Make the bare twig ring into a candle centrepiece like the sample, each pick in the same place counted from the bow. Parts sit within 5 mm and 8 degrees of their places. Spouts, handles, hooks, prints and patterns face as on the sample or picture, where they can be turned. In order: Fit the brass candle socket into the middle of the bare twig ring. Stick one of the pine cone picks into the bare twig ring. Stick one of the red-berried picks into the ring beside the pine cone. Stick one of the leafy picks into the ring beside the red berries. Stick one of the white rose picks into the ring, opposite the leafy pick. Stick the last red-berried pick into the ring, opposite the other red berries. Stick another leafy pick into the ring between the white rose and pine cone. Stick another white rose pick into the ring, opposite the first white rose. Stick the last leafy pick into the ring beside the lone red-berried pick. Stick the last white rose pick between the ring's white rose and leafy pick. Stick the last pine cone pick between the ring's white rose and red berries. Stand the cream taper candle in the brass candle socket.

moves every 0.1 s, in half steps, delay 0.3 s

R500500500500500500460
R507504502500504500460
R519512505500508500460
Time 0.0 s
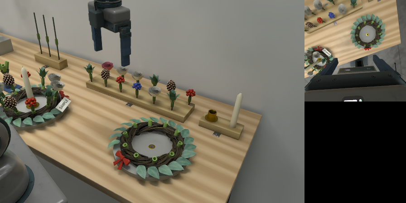C533 R475573412500600500567500426110e419487349

R538524511500514500477
R554532518500518500500
R566540522500518500500
R578548524500520500500
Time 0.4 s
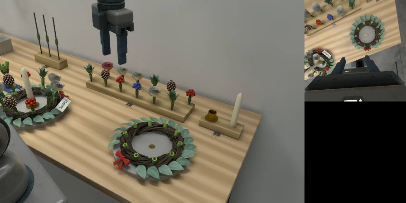C533 R477575413500600500564500423048e421487351

R583550526500520500500
R585550527499520498500
R583550526501520497500
R583552526502520499500
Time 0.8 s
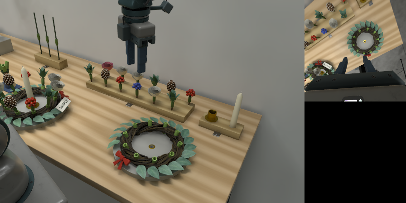C533 R493584418499600500552500414048e432489362

R583552526500520500500
R585552525499520498500
R583550526501520497500
R583550526502520499500
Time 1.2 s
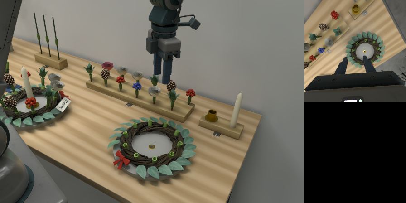C533 R511595424499600500538500408048e447496375

R583552526502520499500
R581554527499520498500
R578554526499520498500
R580556525502520499500
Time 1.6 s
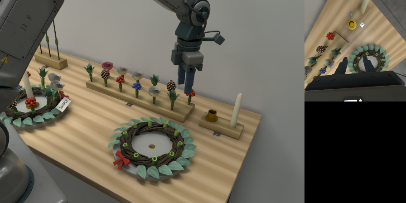C533 R529607430499600500523500403048e462508385

R572554521502520499500
R558548518501520497500
R540538515499516498500
R524530508500514500500
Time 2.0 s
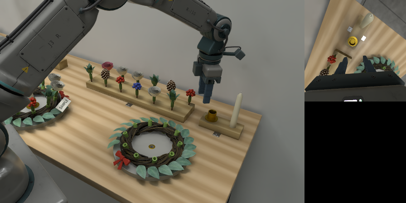C533 R547619435499600500508500400048e475524393

R512518504502510499500
R504506500
hold
hold
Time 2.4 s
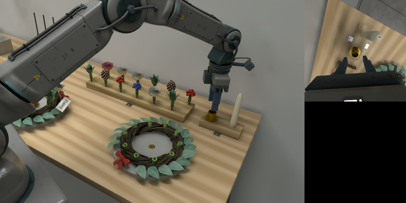C533 R555627438499600500496500400048e483537397

hold
R500502500
R500518500
R502534499
R502542499
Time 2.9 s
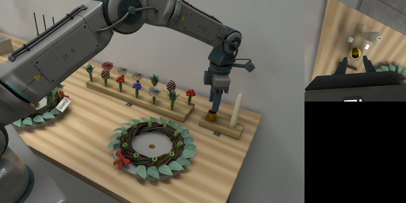C533 R555627438500600500495500400048e483537397

R502540499500500500495
R501530497
R500520500500500500495
R500508500
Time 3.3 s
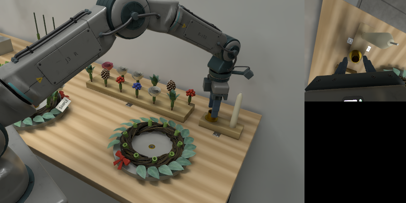C533 R555635438500600500495500400048e485540398

R500502500500500500495
hold
R500500500500500500495
hold
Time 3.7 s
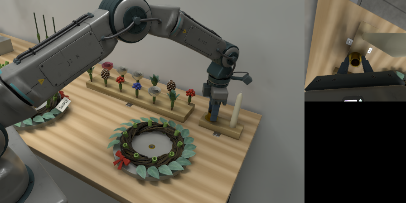C533 R555638438500600500495500400033e486543399

R500500500500500500495
hold
hold
R500484500500500500490
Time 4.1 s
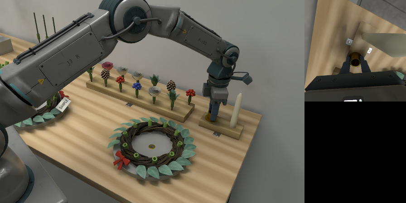C533 R555638438500600500495500400029e486543399

R497466499
R489448494
R477442485
R454452470
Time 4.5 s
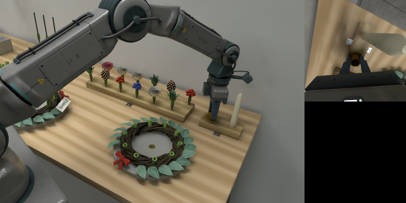C533 R555636438500600500495500400028e485542399

R432466456
R420478447
R417486446498498501500
R418490448
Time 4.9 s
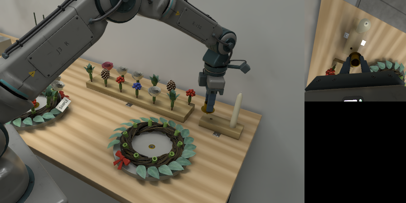C533 R548626433500600500495500400028e480531396

R418492448
R417496446
R418502448
R419508450
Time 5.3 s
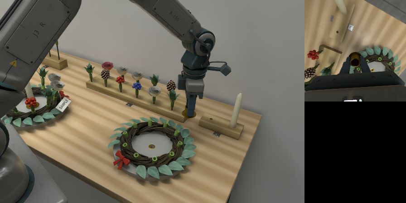C533 R530623421500600500496500400028e468514389

R423516450
R436526456501498502500
R452536469
R472536483
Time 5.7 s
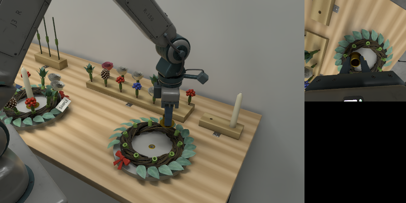C533 R512624410500600500496500400028e458504382

R488528492
R497514497
hold
hold
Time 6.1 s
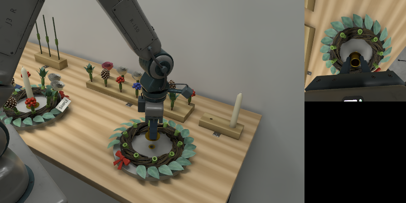C533 R503631403500600500497500400028e456502380

R500500500
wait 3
R500510500
R499520498
R499526498
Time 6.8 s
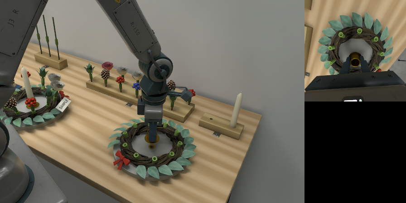C533 R503632403500600500497500400028e457503380

R499526498502500499500
R499526498
R500528500
R500528500
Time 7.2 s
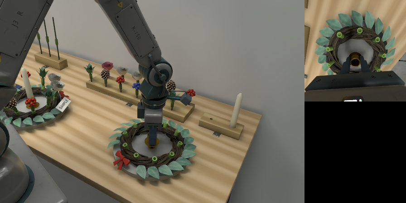C533 R503636403500600500497500400028e459504382

R500530500
R498526501
hold
hold
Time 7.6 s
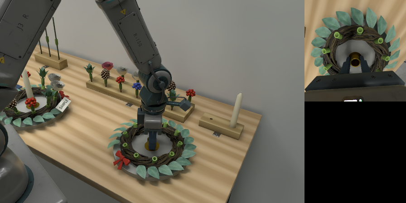C533 R503640403500600501497501400029e462506383

hold
R498508501
R500498500500500500500
R500496500
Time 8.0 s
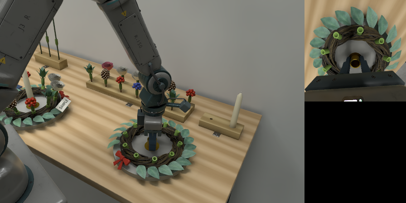C533 R503641403500600500497500400028e462507383

hold
hold
R500498500
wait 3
R500500500500500500517
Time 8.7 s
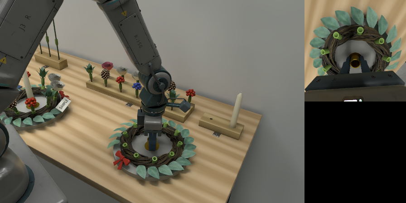C533 R503641403500600500497500400028e462507383

hold
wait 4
R500482500
R497466503500500500503
R488456520
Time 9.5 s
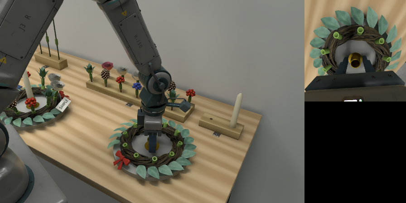C533 R503641403500600500497500400045e462507383

R479456540
R465458565
R454464582
R450470592
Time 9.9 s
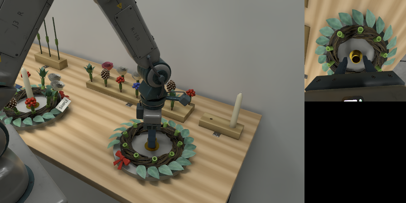C533 R502635405500600500497500400048e457504382

R448474595500502500500
R450478594
R450480594
R448480595
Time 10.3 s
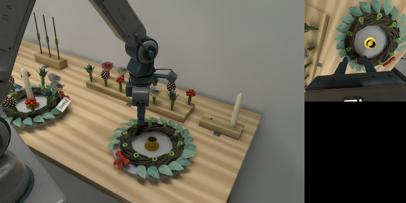C533 R493627421500600500497500400048e448501386

R448480595
R448482595
R450482594
R448484595
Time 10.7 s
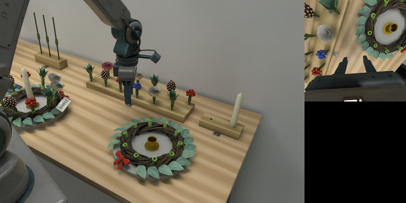C533 R482622442500600500496500400048e440502393

R448484595
R448488595
R451490591502502499500
R458496580
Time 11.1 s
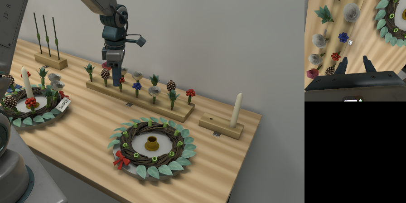C533 R470618462500600500496500400048e435507401

R467500564
R478506543
R484510525
R494508511
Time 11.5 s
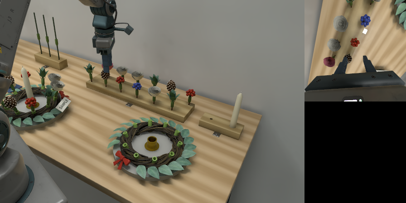C533 R460616482501600500495500400048e430514411

hold
R502500499
hold
hold
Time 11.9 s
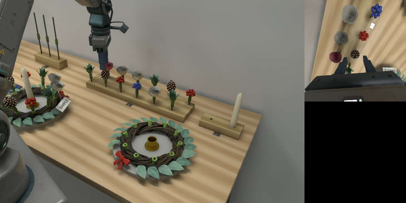C533 R456618489501600500495500400048e429518415

R501518497
R501538497499500503500
R501546497
R502544499
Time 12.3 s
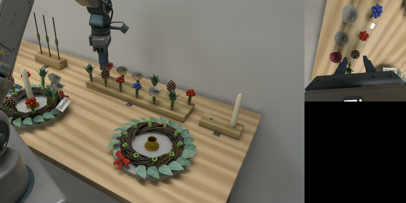C533 R456618489501600501495501400048e429518415

R501544497
R500544500500500500496
R500532500
R500518500
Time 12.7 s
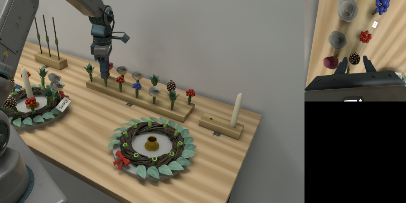C533 R456628488499600500495500400048e431521418

R500506500500500500496
hold
R500500500500500500496
hold
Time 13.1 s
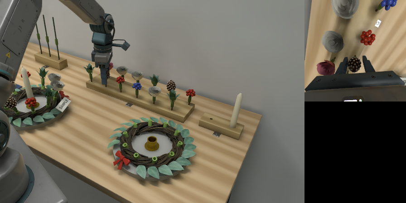C533 R456634488499600500495500400040e431524421

R500498500500500500496
hold
R500500500502500499496
hold
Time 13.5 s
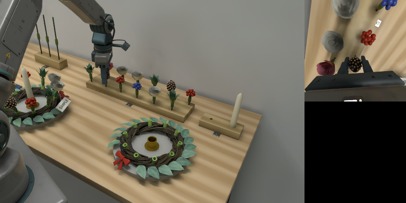C533 R456634488499600500495499400035e431525421

R499500498500500500496
hold
R500500500500500500496
hold
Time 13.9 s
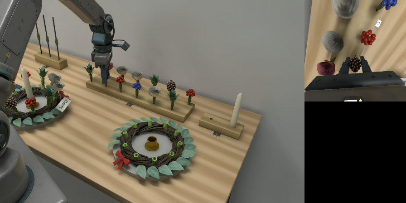C533 R456634488500600500495500400031e431524421

R500498500500500500506
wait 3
R500486500500500500490
R500466500
R502444499
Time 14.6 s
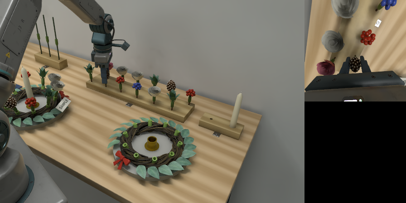C533 R456634488500600500495500400030e431524421

R504432494
R519428476497498499500
R537432452496498500500
R551450433494496500500
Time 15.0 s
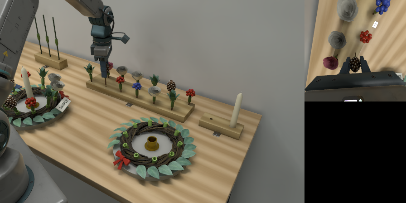C533 R456625488500600500495500400028e431521418

R558470422492496501500
R561484419492496501500
R563490418492496501500
R565494417491496499500
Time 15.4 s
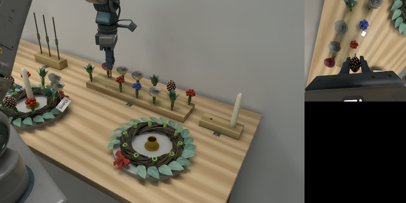C533 R465613477500600497497497400028e432512410

R564498416491496499500
R562502416492496501500
R563502418492496501500
R563506418491496499500
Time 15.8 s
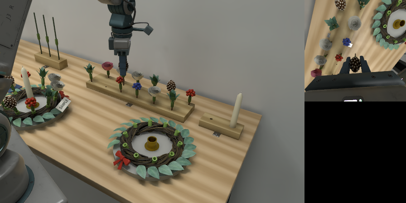C533 R479611459500600491500491400028e437507402

R561508419491496499500
R552510429492496501500
R542512441494496500500
R527516460494496500500
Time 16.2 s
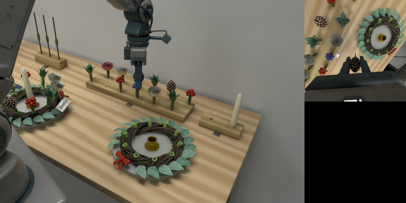C533 R493612441500599485504485401028e442505396

R516516475496496500500
R506510489497498499500
hold
R500500500
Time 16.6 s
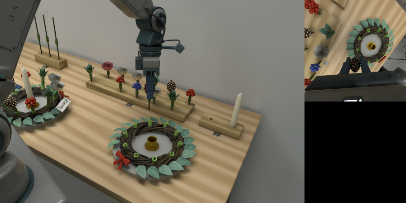C533 R501615430500598481507481402028e447505394

hold
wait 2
R499514496
R499528492501500502500
R500534489
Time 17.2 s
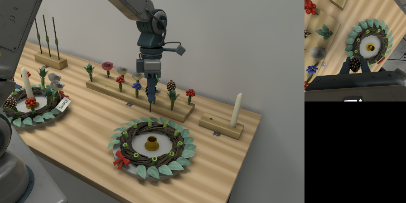C533 R501616429501598480507480402028e447506394

R500534489
R501530491
R500524494
R499518496
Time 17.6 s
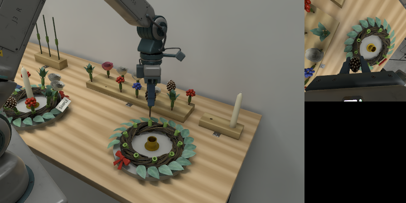C533 R501620427500598480507480402028e449507395

hold
hold
hold
R499516496494500500500
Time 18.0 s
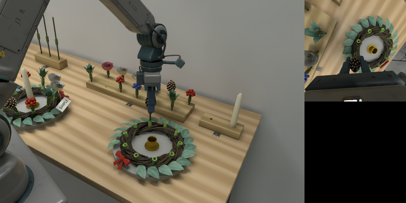C533 R501625426500598480507480402028e450508397

R500526494489500500500
R500530494
R498526494
R499518496
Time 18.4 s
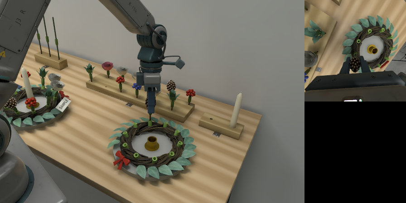C533 R501626426501598479507479403028e450509398

hold
hold
R498506501494500500500
R498500505491500499500
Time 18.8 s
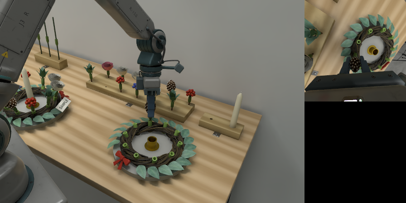C533 R501629425501597475507475403028e451511400

R500498504494500500500
hold
hold
R499498503500500500518
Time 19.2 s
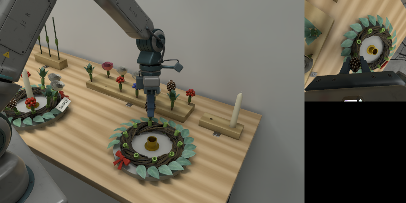C533 R501629426501596471507471405028e450513402

hold
hold
hold
hold
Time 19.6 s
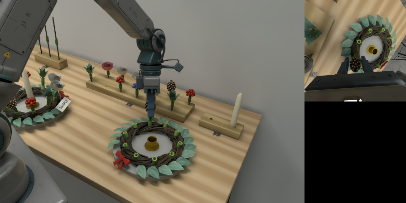C533 R501629426501596471507471405047e450513402

hold
R501484502
R501468508
R499448515
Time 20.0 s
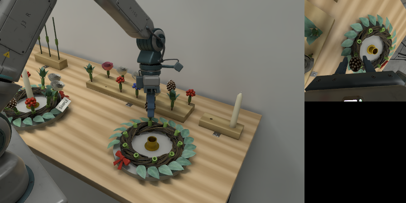C533 R501629426501596471507471405046e450513402

R495438521
R483438539504496500500
R472450556508492503500
R463468570510488505500
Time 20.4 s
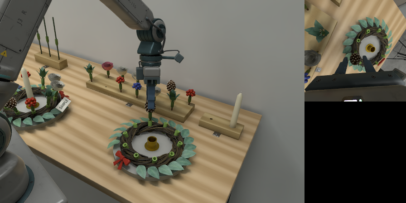C533 R501620429501596471507471405046e449511401

R457488577510484505500
R455500577512482504500
R455508577512484504500
R455512577512484504500
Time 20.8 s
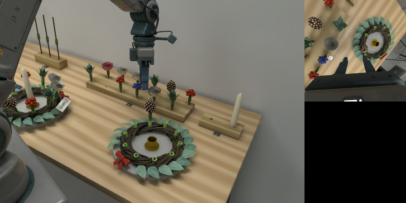C533 R494611442501597477515477404046e445508399

R455514579514482503500
R455518577513482501500
R456520575513484501500
R459524567513484501500
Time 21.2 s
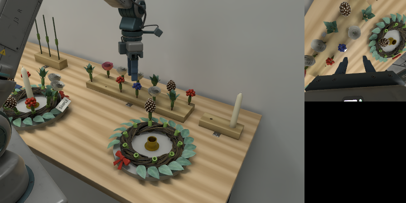C533 R484613459500599486528486405046e442510403

R468526555513484501500
R478524538511486502500
R488522524509488501500
hold
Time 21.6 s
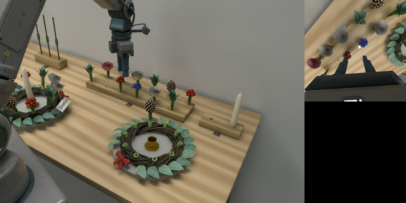C533 R475618474501600495540495408046e441514408

hold
R500500500
hold
hold
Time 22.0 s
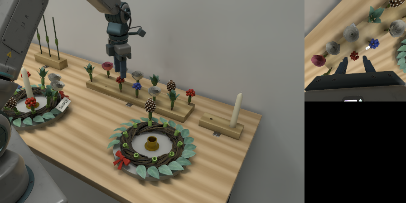C533 R472621478500600500546500411046e441516410

hold
R502524499
R500548500
R500560500
R498556501500500500496
R500540500
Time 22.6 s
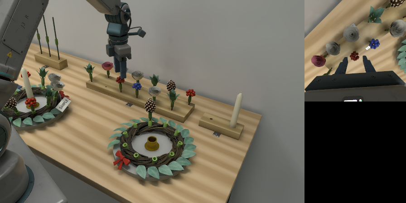C533 R472623478500600500546500411046e442517411

R500522500500500500496
hold
R500502500500500500496
R500500500
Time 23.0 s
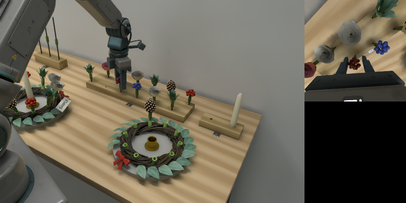C533 R472635479500600500546500411042e443522415

R500500500500500500496
hold
hold
R500484500500500500493
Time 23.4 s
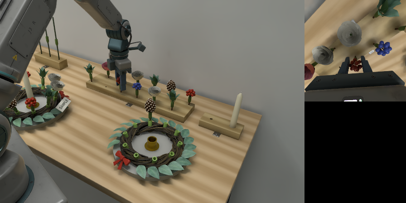C533 R472636479500600500546500411035e443522416

R500466500
R499444498
R503434490
R510436458497496499500
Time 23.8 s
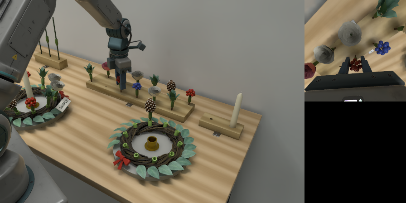C533 R472633479500600500546500411033e443522415

R519448422494494496500
R522464402492492495500
R524476394489490494500
R525484392488488492500
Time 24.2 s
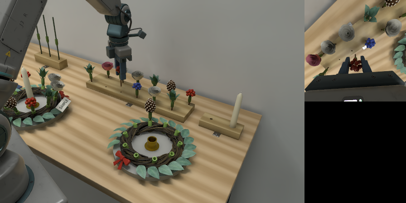C533 R474620473501600499548499412033e441514409

R525488392488488492500
R525492392486490492500
R526496394486490492500
R523502410486488492500
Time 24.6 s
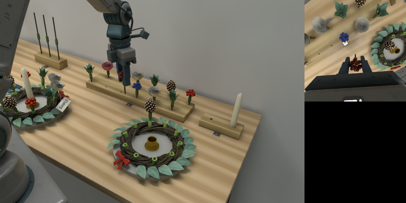C533 R479615450507599493554490416033e439504396

R517506427487488494500
R514512452489492494500
R511516472492494495500
R506510487495496498500
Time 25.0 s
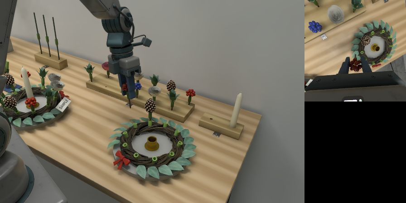C533 R484615428514598484560479423033e437498387

hold
R500500500
hold
hold
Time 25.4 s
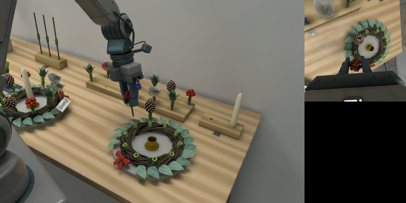C533 R486617423517596480562474427033e437498387

hold
R501510497
R504522494
R506528493
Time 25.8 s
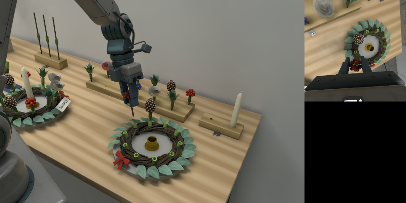C533 R486617423517596480562474426033e437498387

R506530493
R504530494
R504528494
R506528493
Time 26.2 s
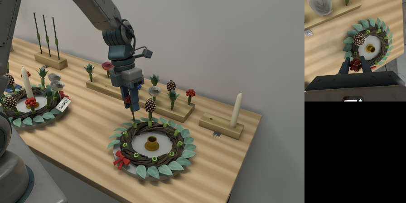C533 R487622422517596480562474426033e438499389

R508532493
R505534492
R503530492
R502520495
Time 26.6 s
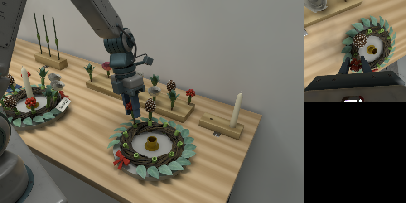C533 R488627421517596480562474427033e440502392

hold
hold
R500504500495500498500
R497500503493500494500
R497498503
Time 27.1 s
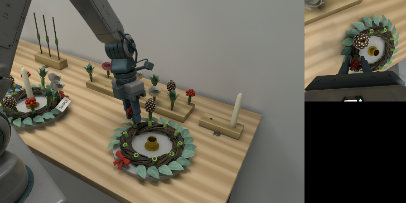C533 R488631420517597480563474426033e442503394

R499498503499500498500
hold
hold
R499498503500500500513
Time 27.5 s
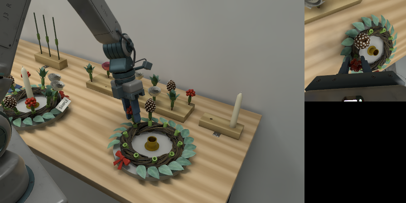C533 R488631421520595477562470427033e440504396

hold
hold
hold
hold
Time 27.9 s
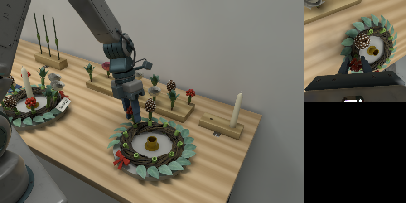C533 R488631421520595477562470427046e440504396

hold
R497486503
R494468507
R488448513501498502500
R483438524503498503507
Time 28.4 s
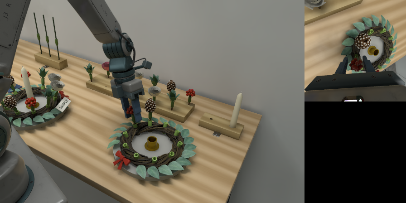C533 R488630421520595477562470427046e440504396

R470442544504496505500
R457454566505496507500
R452468581505496507500
R449480584507496506500
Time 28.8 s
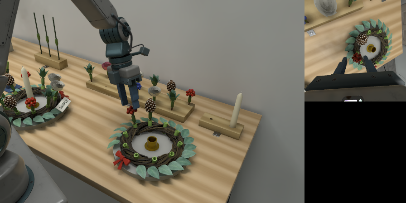C533 R485619425519596479563472428053e437500390

R447490585507496506500
R446496587507496506500
R448498588507496506500
R447500587507496506500
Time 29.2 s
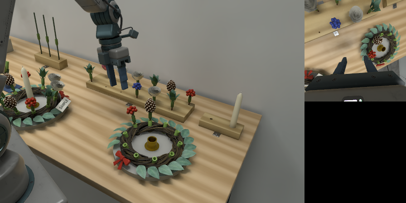C533 R474612443515598484567478429053e433499391

R447504587507494508500
R447506587507494508500
R447506587507496506500
R447506587507496506500
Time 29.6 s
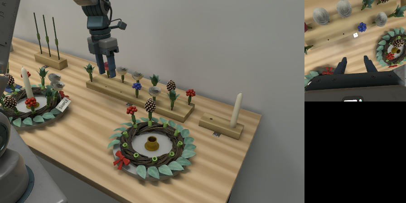C533 R462612462510599488570484430053e432504399

R447508587507494506500
R449512584508496505500
R456514575508496505500
R463516561507496506500
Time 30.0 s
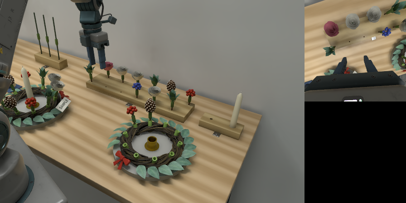C533 R450613481506600493573491432053e430511408

R475518542507496506500
R486518525506496504500
R494510511
hold
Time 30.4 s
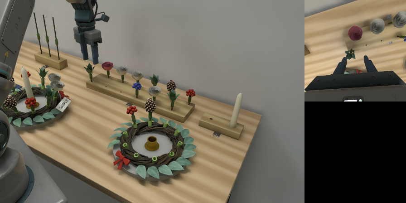C533 R441617496502600498575497434053e429520417

hold
hold
hold
R499522498
R499546498
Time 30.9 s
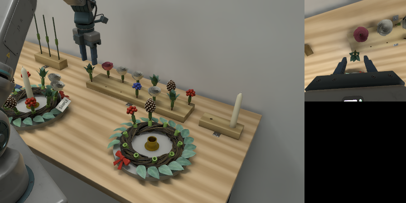C533 R439619498500600500576500435053e429522419

R500558500
R502554499500500500496
R502538499
R500520500501500502496
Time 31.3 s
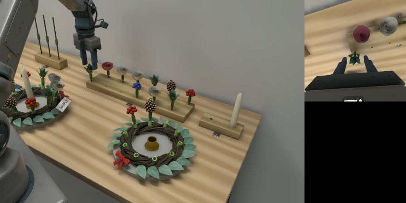C533 R439625498500600500576500435053e429524421

R500508500
R500502500500500500496
R500500500
R499500498500500500496
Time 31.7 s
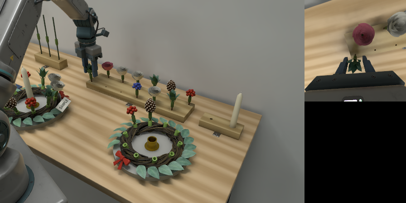C533 R439632498500600500576500435045e430528423

hold
R500498500500500500496
hold
R500500500500500500496
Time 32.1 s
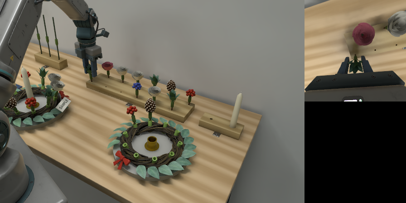C533 R439633498500600500576500435037e430528423

hold
R500498500500500500491
R500484500
R500466500
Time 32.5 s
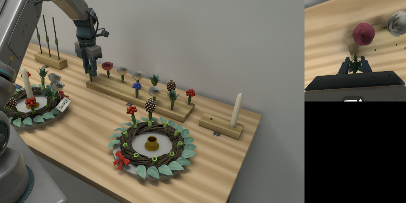C533 R439632498500600500576500435034e430528423

R501446497
R505434490
R515442462499496498500
R527458432499492496500
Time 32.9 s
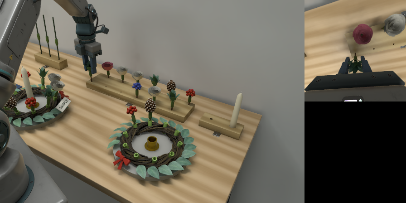C533 R439628498500600500576500435034e430526422

R535472414498486494500
R536480409497484493500
R536486409495482493500
R536490409495482493500
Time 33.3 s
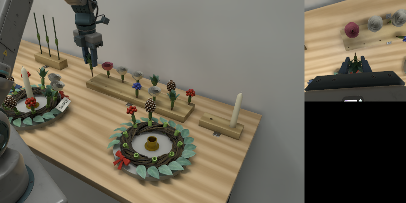C533 R444616488502600500579498439033e430516414

R536492409495482493500
R535492407495484491500
R537492407495484491500
R538492408495482493500
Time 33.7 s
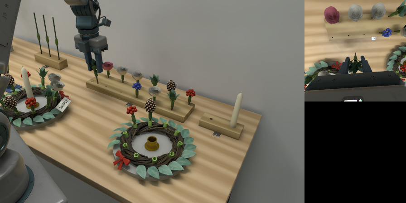C533 R452614468507600498586493450033e431505400

R538494408495482493500
R536496409493482494500
R536496409493484494500
R538498408493484494500
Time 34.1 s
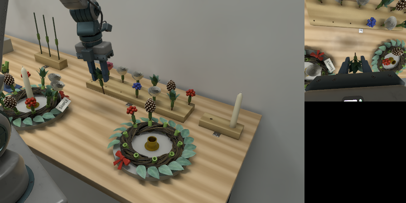C533 R460612448513599497592486462033e431497388

R538500408493482492500
R537502411493482492500
R532504421493484494500
R528508434493484494500
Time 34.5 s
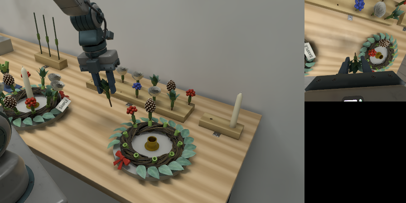C533 R468612428519598495595481475033e430492376

R523512455493486494500
R513512473496490495500
R506508487
R503502497499498498500
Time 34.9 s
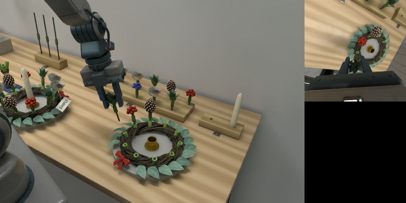C533 R475613412524597493596475489033e429490367

hold
hold
hold
R502510499501500502500
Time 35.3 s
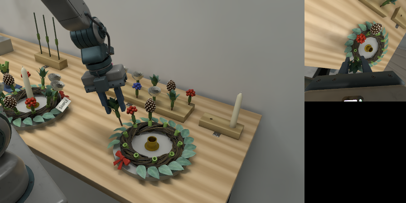C533 R476614409527596492596473493033e429490367

R506522500499500503500
R510528498
R511528500
R509528496
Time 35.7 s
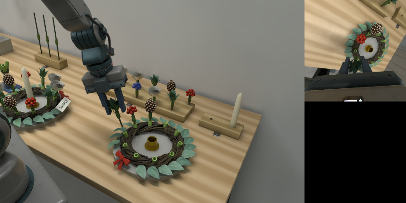C533 R477616409526596492596474493033e430490368

R509528496
R508528499
R509530496
R509532496
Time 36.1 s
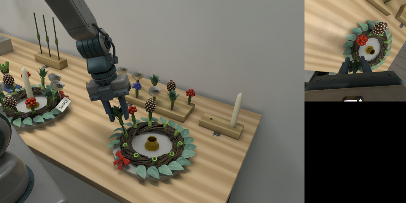C533 R479622409525596492596474493033e433492374

R507528497
R505518496
hold
hold
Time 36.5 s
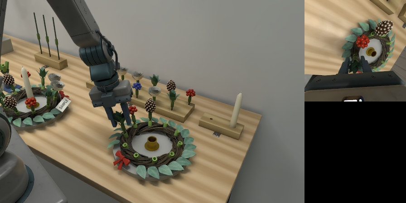C533 R480627409526596492596474493034e436494378

R499506498499500496500
R494500502497500493500
R494498502498500494500
hold
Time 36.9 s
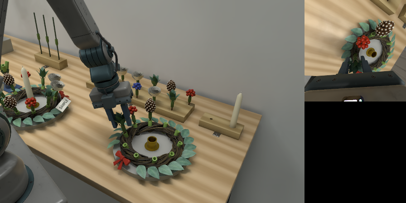C533 R480627409527596492596473493033e436495380

hold
R498498501500502500517
hold
hold
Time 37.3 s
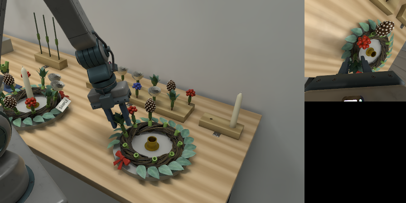C533 R480627409530595491595469493033e434495381

hold
hold
hold
R496484501
R491468504
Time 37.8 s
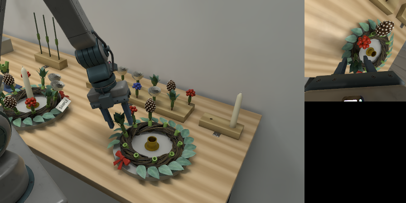C533 R480627409530595491595469493050e434495381

R491452510
R499446524501498502511
R519458550500496504500
R542476576499492509500
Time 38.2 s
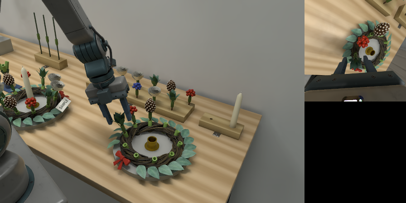C533 R478623410530595491595469493050e432493378

R553492589501490513500
R553500589501486515500
R553504587502484516500
R553506587502484516500
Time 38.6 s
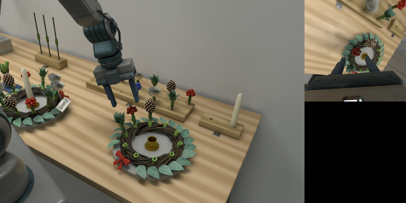C533 R484615423526596492596474497061e433493376

R553510587502486516500e560548550
R550512586504486516500e559554548
R544516575504484516500
R535520557506486515500
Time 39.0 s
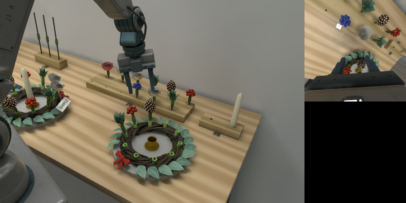C533 R495616442515599495599486508061e446501387

R521520537505488513500
R510520522504490509500
R505512509
hold
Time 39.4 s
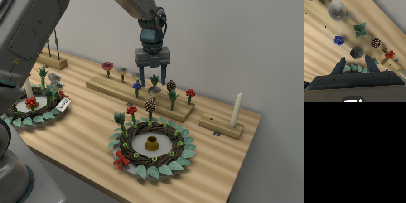C533 R504620457503600499598498518061e459513396

R500500500502500499500
R500500500
hold
hold
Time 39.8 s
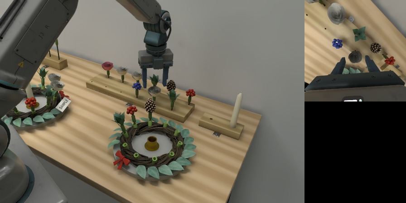C533 R505622459500600500598500521061e463516397

R498520501
R497540503498500501500
R498550505
R500546504500500500496
R500532500
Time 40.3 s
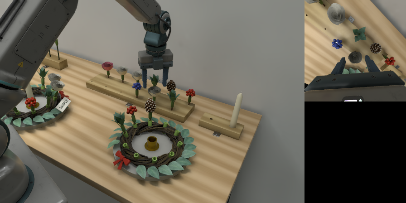C533 R505623459500600501598500521061e463517397

R500518500500500500496
R500508500
R500502500499500498496
hold
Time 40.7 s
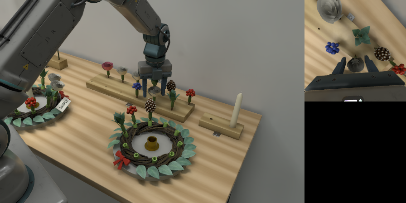C533 R504633460499600500598501521057e466521401

R498498501500500500496
R500500500
R500500500500500500496
hold
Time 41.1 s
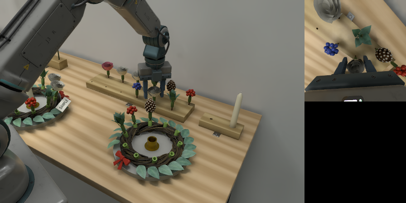C533 R504634460500600499598500521049e466522401

hold
hold
R500484500500500500492
R500466500
R499446498
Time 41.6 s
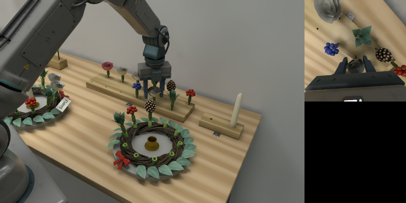C533 R504634460500600499598500521047e466522401

R502432495
R513422473500498504500
R527426447497496508500
R541446422494492511500
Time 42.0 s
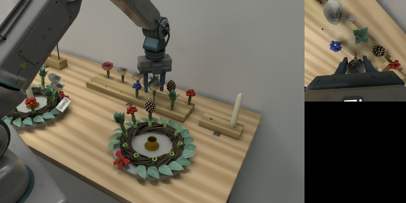C533 R504625460500600499598500521047e464519399

R547470411491490514500
R550488406491492516500
R549498404491492516500
R548502402493490515500
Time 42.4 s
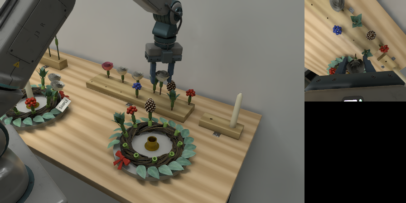C533 R511611447494600496596507526047e464512390

R548506407493490515500
R539510418493492515500
R529516435493492515500
R515518456494492513500
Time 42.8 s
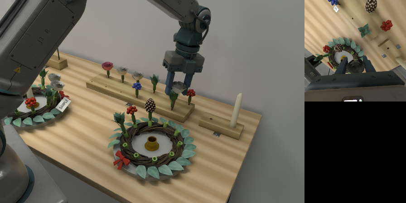C533 R522611426483598490593520532047e472513382

R505518474495494510500
R500510489
hold
R500500500
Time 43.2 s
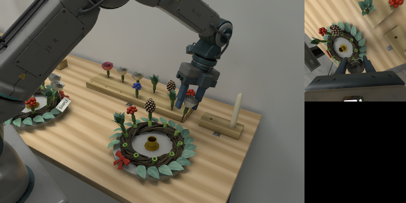C533 R527614414473595484588531536047e479517377

hold
hold
hold
R496512500
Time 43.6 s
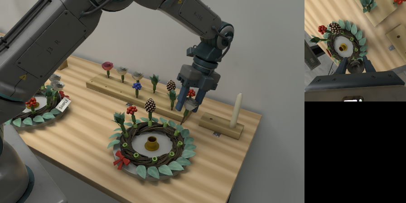C533 R527615413472595483587532536047e480519377

R493524498
R490528497
R490528497
R490530497
R492530497
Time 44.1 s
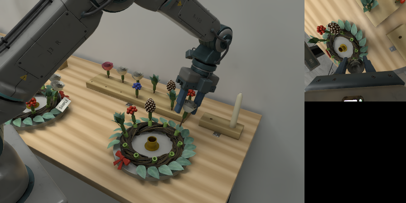C533 R526618413472594483587532536047e481519378

R490536495
R485548495
R481556495
R476556494
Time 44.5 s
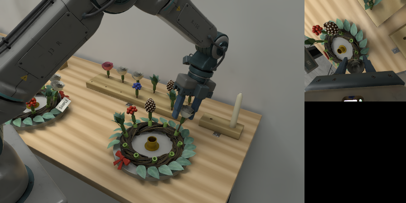C533 R525622413473595483588532536047e481520378

R478544493
hold
R483536496
hold
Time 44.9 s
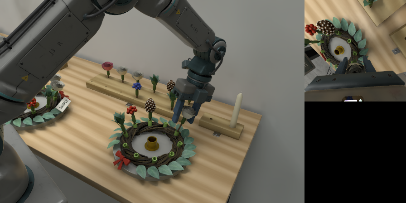C533 R525625412475595484588530536047e482520379

R486534497
R492516497499500503500
R500498500500500500500
R503490503507502495500
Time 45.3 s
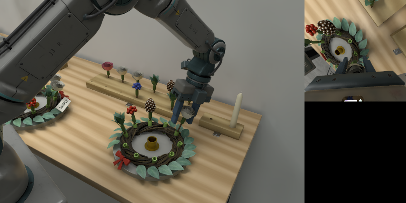C533 R525626412474595483588530536046e482520379

R504486505512502491500
R503490503508502493500
hold
hold
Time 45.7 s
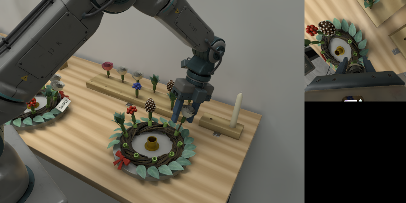C533 R525624413476596486589528537046e481519378

hold
hold
R497510499501500497500
R495522498502500495500
R495526498
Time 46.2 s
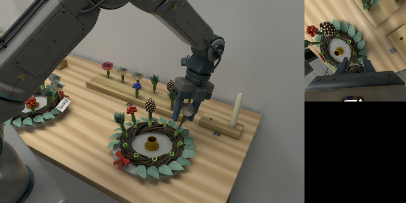C533 R525624413478597488590525537046e480517376

R492528497
R492532497
R492536495
R492534497
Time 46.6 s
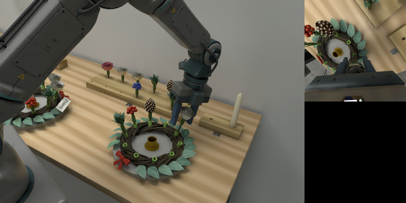C533 R524627413480597489590522537046e480517376

R492540495
R492542495
R486536492501500504500
hold
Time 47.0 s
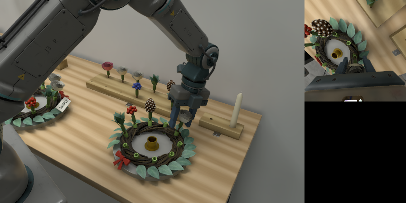C533 R524629412481598489590522537046e480518377

hold
R486528491
R488528492
hold
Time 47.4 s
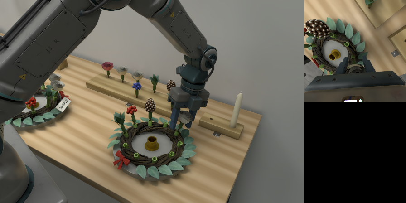C533 R524631413483598490591520538046e480518377

R488526492
hold
hold
R488524492
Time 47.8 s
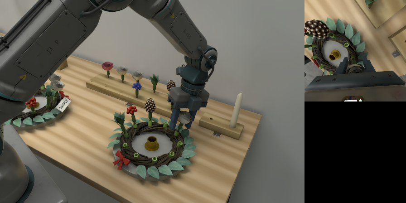C533 R524632413482598490590520538046e480519378

R491524493
R491524493
hold
hold
R502500499500500500500
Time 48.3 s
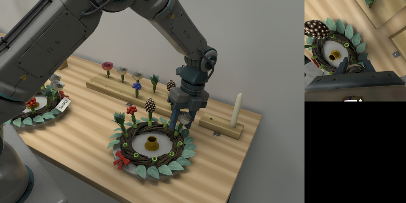C533 R524632413482598490590521538046e481519378

hold
hold
hold
R500500500
hold
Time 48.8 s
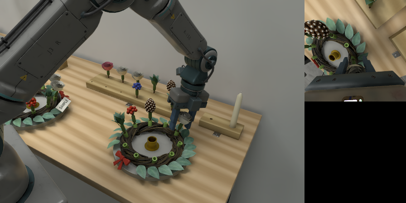C533 R524632413482598490590521538046e480519378

hold
hold
R500500500500500500512
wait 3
R502494499499500503500
R506466500498502507500
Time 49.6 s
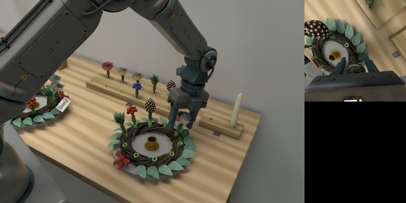C533 R524632413482598490590520537058e480519378

R511442502497502510500
R514432503497500510500
R514440503498500507500
R510466503500500504500
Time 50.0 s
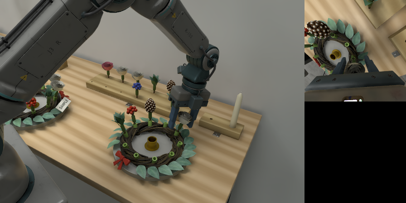C533 R525629414480597489590523537058e481519377

R503490501
hold
R500500500500500500471
hold
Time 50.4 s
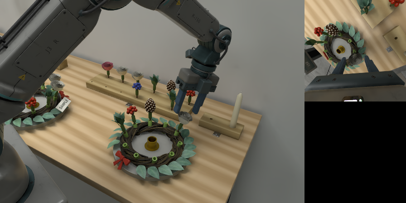C533 R527617414475596488589528536058e480518376

hold
hold
hold
R497506499
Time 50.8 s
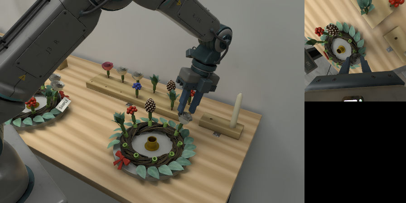C533 R527617414474596488589528537029e480518376

R495514498
R497514499
hold
hold
R497520497502500499500
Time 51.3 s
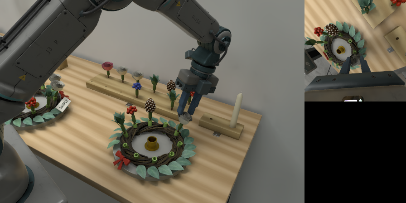C533 R527618414474596488589528537029e480518376

R494530496506502498500
R493532494
R490538491
R491540493
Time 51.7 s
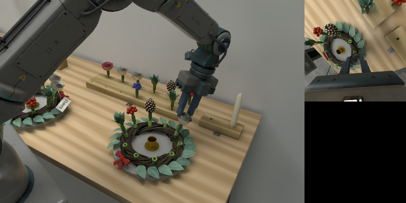C533 R527619414474596489589528537029e481518376

hold
hold
R491544493
R491548493
R491550493
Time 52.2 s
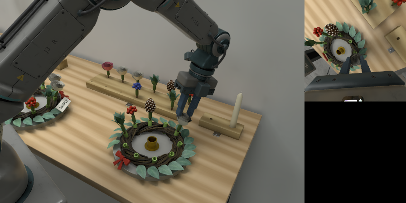C533 R526619414475596491589527536029e480517375

hold
hold
R496526495
R499506498
R499502498
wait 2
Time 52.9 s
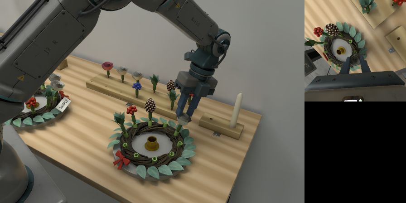C533 R526619414474596490589528536029e480518375

R499502498502500499500
hold
R502500499500500500508
R504488500
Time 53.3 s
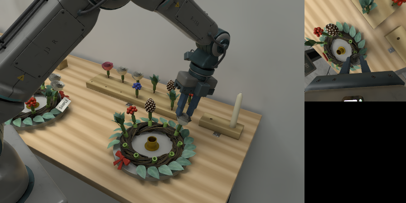C533 R526619414475596491589527536029e480517375

R507474506499500498513
R513466527500506496500
R516470554500512494500
R520486574500516489500
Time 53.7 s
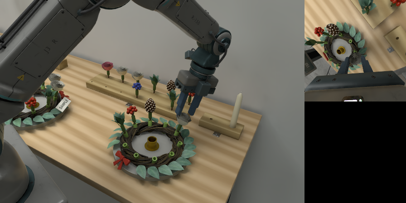C533 R527617414475596491589527536047e480517375

R520500586501518485500
R520508591501520485500
R522514590501522487500
R522518590503522486500
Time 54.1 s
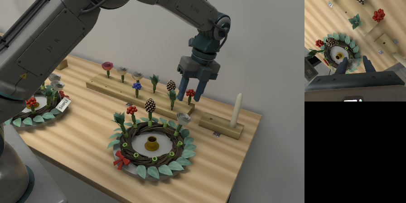C533 R530612426480598493594521528047e479518379

R520520586503522486500
R517522577503522486500
R514526565505522485500
R510526543504518488500
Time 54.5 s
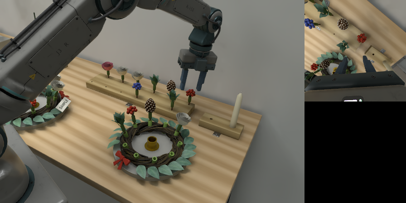C533 R535615446490599496599510512047e480526391

R507522523503514492500
R505514509502508495500
R501504502
hold
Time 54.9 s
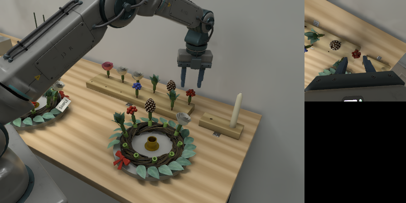C533 R537621458499600499600501497047e479534400

hold
hold
R500522500
R499546503
R499558503
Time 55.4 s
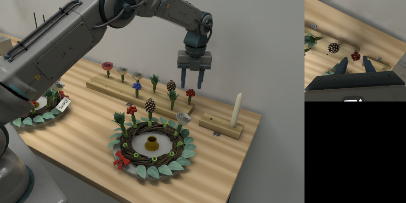C533 R538622459500600500600500495047e478534400

R499552503500498500496
R500534500
R500520500500500500496
R500508500
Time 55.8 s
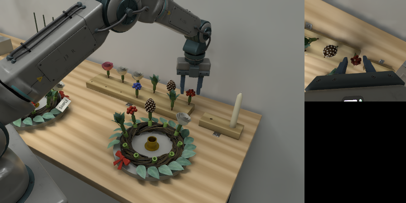C533 R537630459500600500600500495047e480537402

R500502500500500500496
hold
R500500500500500500496
hold
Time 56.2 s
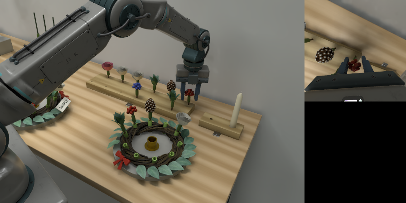C533 R537635459500600500600500496039e481540403

R500500500500500500496
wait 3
R500484500500500500492
R500466500
R499444498
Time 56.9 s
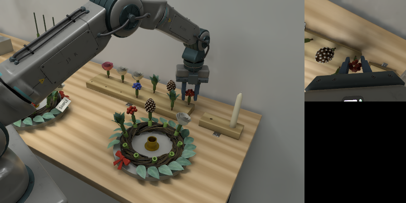C533 R537635459500600500600500496033e481540403

R498432494
R493426471503506501500
R489426442504514505500
R484438420505520507500
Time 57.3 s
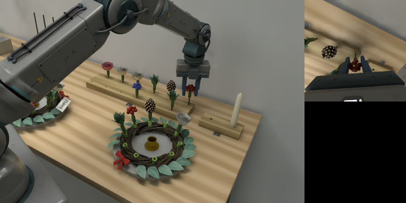C533 R537628459500600500600500496033e480537402

R482456408507524506500
R480468403507526506500
R480474398505526509500
R480480398505526509500
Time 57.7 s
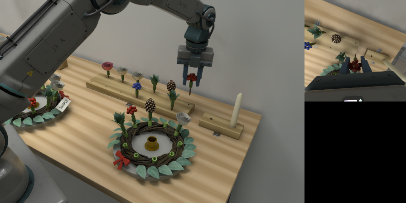C533 R535613449498600503599502487033e476523392

R478482399505526509500
R478484399504526509500
R478488399504526509500
R478496399504526509500
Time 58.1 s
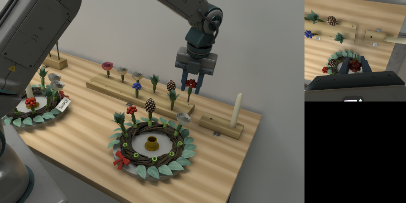C533 R531607427494599509594509467033e470509377

R476500398504526511500
R475512400504524511500
R476526409504524511500
R479540433504526509500
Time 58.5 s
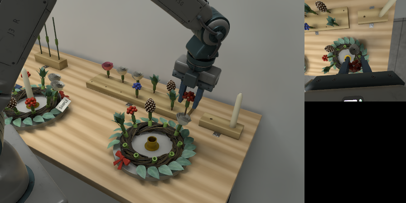C533 R527605405490599514585516450033e464502365

R482548460502526510500
R487544483502520510500
R492534497503514507500
R496516501501508504500
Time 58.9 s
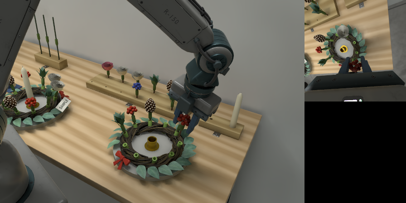C533 R521610385486597520572524435033e462499357

hold
R500500500
hold
hold
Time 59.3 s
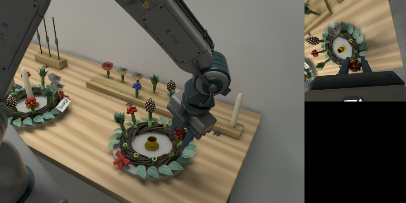C533 R519617383482596523562529427033e466501356

hold
R500510504
R498522507
R497528508
R495528508
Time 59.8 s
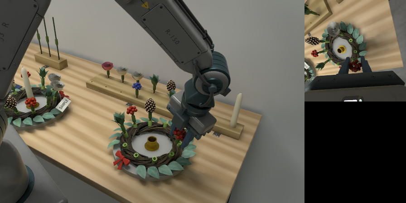C533 R520617383483596523562529427033e466501356

R495528508
R497528508
R494530507
R493534509
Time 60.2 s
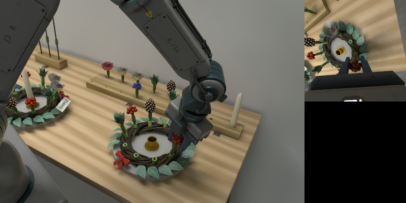C533 R518624385482596523562529427033e469503357

R493534509
R494530507
R493522505
hold
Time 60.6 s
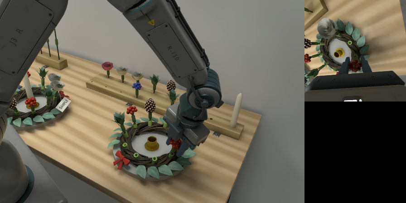C533 R518628386483596523562529427033e472505358

hold
R498506501503500503500
R503498497507500506500
R503498497506500504500
R502496499
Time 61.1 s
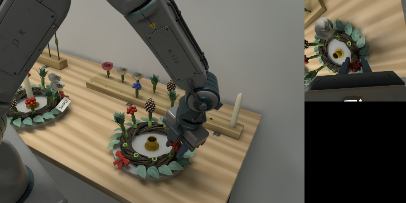C533 R518630386483596523563528427033e473506359

hold
hold
R500500500
hold
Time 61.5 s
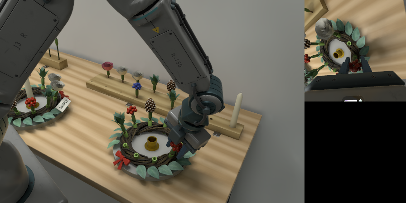C533 R518630386481595526562532428033e474507357

hold
hold
R500500500500500500513
hold
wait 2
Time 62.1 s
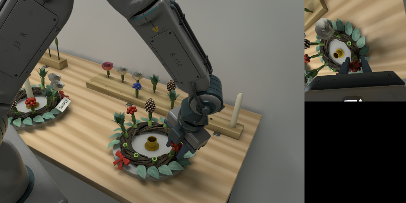C533 R518630386481595526562532428033e474507357

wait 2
R502484495
R507466491
R510446488498504501500
R509434496496506500507
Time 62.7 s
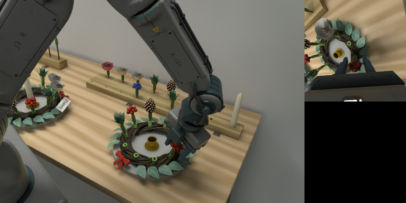C533 R518630386481595526562532428046e474507357

R502428527493508498500
R495432560493508498500
R492450585492510497500
R489470594490510497500
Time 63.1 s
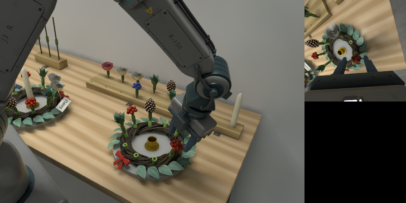C533 R520617385482595524560530426053e468503356

R485486602492510497500
R484494603492510497500
R485500602493510498500
R485504602492510497500
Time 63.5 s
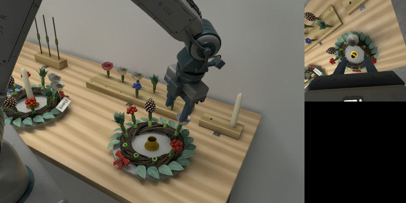C533 R518608404486597519555524420053e461499363

R484506603492510497500
R484508603494510496500
R485510602494512496500
R485510600494512496500
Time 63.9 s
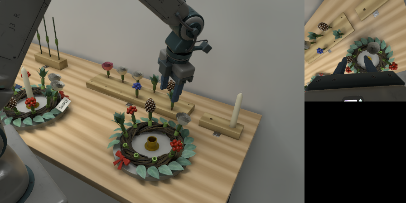C533 R514608426489598514549517414053e460502374

R481512601494510496500
R483514601492510497500
R485516602492510497500
R484516598493510494500
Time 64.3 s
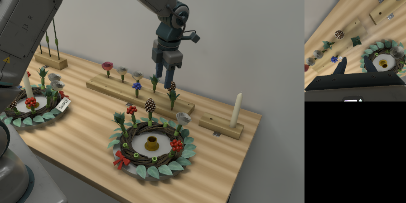C533 R510610448493599509542512410053e459508388

R485518585493510494500
R489518566494510496500
R493520543496508495500
R497518525499506496500
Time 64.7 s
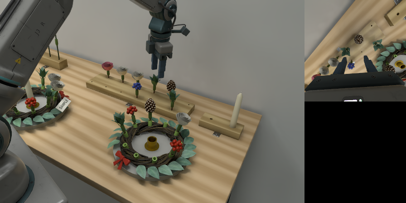C533 R507613470497600504535505406053e458518403

R498510511499504498500
hold
hold
hold
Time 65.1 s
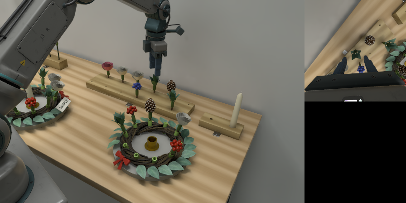C533 R505617479500600501530501405053e457526412

hold
R501522497
R501546497
R499562498
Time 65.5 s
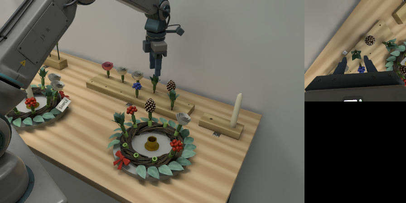C533 R505618479500600501529501404053e457527412

R499560498498500501496
R499542498
R502522499500500500496
R500506500
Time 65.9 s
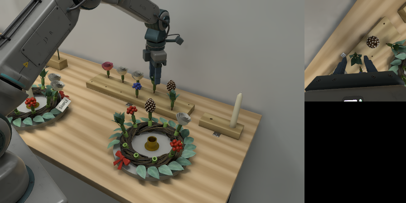C533 R505628478500600500529500404053e458530414

R500502500500500500496
hold
R500500500500500500496
hold
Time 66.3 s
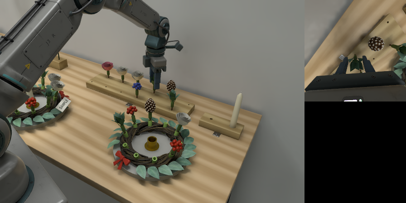C533 R505632478499600500529500404041e459533416

R500500500500500500496
hold
R500500500500500500496
hold
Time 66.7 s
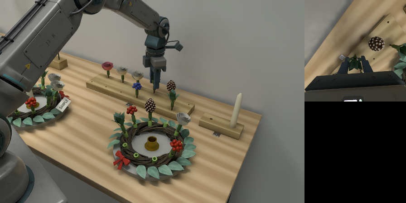C533 R505632478499600500529500404034e459533416

R500498500500500500491
R500484500
R499466498
R501446497
R503434492
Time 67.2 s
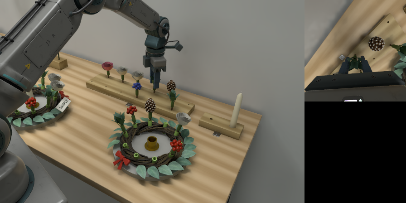C533 R505632478499600500529500404033e459533416

R509438462496504501500
R518448429494510502500
R523464410491516505500
R524476405488518509500
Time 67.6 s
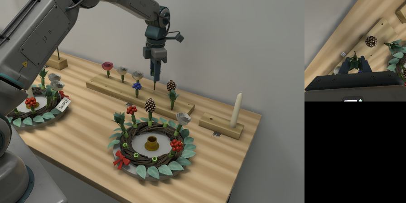C533 R506622478499600500529500404033e458528413

R523484403488520507500
R522488402487520505500
R524490401485518506500
R525494403486518508500
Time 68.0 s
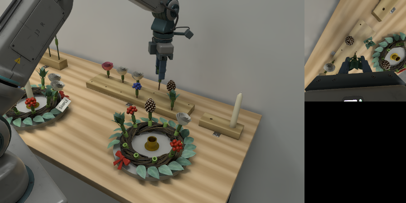C533 R510613460496600494519495402033e458519404

R519502416487520505500
R513506429486518503500
R507512452488514502500
R504516471491512504500
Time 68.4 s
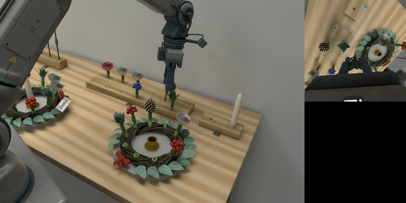C533 R515611439490598485505486401033e460515397

R501510487494508502500
hold
R500500500
hold
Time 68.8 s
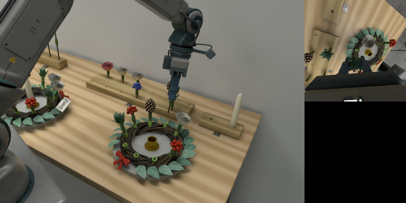C533 R517613427485597479494477403033e462515396

hold
hold
R498512494
R496524491501500502500
R496528489
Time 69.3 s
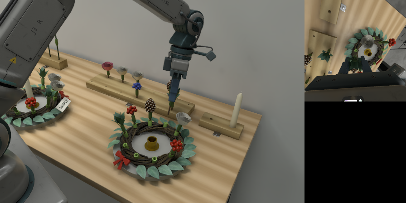C533 R518614427485596478493477403033e462515397

R494530490
R493530492
R495530493
R495530491
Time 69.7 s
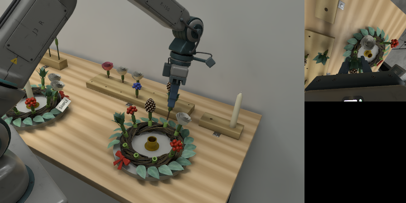C533 R517619425484596478493477403033e463516397

R495534491
R495534491
R497528493
R498518494
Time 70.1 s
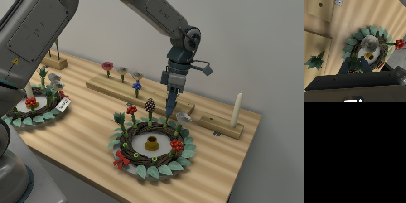C533 R516625423484596478493477403033e464517398

R498518494500500500500
hold
hold
R502508499494500502500
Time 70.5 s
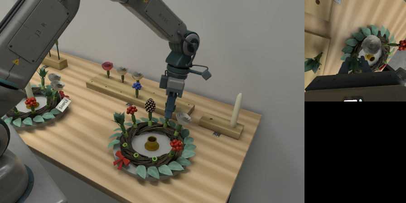C533 R515627423484596479493478403033e465518398

R503500503491500505500
R503498503
hold
hold
R500500500
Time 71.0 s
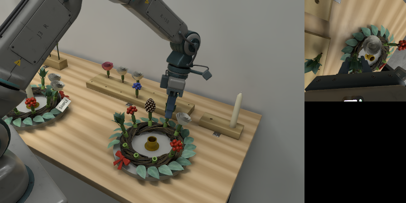C533 R515627423482595476494474404033e465520399

hold
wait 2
R502500499500500500517
hold
R500500500
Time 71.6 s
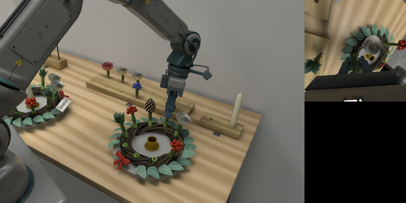C533 R515627423482595476494474404033e465520399

hold
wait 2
R504484505
R508466510
R508448514
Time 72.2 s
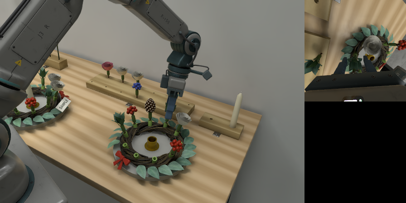C533 R515627423482595476494474404050e465520399

R502438523499500498512
R487442546500500494500
R473456568502502489500
R464476580502504482500
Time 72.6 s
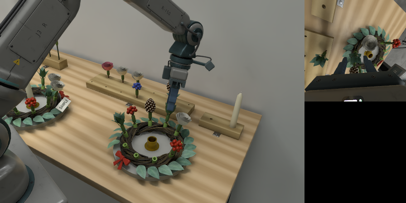C533 R517619426482595476494474404050e464518398

R461492583502506478500
R458502585504506477500
R458506585506506476500
R458512585506506476500
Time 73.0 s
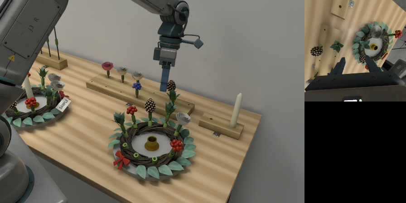C533 R510611441492597477489476404062e457516401

R459514584504504477500
R459514582504504477500
R457516583506506476500
R459518582506506476500
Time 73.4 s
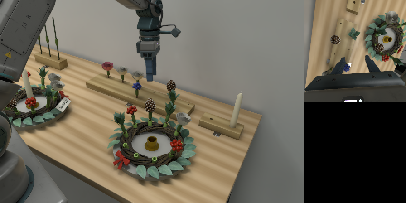C533 R501613459508598480481482404062e446517409

R461520582506504476500
R466520573508504476500
R473522559509504477500
R485522540506504483500
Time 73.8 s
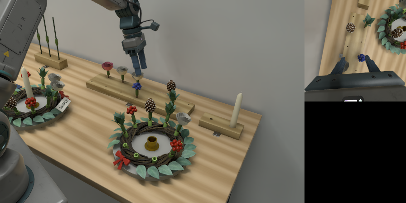C533 R492616477524595483474489404062e436523418

R494520524505504485500
hold
hold
R502500499
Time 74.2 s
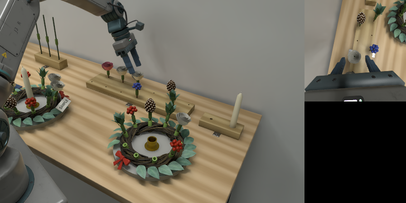C533 R487621488538591486470498405062e427530425

hold
hold
hold
hold
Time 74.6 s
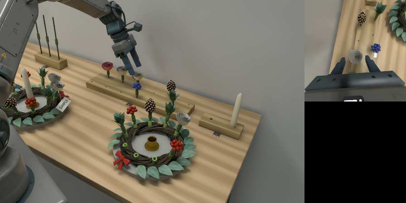C533 R487622489540591487470500405062e425531426

hold
R510518492
R520536486
R525544486
R522542490500500500496
R515530494
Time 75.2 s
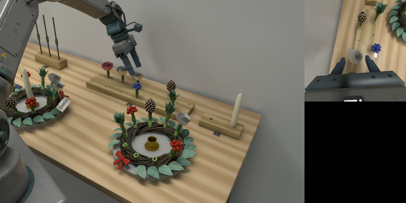C533 R488623489540591487470500405062e426532427

R509518496500500500496
R504506499
R500502500500500500496
R500500500
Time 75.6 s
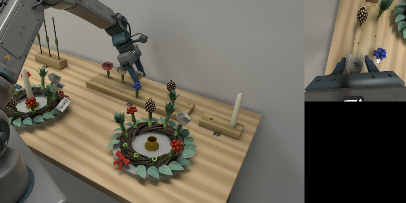C533 R492632486540591487470500405058e428536429

R500500500500500500496
hold
R500498500500500500496
hold
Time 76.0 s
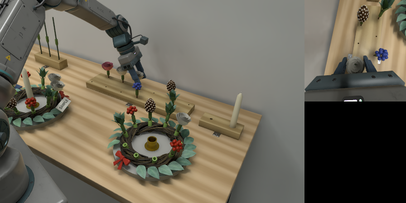C533 R493633486540591487470500405050e428536429

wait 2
R499484498500500500492
R499466498
R499446498
R500432496500502500500
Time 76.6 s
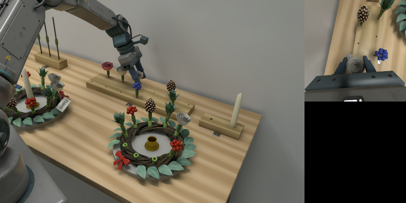C533 R493633486540591487470500405048e428536429

R496418478502508499500
R491412454504514499500
R486424430506522498500
R482440415506528498500
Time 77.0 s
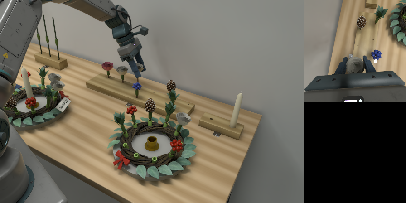C533 R492622486540591487469500405047e428531426

R481454406506530500500
R481464400506530500500
R480472396506530498500
R479476395504530499500
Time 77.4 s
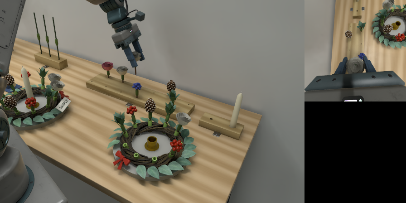C533 R490606472539591485455504411047e422516414

R479480395504530499500
R481484394505530496500
R481488394505530496500
R478490393505530496500
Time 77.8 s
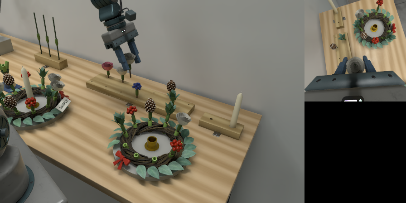C533 R485599450536591481437509423047e417503400

R481494394505530496500
R483500393505530496500
R484510392503530497500
R485520394502530495500
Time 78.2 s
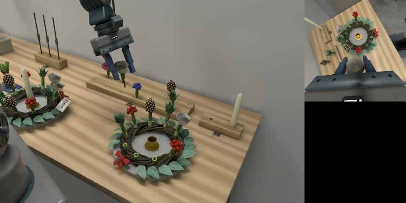C533 R481596427534591477422514440047e415494383

R489538404502530495500
R496554416504528494500
R502562444504528494500
R506560470504528494500
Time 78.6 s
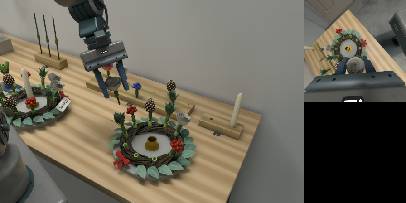C533 R478598403531591473411519459047e418489365

R506548489502524495500
R505532496502518495500
R504516499501510497500
hold
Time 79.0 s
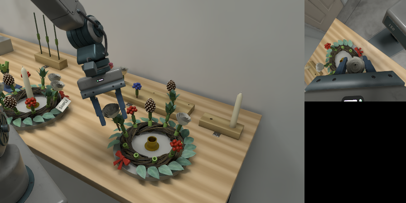C533 R478611390529591469405523480047e418490371

hold
hold
hold
R503512501503498501500
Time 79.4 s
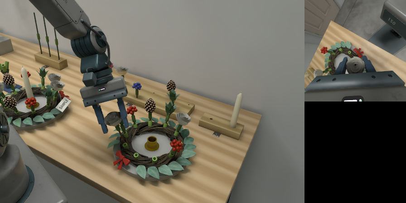C533 R478615389528590467404526489047e417493379

R506522500505498502500
R508528499503500503500
R506528500
R508528503
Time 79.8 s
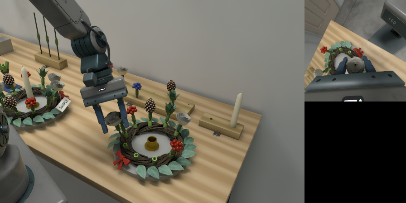C533 R479616389528591468404525488047e417493380

R508528503
R509528501
R510530503
R510530503
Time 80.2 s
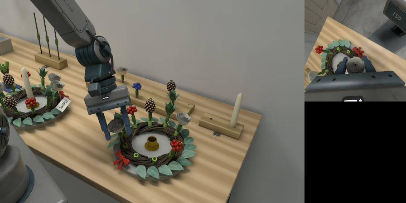C533 R480622390527591469404524489047e419496387

R507526502
R504516500
hold
hold
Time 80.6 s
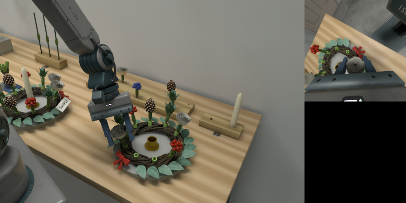C533 R482627390527591469404524489047e421499393

R500506500503500497500
R496502500503500492500
R496500500
R497498499501500497500
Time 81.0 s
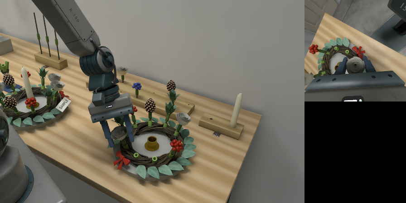C533 R482628390527591469404525489047e422500394

hold
hold
R498498501500500500513
hold
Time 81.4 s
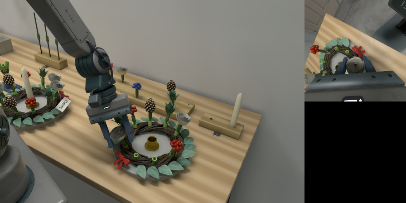C533 R481628390531591471405529489047e418500395

hold
hold
hold
hold
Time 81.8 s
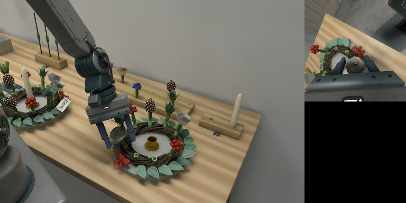C533 R481628390531591471405529489060e418500394

R495486504
R491470510
R491452516501496504500
R497440525501490508492
R516442543502486512500
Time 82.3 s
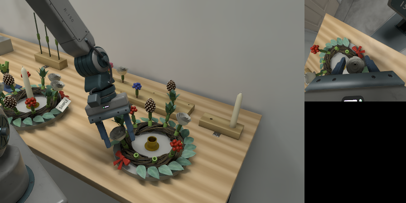C533 R481627390531591471405529489060e418499393

R536450561504482516500
R549464573504482516500
R557476577506482515500
R560486578505480513500
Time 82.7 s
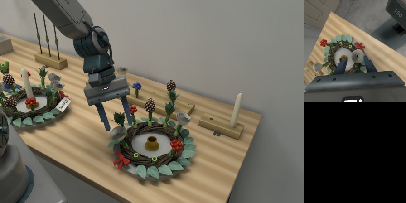C533 R481615396528593475404524483052e418493380

R562490577505480513500
R563494574508480514500
R563498574508480514500
R563502574507480512500
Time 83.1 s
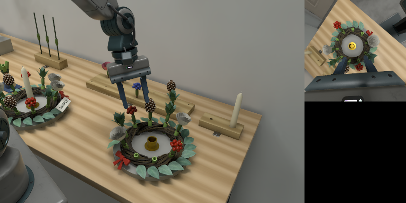C533 R493609413520596481406514470052e426496386

R561506575509480512500
R563510574509480512500
R561518571509480512500
R549528561508480510500
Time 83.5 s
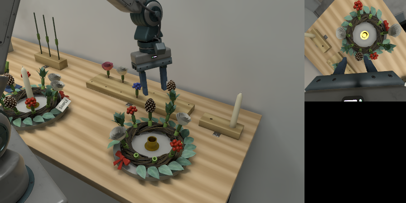C533 R506609430512599488410506457052e438503395

R535536547510482509500
R519534527510484509500
R509528512507488506500
R503516503503494503500
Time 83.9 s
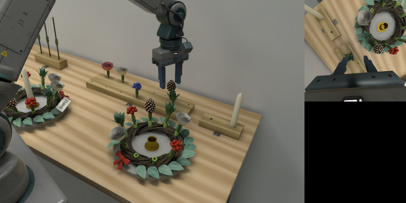C533 R519613445504600495417501444052e451514403

hold
hold
hold
hold
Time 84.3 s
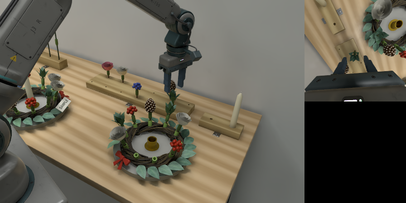C533 R521619449500600500423500437052e458519404

hold
R500522500
R500546500
R502558499499498498500
R500552500501498497496
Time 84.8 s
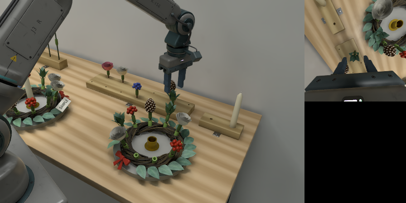C533 R521619449499600500422500437052e458519404

R498536501
R500520500500500500496
R502508499500500500496
R500502500500500500496
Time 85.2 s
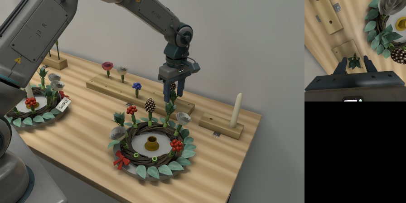C533 R521629449500600500423500436050e460523407

R500500500500500500496
R500500500500500500496
R500500500500500500496
R500498500500500500496
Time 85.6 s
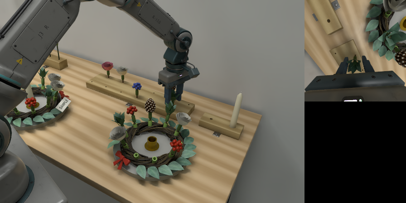C533 R522632449501600500423501436042e461524408

R500498500500500500496
hold
R500498500500500500496
hold
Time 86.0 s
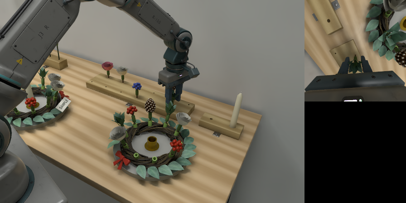C533 R522632449500600500423500436035e461524408

hold
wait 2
R499486498500500500492
R499466498
R498444501
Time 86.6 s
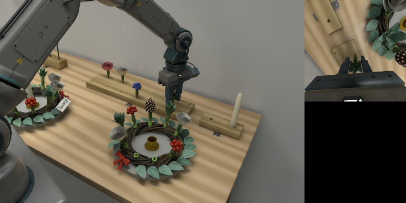C533 R522632449500600500423500436034e461524408

R497430499
R500416494502494499500
R498408484504488500500
R494412468506484500500
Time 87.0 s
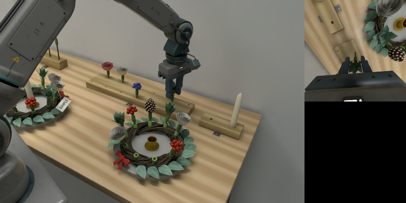C533 R521623449501600500423501436034e459521406

R488422451506480500500
R483440434507478502500
R482458419509476501500
R482480413508476499500
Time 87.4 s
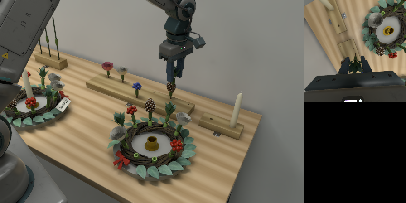C533 R520604444501600504430504429034e455511397

R480494409507478497500
R480508409507478497500
R479516407508478499500
R480522409508478499500
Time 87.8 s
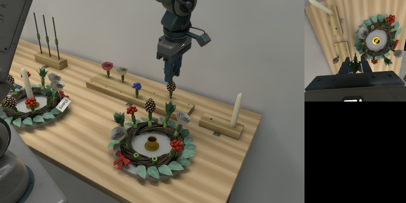C533 R517597426500599511443509418034e449500382

R481524411507476497500
R481526411507476495500
R481526411507478495500
R481528411507478497500
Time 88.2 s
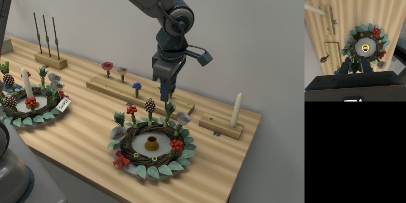C533 R512600406500598517458516411034e445494369

R482532413507478497500
R484532425509478495500
R486530441508478493500
R489526461507480495500
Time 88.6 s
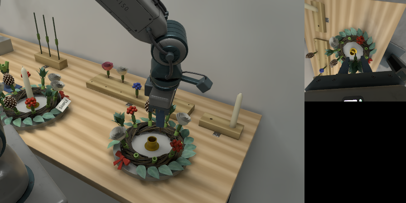C533 R508606387499597523474522406034e443492360

R494522479503484497500
R499514492501492497500
hold
R500500500
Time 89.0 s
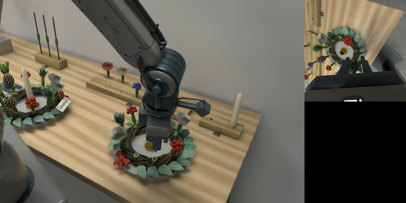C533 R505613376499596529490529405034e445492355

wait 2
R498510507
R499520513
R499526515
R501528513
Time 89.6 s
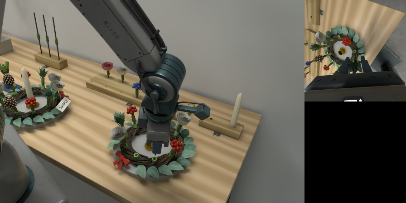C533 R505614375500596529492529405034e447492355

R500528511
R500528511
R499530509
R498530511
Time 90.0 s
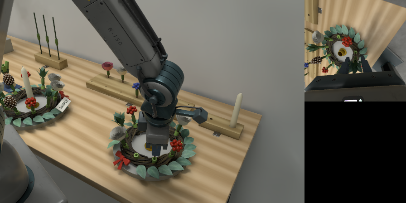C533 R505619378500596529492529405034e451494357

R497530510
R497524508
R494518507
R494514507
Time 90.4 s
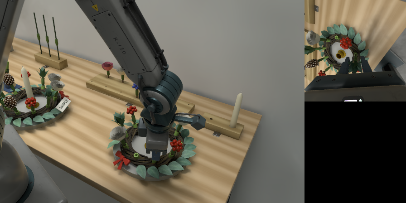C533 R505625379500596529492528404034e456496358

hold
R493510505499498503500
hold
hold
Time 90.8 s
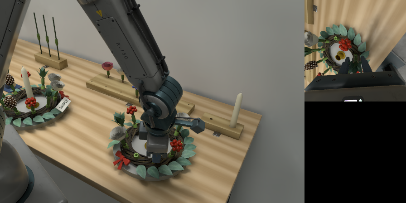C533 R506627380501596529492529405034e457497358

R496504500505500502500
R500500496509500501500
R500498496
R501498497502500499500
hold
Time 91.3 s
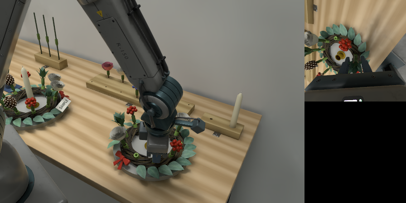C533 R506627380500595530492530405034e458497358

hold
R501498497500500500517
hold
hold
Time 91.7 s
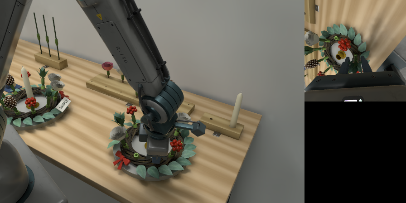C533 R506627380500594533492533406034e458497357

hold
R499500503
hold
hold
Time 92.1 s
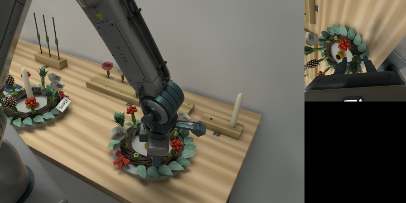C533 R506627379500594533492533406051e458497356

hold
R500486494
R499468487
R499448485
R496434491500498500511
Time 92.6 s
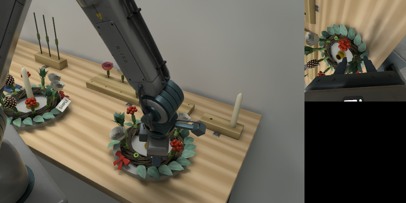C533 R506627379500594533492533406051e458497356

R492424514499492498500
R485424540499484496500
R479440568499476492500
R475462585500470489500
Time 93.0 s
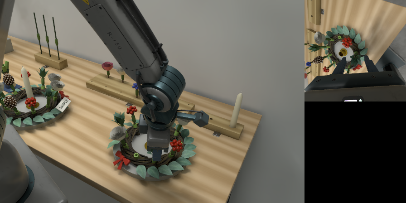C533 R505616377500594533493533406062e449493354

R474480595500466489500
R473490598500466489500
R473498598500468489500
R473504598500468489500
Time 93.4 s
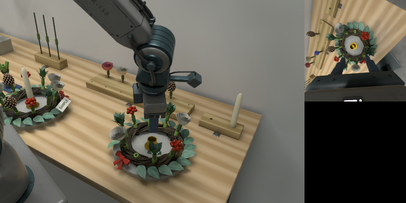C533 R501603390500595533511532406062e437489354

R475508597500468489500
R475510597499468487500
R475514597499468487500
R475514597500468489500
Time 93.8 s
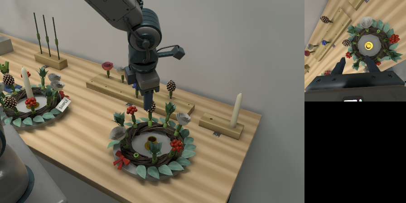C533 R495603411500595532536530412062e437490359

R474516595500468489500
R474518595500468489500
R474518595500468489500
R475518597500468489500
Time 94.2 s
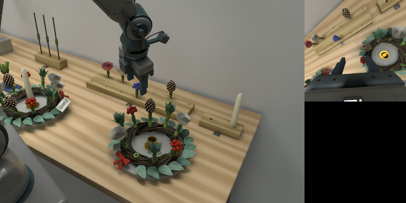C533 R490605433500595531559525423062e441493368

R476518595502468489500
R474520595502468489500
R474520595499468487500
R476520595499466487500
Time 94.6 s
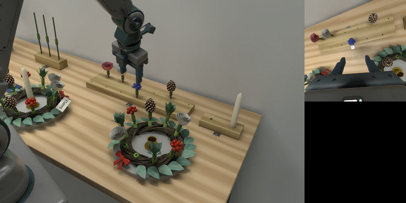C533 R484609454500595531578519440062e445498379

R476522595500466489500
R477524592500468489500
R479524581500468489500
R484522564500470489500
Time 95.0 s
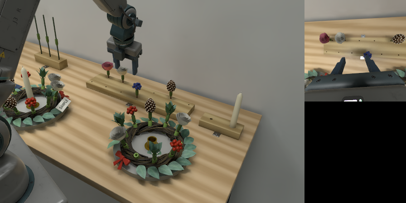C533 R478614475501595531592512462062e447505393

R490520542500474489500
R493518526499480492500
R497510514500488496500
hold
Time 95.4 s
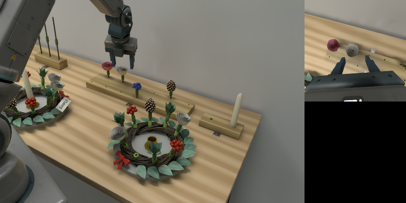C533 R474619492501595531599504485062e448514405

hold
hold
hold
R500518506
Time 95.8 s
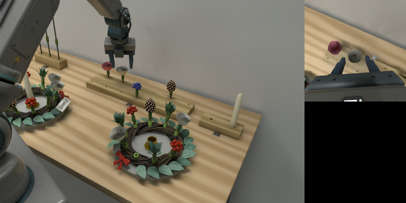C533 R473622496501595531600500496062e449517408

R499536513
R498546518
R500542517500502500496
R500530511
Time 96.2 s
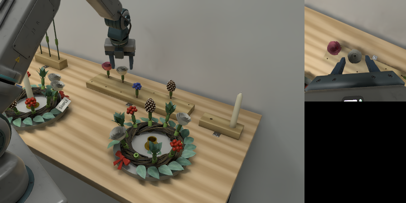C533 R472624497501595531600500495062e449518409

R500518506500500500496
R501506502500500500496
R500502500500500500496
R500500500500500500496
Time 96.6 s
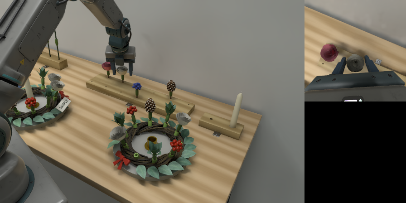C533 R472632500501595531600500495056e450524414

R499500498500500500496
R499500498500500500496
R500500500
R500500500501500502496
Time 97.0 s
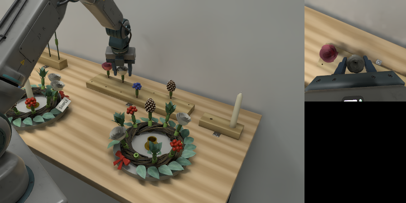C533 R472633500501595531600500495049e450525414

hold
R500500500500500500500
R500498500499500498492
R500484500
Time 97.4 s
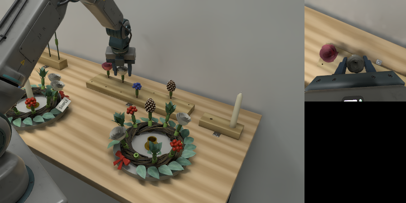C533 R472633500501595531600501495048e451525414

R500466500
R501446497
R500434489
R503438458500496500500
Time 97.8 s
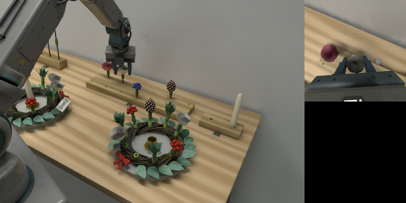C533 R472630500502595531600500495048e450524414

R508450426502490499500
R510460408504486499500
R508468405501484497500
R508472405501482497500
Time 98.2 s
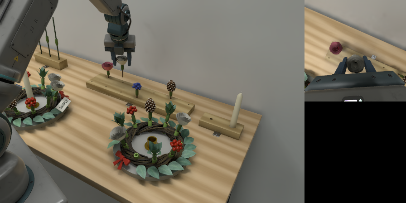C533 R473618494501595531600500497048e448516407

R508474403501482497500
R510476402503482497500
R508478403503482497500
R510478402502482495500
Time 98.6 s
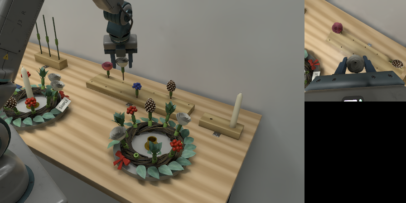C533 R475611473499594533600497509048e450504390

R509478400502482495500
R507478401503482497500
R508480403503484497500
R510482402503484497500
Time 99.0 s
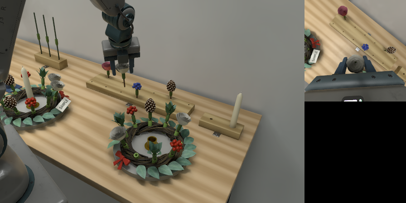C533 R477605452498593536597493523048e448496372

R510482402502482495500
R510484402502482495500
R510486402502482495500
R511490400502482495500
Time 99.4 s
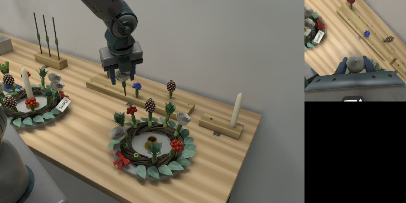C533 R479601430497592538593490534048e440490357

R511496400502482495500
R511502400503482497500
R513510401502482495500
R515526406504482494500
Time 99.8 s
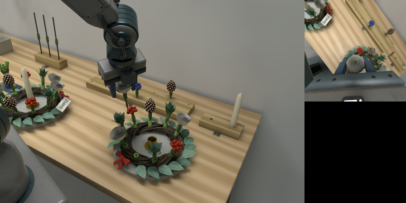C533 R482598408495592540588485545048e428488351

R515542417504482494500
R516554440502482495500
R513556467502484495500
R508548488502486495500
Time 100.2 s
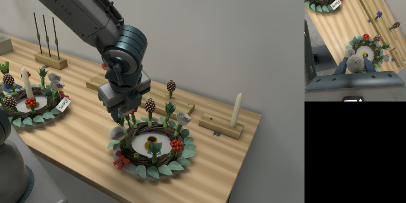C533 R485602388493590542580480556048e426487348

R504534499502490495500
R501516502
R501504502
hold
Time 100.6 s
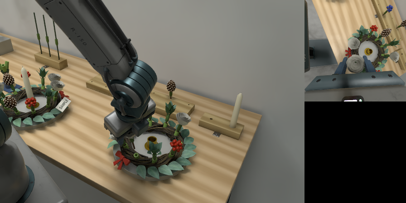C533 R487613381491590544573476564048e440490345

hold
hold
R500510504
R499522509499500498500
R502528512
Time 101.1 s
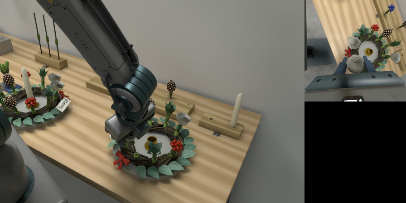C533 R487614382492590544572475565048e442490344

R502528510
R504528509
R505528509e533514502
R505528509
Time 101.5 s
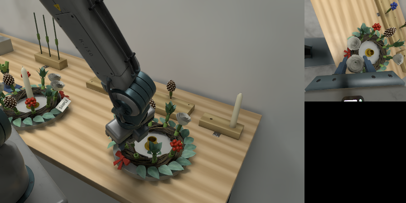C533 R487619384492590543572475565048e446492344

R506532510
R505532509
R506532510
R505526513500500500500
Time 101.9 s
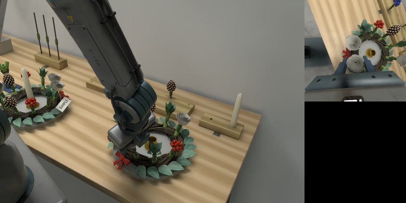C533 R488624385492590543572475565048e453494344

hold
R502514512
hold
R501502504500500500500 B500500500
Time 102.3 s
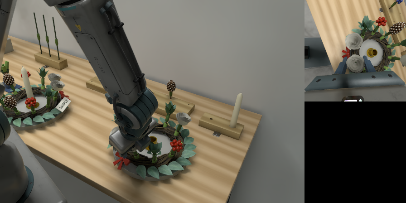C533 R488627385492590544572475565047e457496343

hold
hold
hold
R501500502500500500500
hold
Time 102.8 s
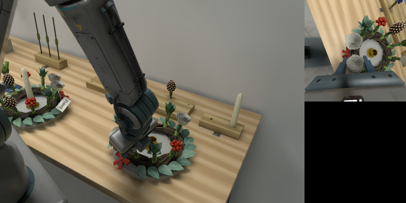C533 R488627385492590544572475565047e457496343

hold
hold
R500500500
hold
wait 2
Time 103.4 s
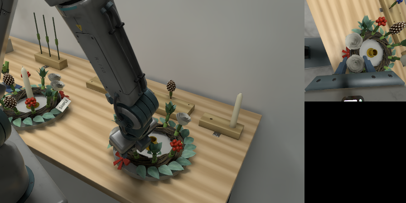C533 R488627385492590544572475565047e457496343

hold
R500500500500500500511
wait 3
R497490499499500496500
R493472494495502491500
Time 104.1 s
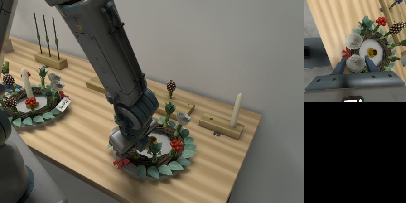C533 R488627385492590544572475565058e457496343

R489458489491504488500
R488456485489504489500
R493466488493504492500
R496484495
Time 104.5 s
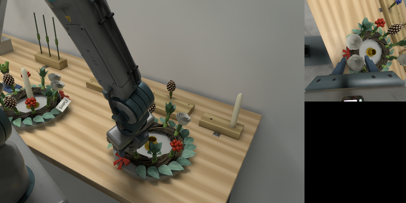C533 R488623384496591541571474565058e452494344

R499496498
R500500500500500500500
R500500500
hold
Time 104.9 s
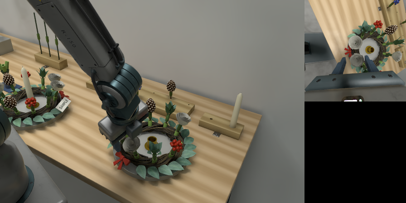C533 R486617382502593537572473564058e439490346

R500500500500500500470
hold
R500500500
hold
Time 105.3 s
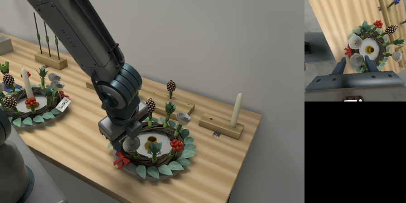C533 R486617382502593537572473564058e438490346

R503504501
R501510502
R501510504
R501506502
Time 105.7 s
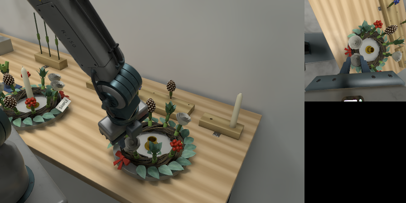C533 R486618382502593537572473564028e438490346

hold
hold
R501516508494500502500
R503526514491500504500
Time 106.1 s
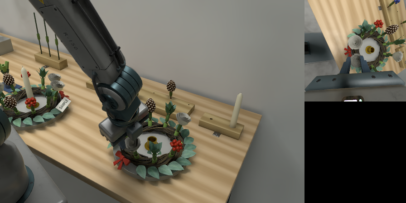C533 R486619382502593538572472564028e440490346

R501526515
hold
R499526513
hold
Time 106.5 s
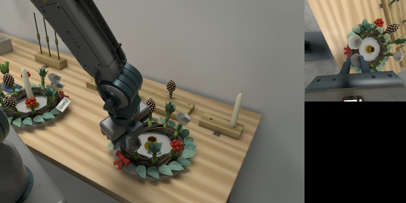C533 R487619382503594535572474565028e441490347

R499524513
R498514507499498503500
R499504503500498500500
R498502501
hold
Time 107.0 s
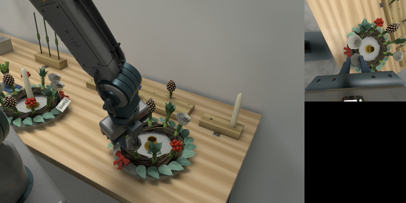C533 R487619382503594534572474564028e440490347

R500504500
hold
R500500500501500502508
R500488496
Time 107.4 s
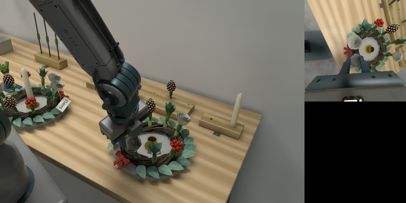C533 R487619383504594534571473565028e439490347

R502474495498502501519
R510470520496504501500
R520472548495508504500
R532480573493510505500
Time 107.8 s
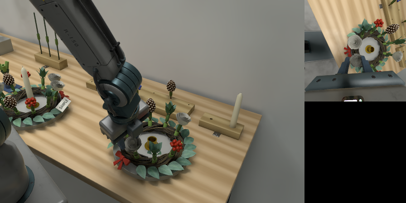C533 R487618382503594535571474565036e438490347

R537490586491514505500
R538496593490516506500
R538498595490516506500
R538500595491516505500
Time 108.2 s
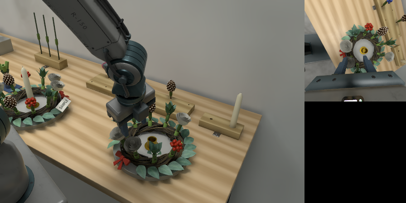C533 R491612391503595531575478562049e437489350

R538502595491516504500
R538504593491516504500
R538504593491518504500
R538504593493518503500
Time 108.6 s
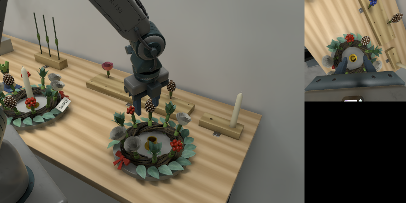C533 R499611412501597523583486555049e448493359

R538504595493516503500
R538506593490516502500
R538508593490516502500
R538510593491516504500
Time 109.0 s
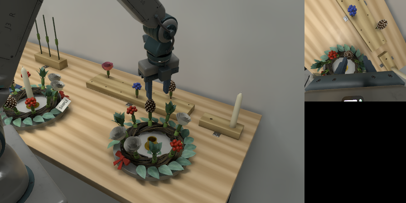C533 R507612432501599516589492545049e458501373

R538512588492516501500
R532514578492516501500
R524514564492514501500
R518516542492512501500
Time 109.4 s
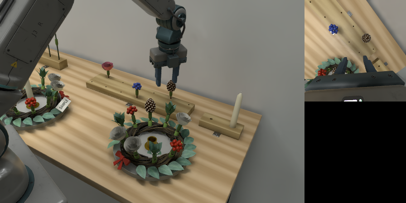C533 R516614453500600508594498534049e465513390

R511518524494510500500
R504510511497506499500
hold
hold
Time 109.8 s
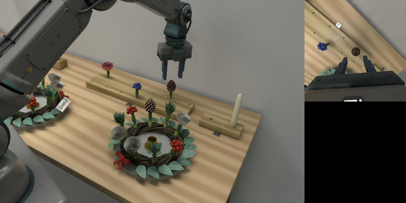C533 R521617467499600501597501524049e469527403

hold
hold
R499518503
R497536503
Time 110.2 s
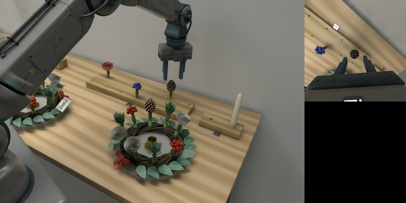C533 R522619468499600500598501521049e470529405

R495544504
R497540503502500499500
R499540503
R500540500500500500496
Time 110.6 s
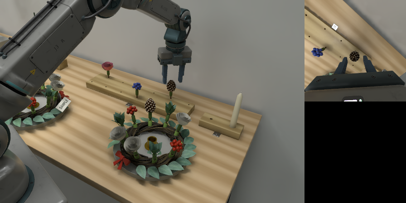C533 R521624469499600500598501521049e470531405

R500530500
R500516500500500500496
R500506500
R500504500500500500496
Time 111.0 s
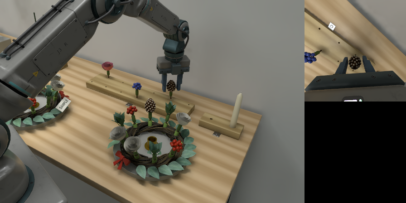C533 R521632469499600500598501521045e472534407

hold
R500500500500500500496
hold
R499500498500500500496
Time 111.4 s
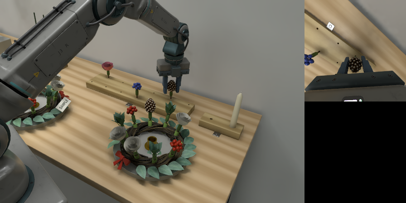C533 R521634469500600500598500521037e472535408

hold
R500498500500500500496
hold
R500500500
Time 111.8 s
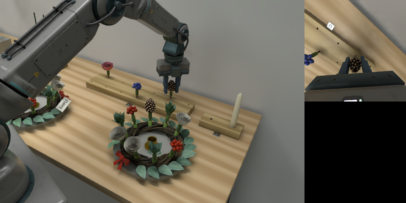C533 R521634469500600500598500521032e472535408

R500500500500500500496
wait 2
R500484500500500500490
R499466498
R499446498500500500490
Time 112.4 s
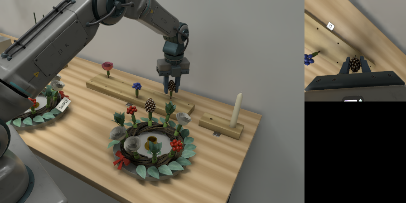C533 R521634469500600500598500521030e472535408

R502434493500500500490
R504434466501504502490
R508440437501508504500
R513452418502510506500e491444448
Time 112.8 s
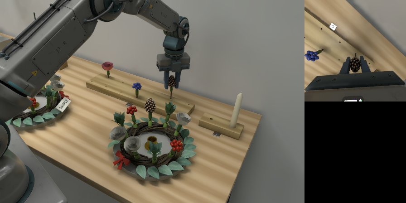C533 R521627469500600500598500521028e471532406

R512466410502512506500e493450447
R512474408500514506500
R511476406501516508500
R514478407501516508500
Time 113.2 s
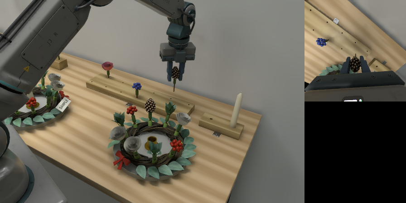C533 R523614457498600502599502516028e469521397

R514478407501514508500
R514476407501514508500
R511476406501514508500
R511480406498514507500
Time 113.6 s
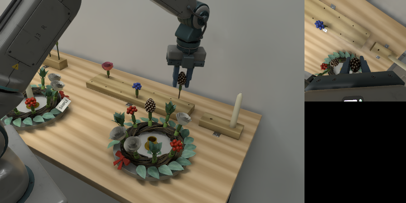C533 R526609437493600504600507505028e468512385

R511486406498514507500
R507504407501514508500
R503524413501514508500
R498542439498516507500
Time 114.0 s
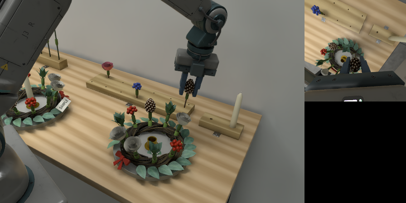C533 R529604417488599505599513494028e467507374

R492552467498514507500
R491548488498512507500
R492534497500510504500
R496516500
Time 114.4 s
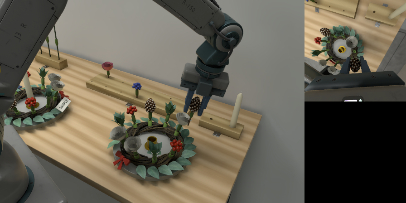C533 R529608399483598507597518483028e469506367

hold
R500500500
hold
hold
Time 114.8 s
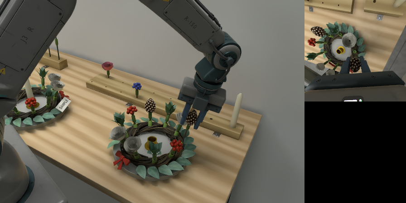C533 R528616397480598508595521476028e472508368

hold
R498510501501500508500
R495522504503500514500
R497530503
R495530504
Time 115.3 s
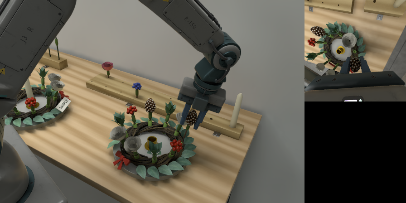C533 R528616397479598508595522476028e472508368

R493528503
R493528503
R491530504
R489536504
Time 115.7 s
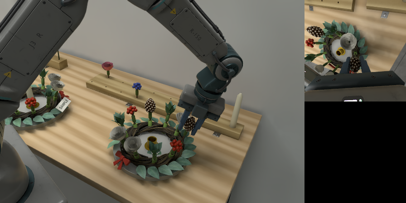C533 R527622398474596509593528477028e477512368

R489536504
R491532504
R493524503
hold
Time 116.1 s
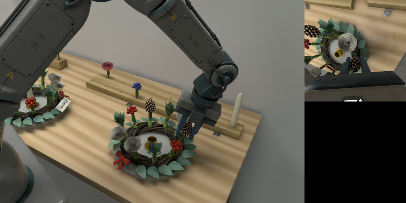C533 R525627398474596509593527477028e478513369

hold
R498506501500498506500
R502500499502500510500
R504498499503500507500
hold
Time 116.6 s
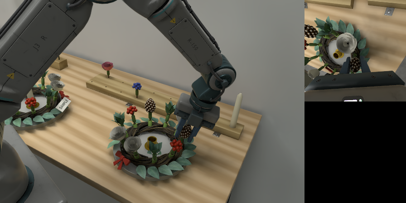C533 R525629398475596509593527476028e479514369

R502496499
hold
R502496499500500500519
hold
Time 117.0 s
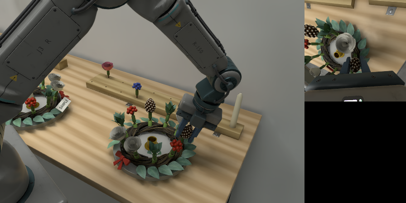C533 R525629398470595510592532477028e481515369

hold
hold
hold
hold
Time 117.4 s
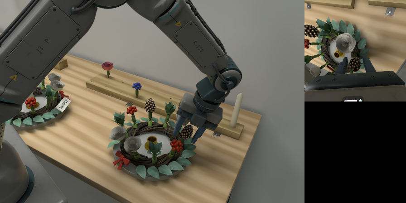C533 R526628398470595510592531477047e480515369

R504486499
R509470496
R516450496
R524440501500502500486
R543440518500502496500
R560448533501502491500
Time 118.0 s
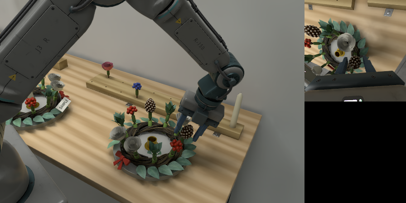C533 R527625398470595510592531477047e480514368

R570460544501504487500
R574468547502504484500
R574472549502504482500
R577474550502504482500
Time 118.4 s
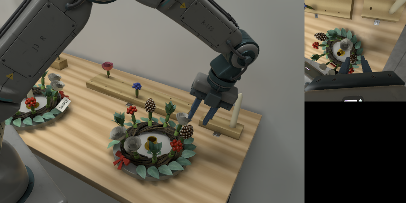C533 R536612401474596511593528476033e479514368

R577478550504504481500
R577482550504506481500
R569488546504506481500
R561496541502504482500
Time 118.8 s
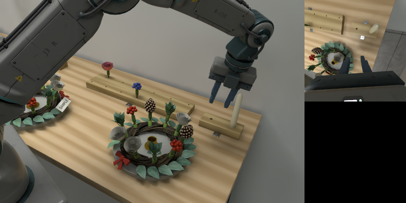C533 R552606412486598513595517474033e483520373

R543504528502504484500
R526512518504502488500
R511508506502502493500
hold
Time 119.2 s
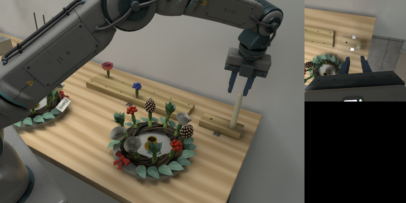C533 R567603422499599515595505470033e488529379

hold
R500500500
hold
hold
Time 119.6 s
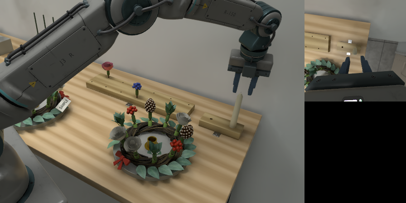C533 R571605425505599516595500469033e489530380

hold
R498522507
R501548515
R503572518500498500500
R503580518502498499500
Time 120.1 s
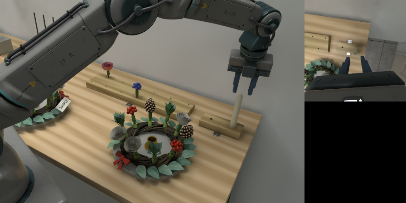C533 R571605425505599516595500469033e489530380

R502578516
R502566512500500500495e512534519
R503542507
R501520504500500500495
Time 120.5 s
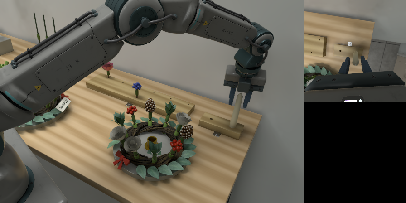C533 R571621429505598517595500470033e492536382

R500510500
R500510500500500500495
hold
R497510499501500502495
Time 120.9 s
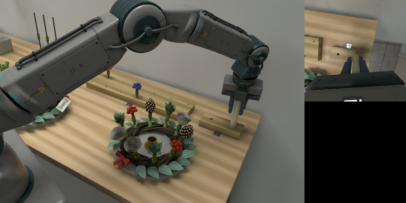C533 R572628430505598517595500470023e493541385

hold
R497510499499500503495
R498510501499500503504
hold
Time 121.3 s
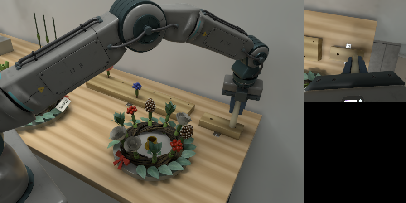C533 R572628430506598517595500470018e493541385

hold
R497494499501500502490
R497476499
R497448499
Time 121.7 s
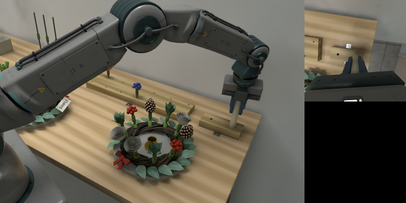C533 R572628430506598517595500470017e493541385

R493428498500500500500
R473420491
R452420482
R430430473
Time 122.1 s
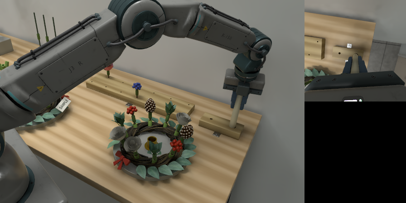C533 R572621430505598517595500470017e492539384

R416444470
R409458469
R408464467
R405470466
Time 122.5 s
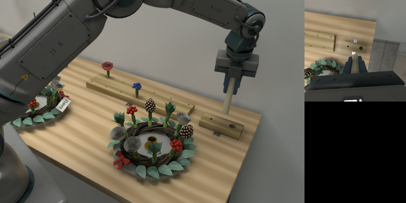C533 R560605426506598517595500470017e483523380

R405474466499498503500
R404478466
R404484466
R401494465500500500500
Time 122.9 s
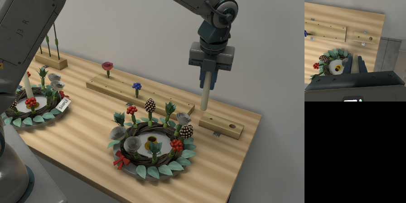C533 R539597418506598517595500470017e466505373

R404508466
R411532470500498500500
R426554475
R450564483
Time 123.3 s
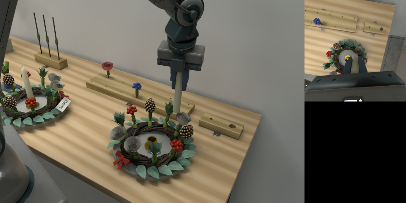C533 R518595410506598517595500470017e449495365

R473562491
R488550496
R497534497
R499516498
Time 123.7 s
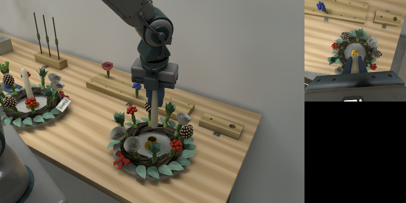C533 R504606405505598517596500471017e442492361

hold
hold
hold
hold
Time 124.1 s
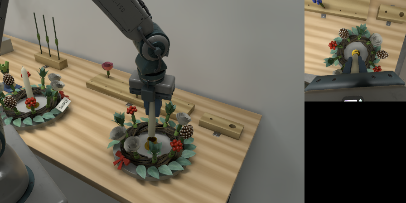C533 R503613405505598517596500471017e446493363

R501510502502500499500
R503520501
R502526499
R500526500
R498524501
R500526500
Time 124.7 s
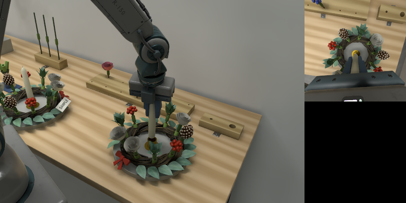C533 R503615405506598518596500471017e447494363

R498532501
R499536503
R499534503
R499530503
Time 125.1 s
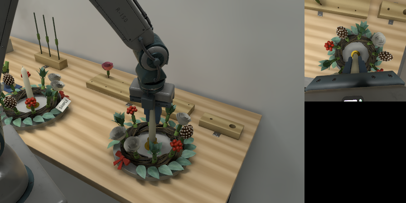C533 R503619405506598518596499471017e450495365

hold
hold
R499528503
R499534503
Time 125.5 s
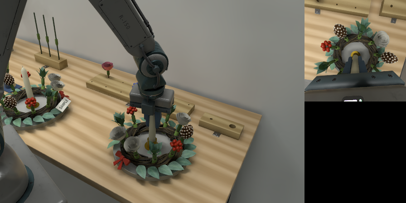C533 R503623405506598518596500471017e453497366

R499536503
hold
hold
R499518503
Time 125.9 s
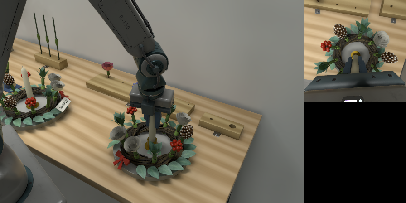C533 R503623405506598518596500471017e453497366

R501502502
R501500502
hold
R501498502
hold
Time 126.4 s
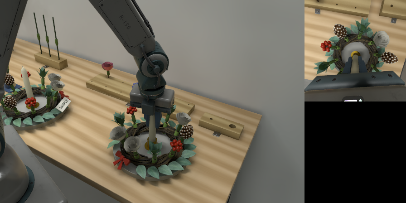C533 R503623405505598517596500471017e453497366

R501498502502500499514
hold
R500500500
hold
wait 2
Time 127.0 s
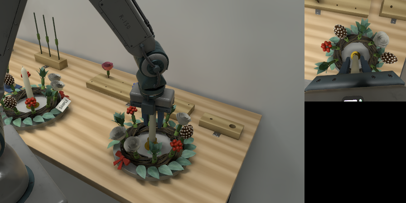C533 R503623405506598518596500471031e453496366

R499484498
R499466496
R497446493
R496432491
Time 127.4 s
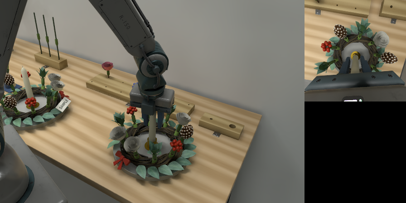C533 R503622405506598518596500471031e453496366

R496424491
R496422491
R496420491
R496420491
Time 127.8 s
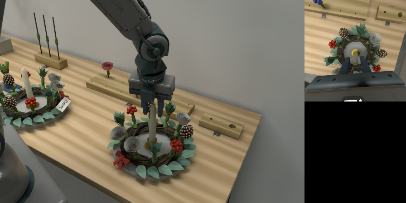C533 R503610404506598518596500471031e445493362

R498424490
R499434492
R498450494
R499466496
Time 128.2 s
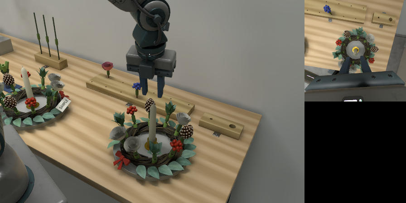C533 R502592402506598518596500471031e434489355

R499484498
hold
hold
hold
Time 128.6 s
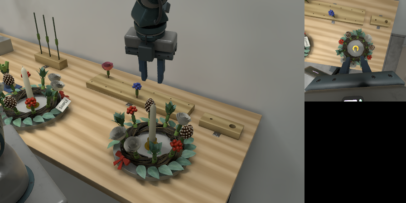C533 R502582401506598518596500471031e428488352

hold
hold
hold
hold
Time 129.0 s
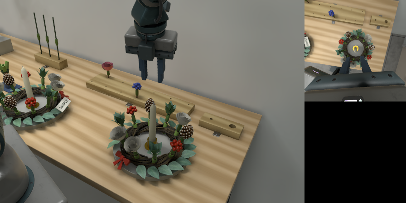C533 R502582401506598518596500471031e428488352

hold
hold
hold
hold
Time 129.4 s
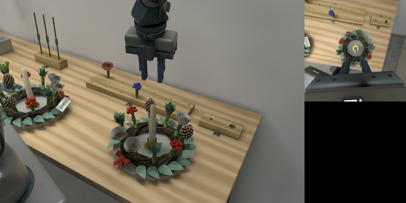C533 R502582401506598518596500471031e428488352

done
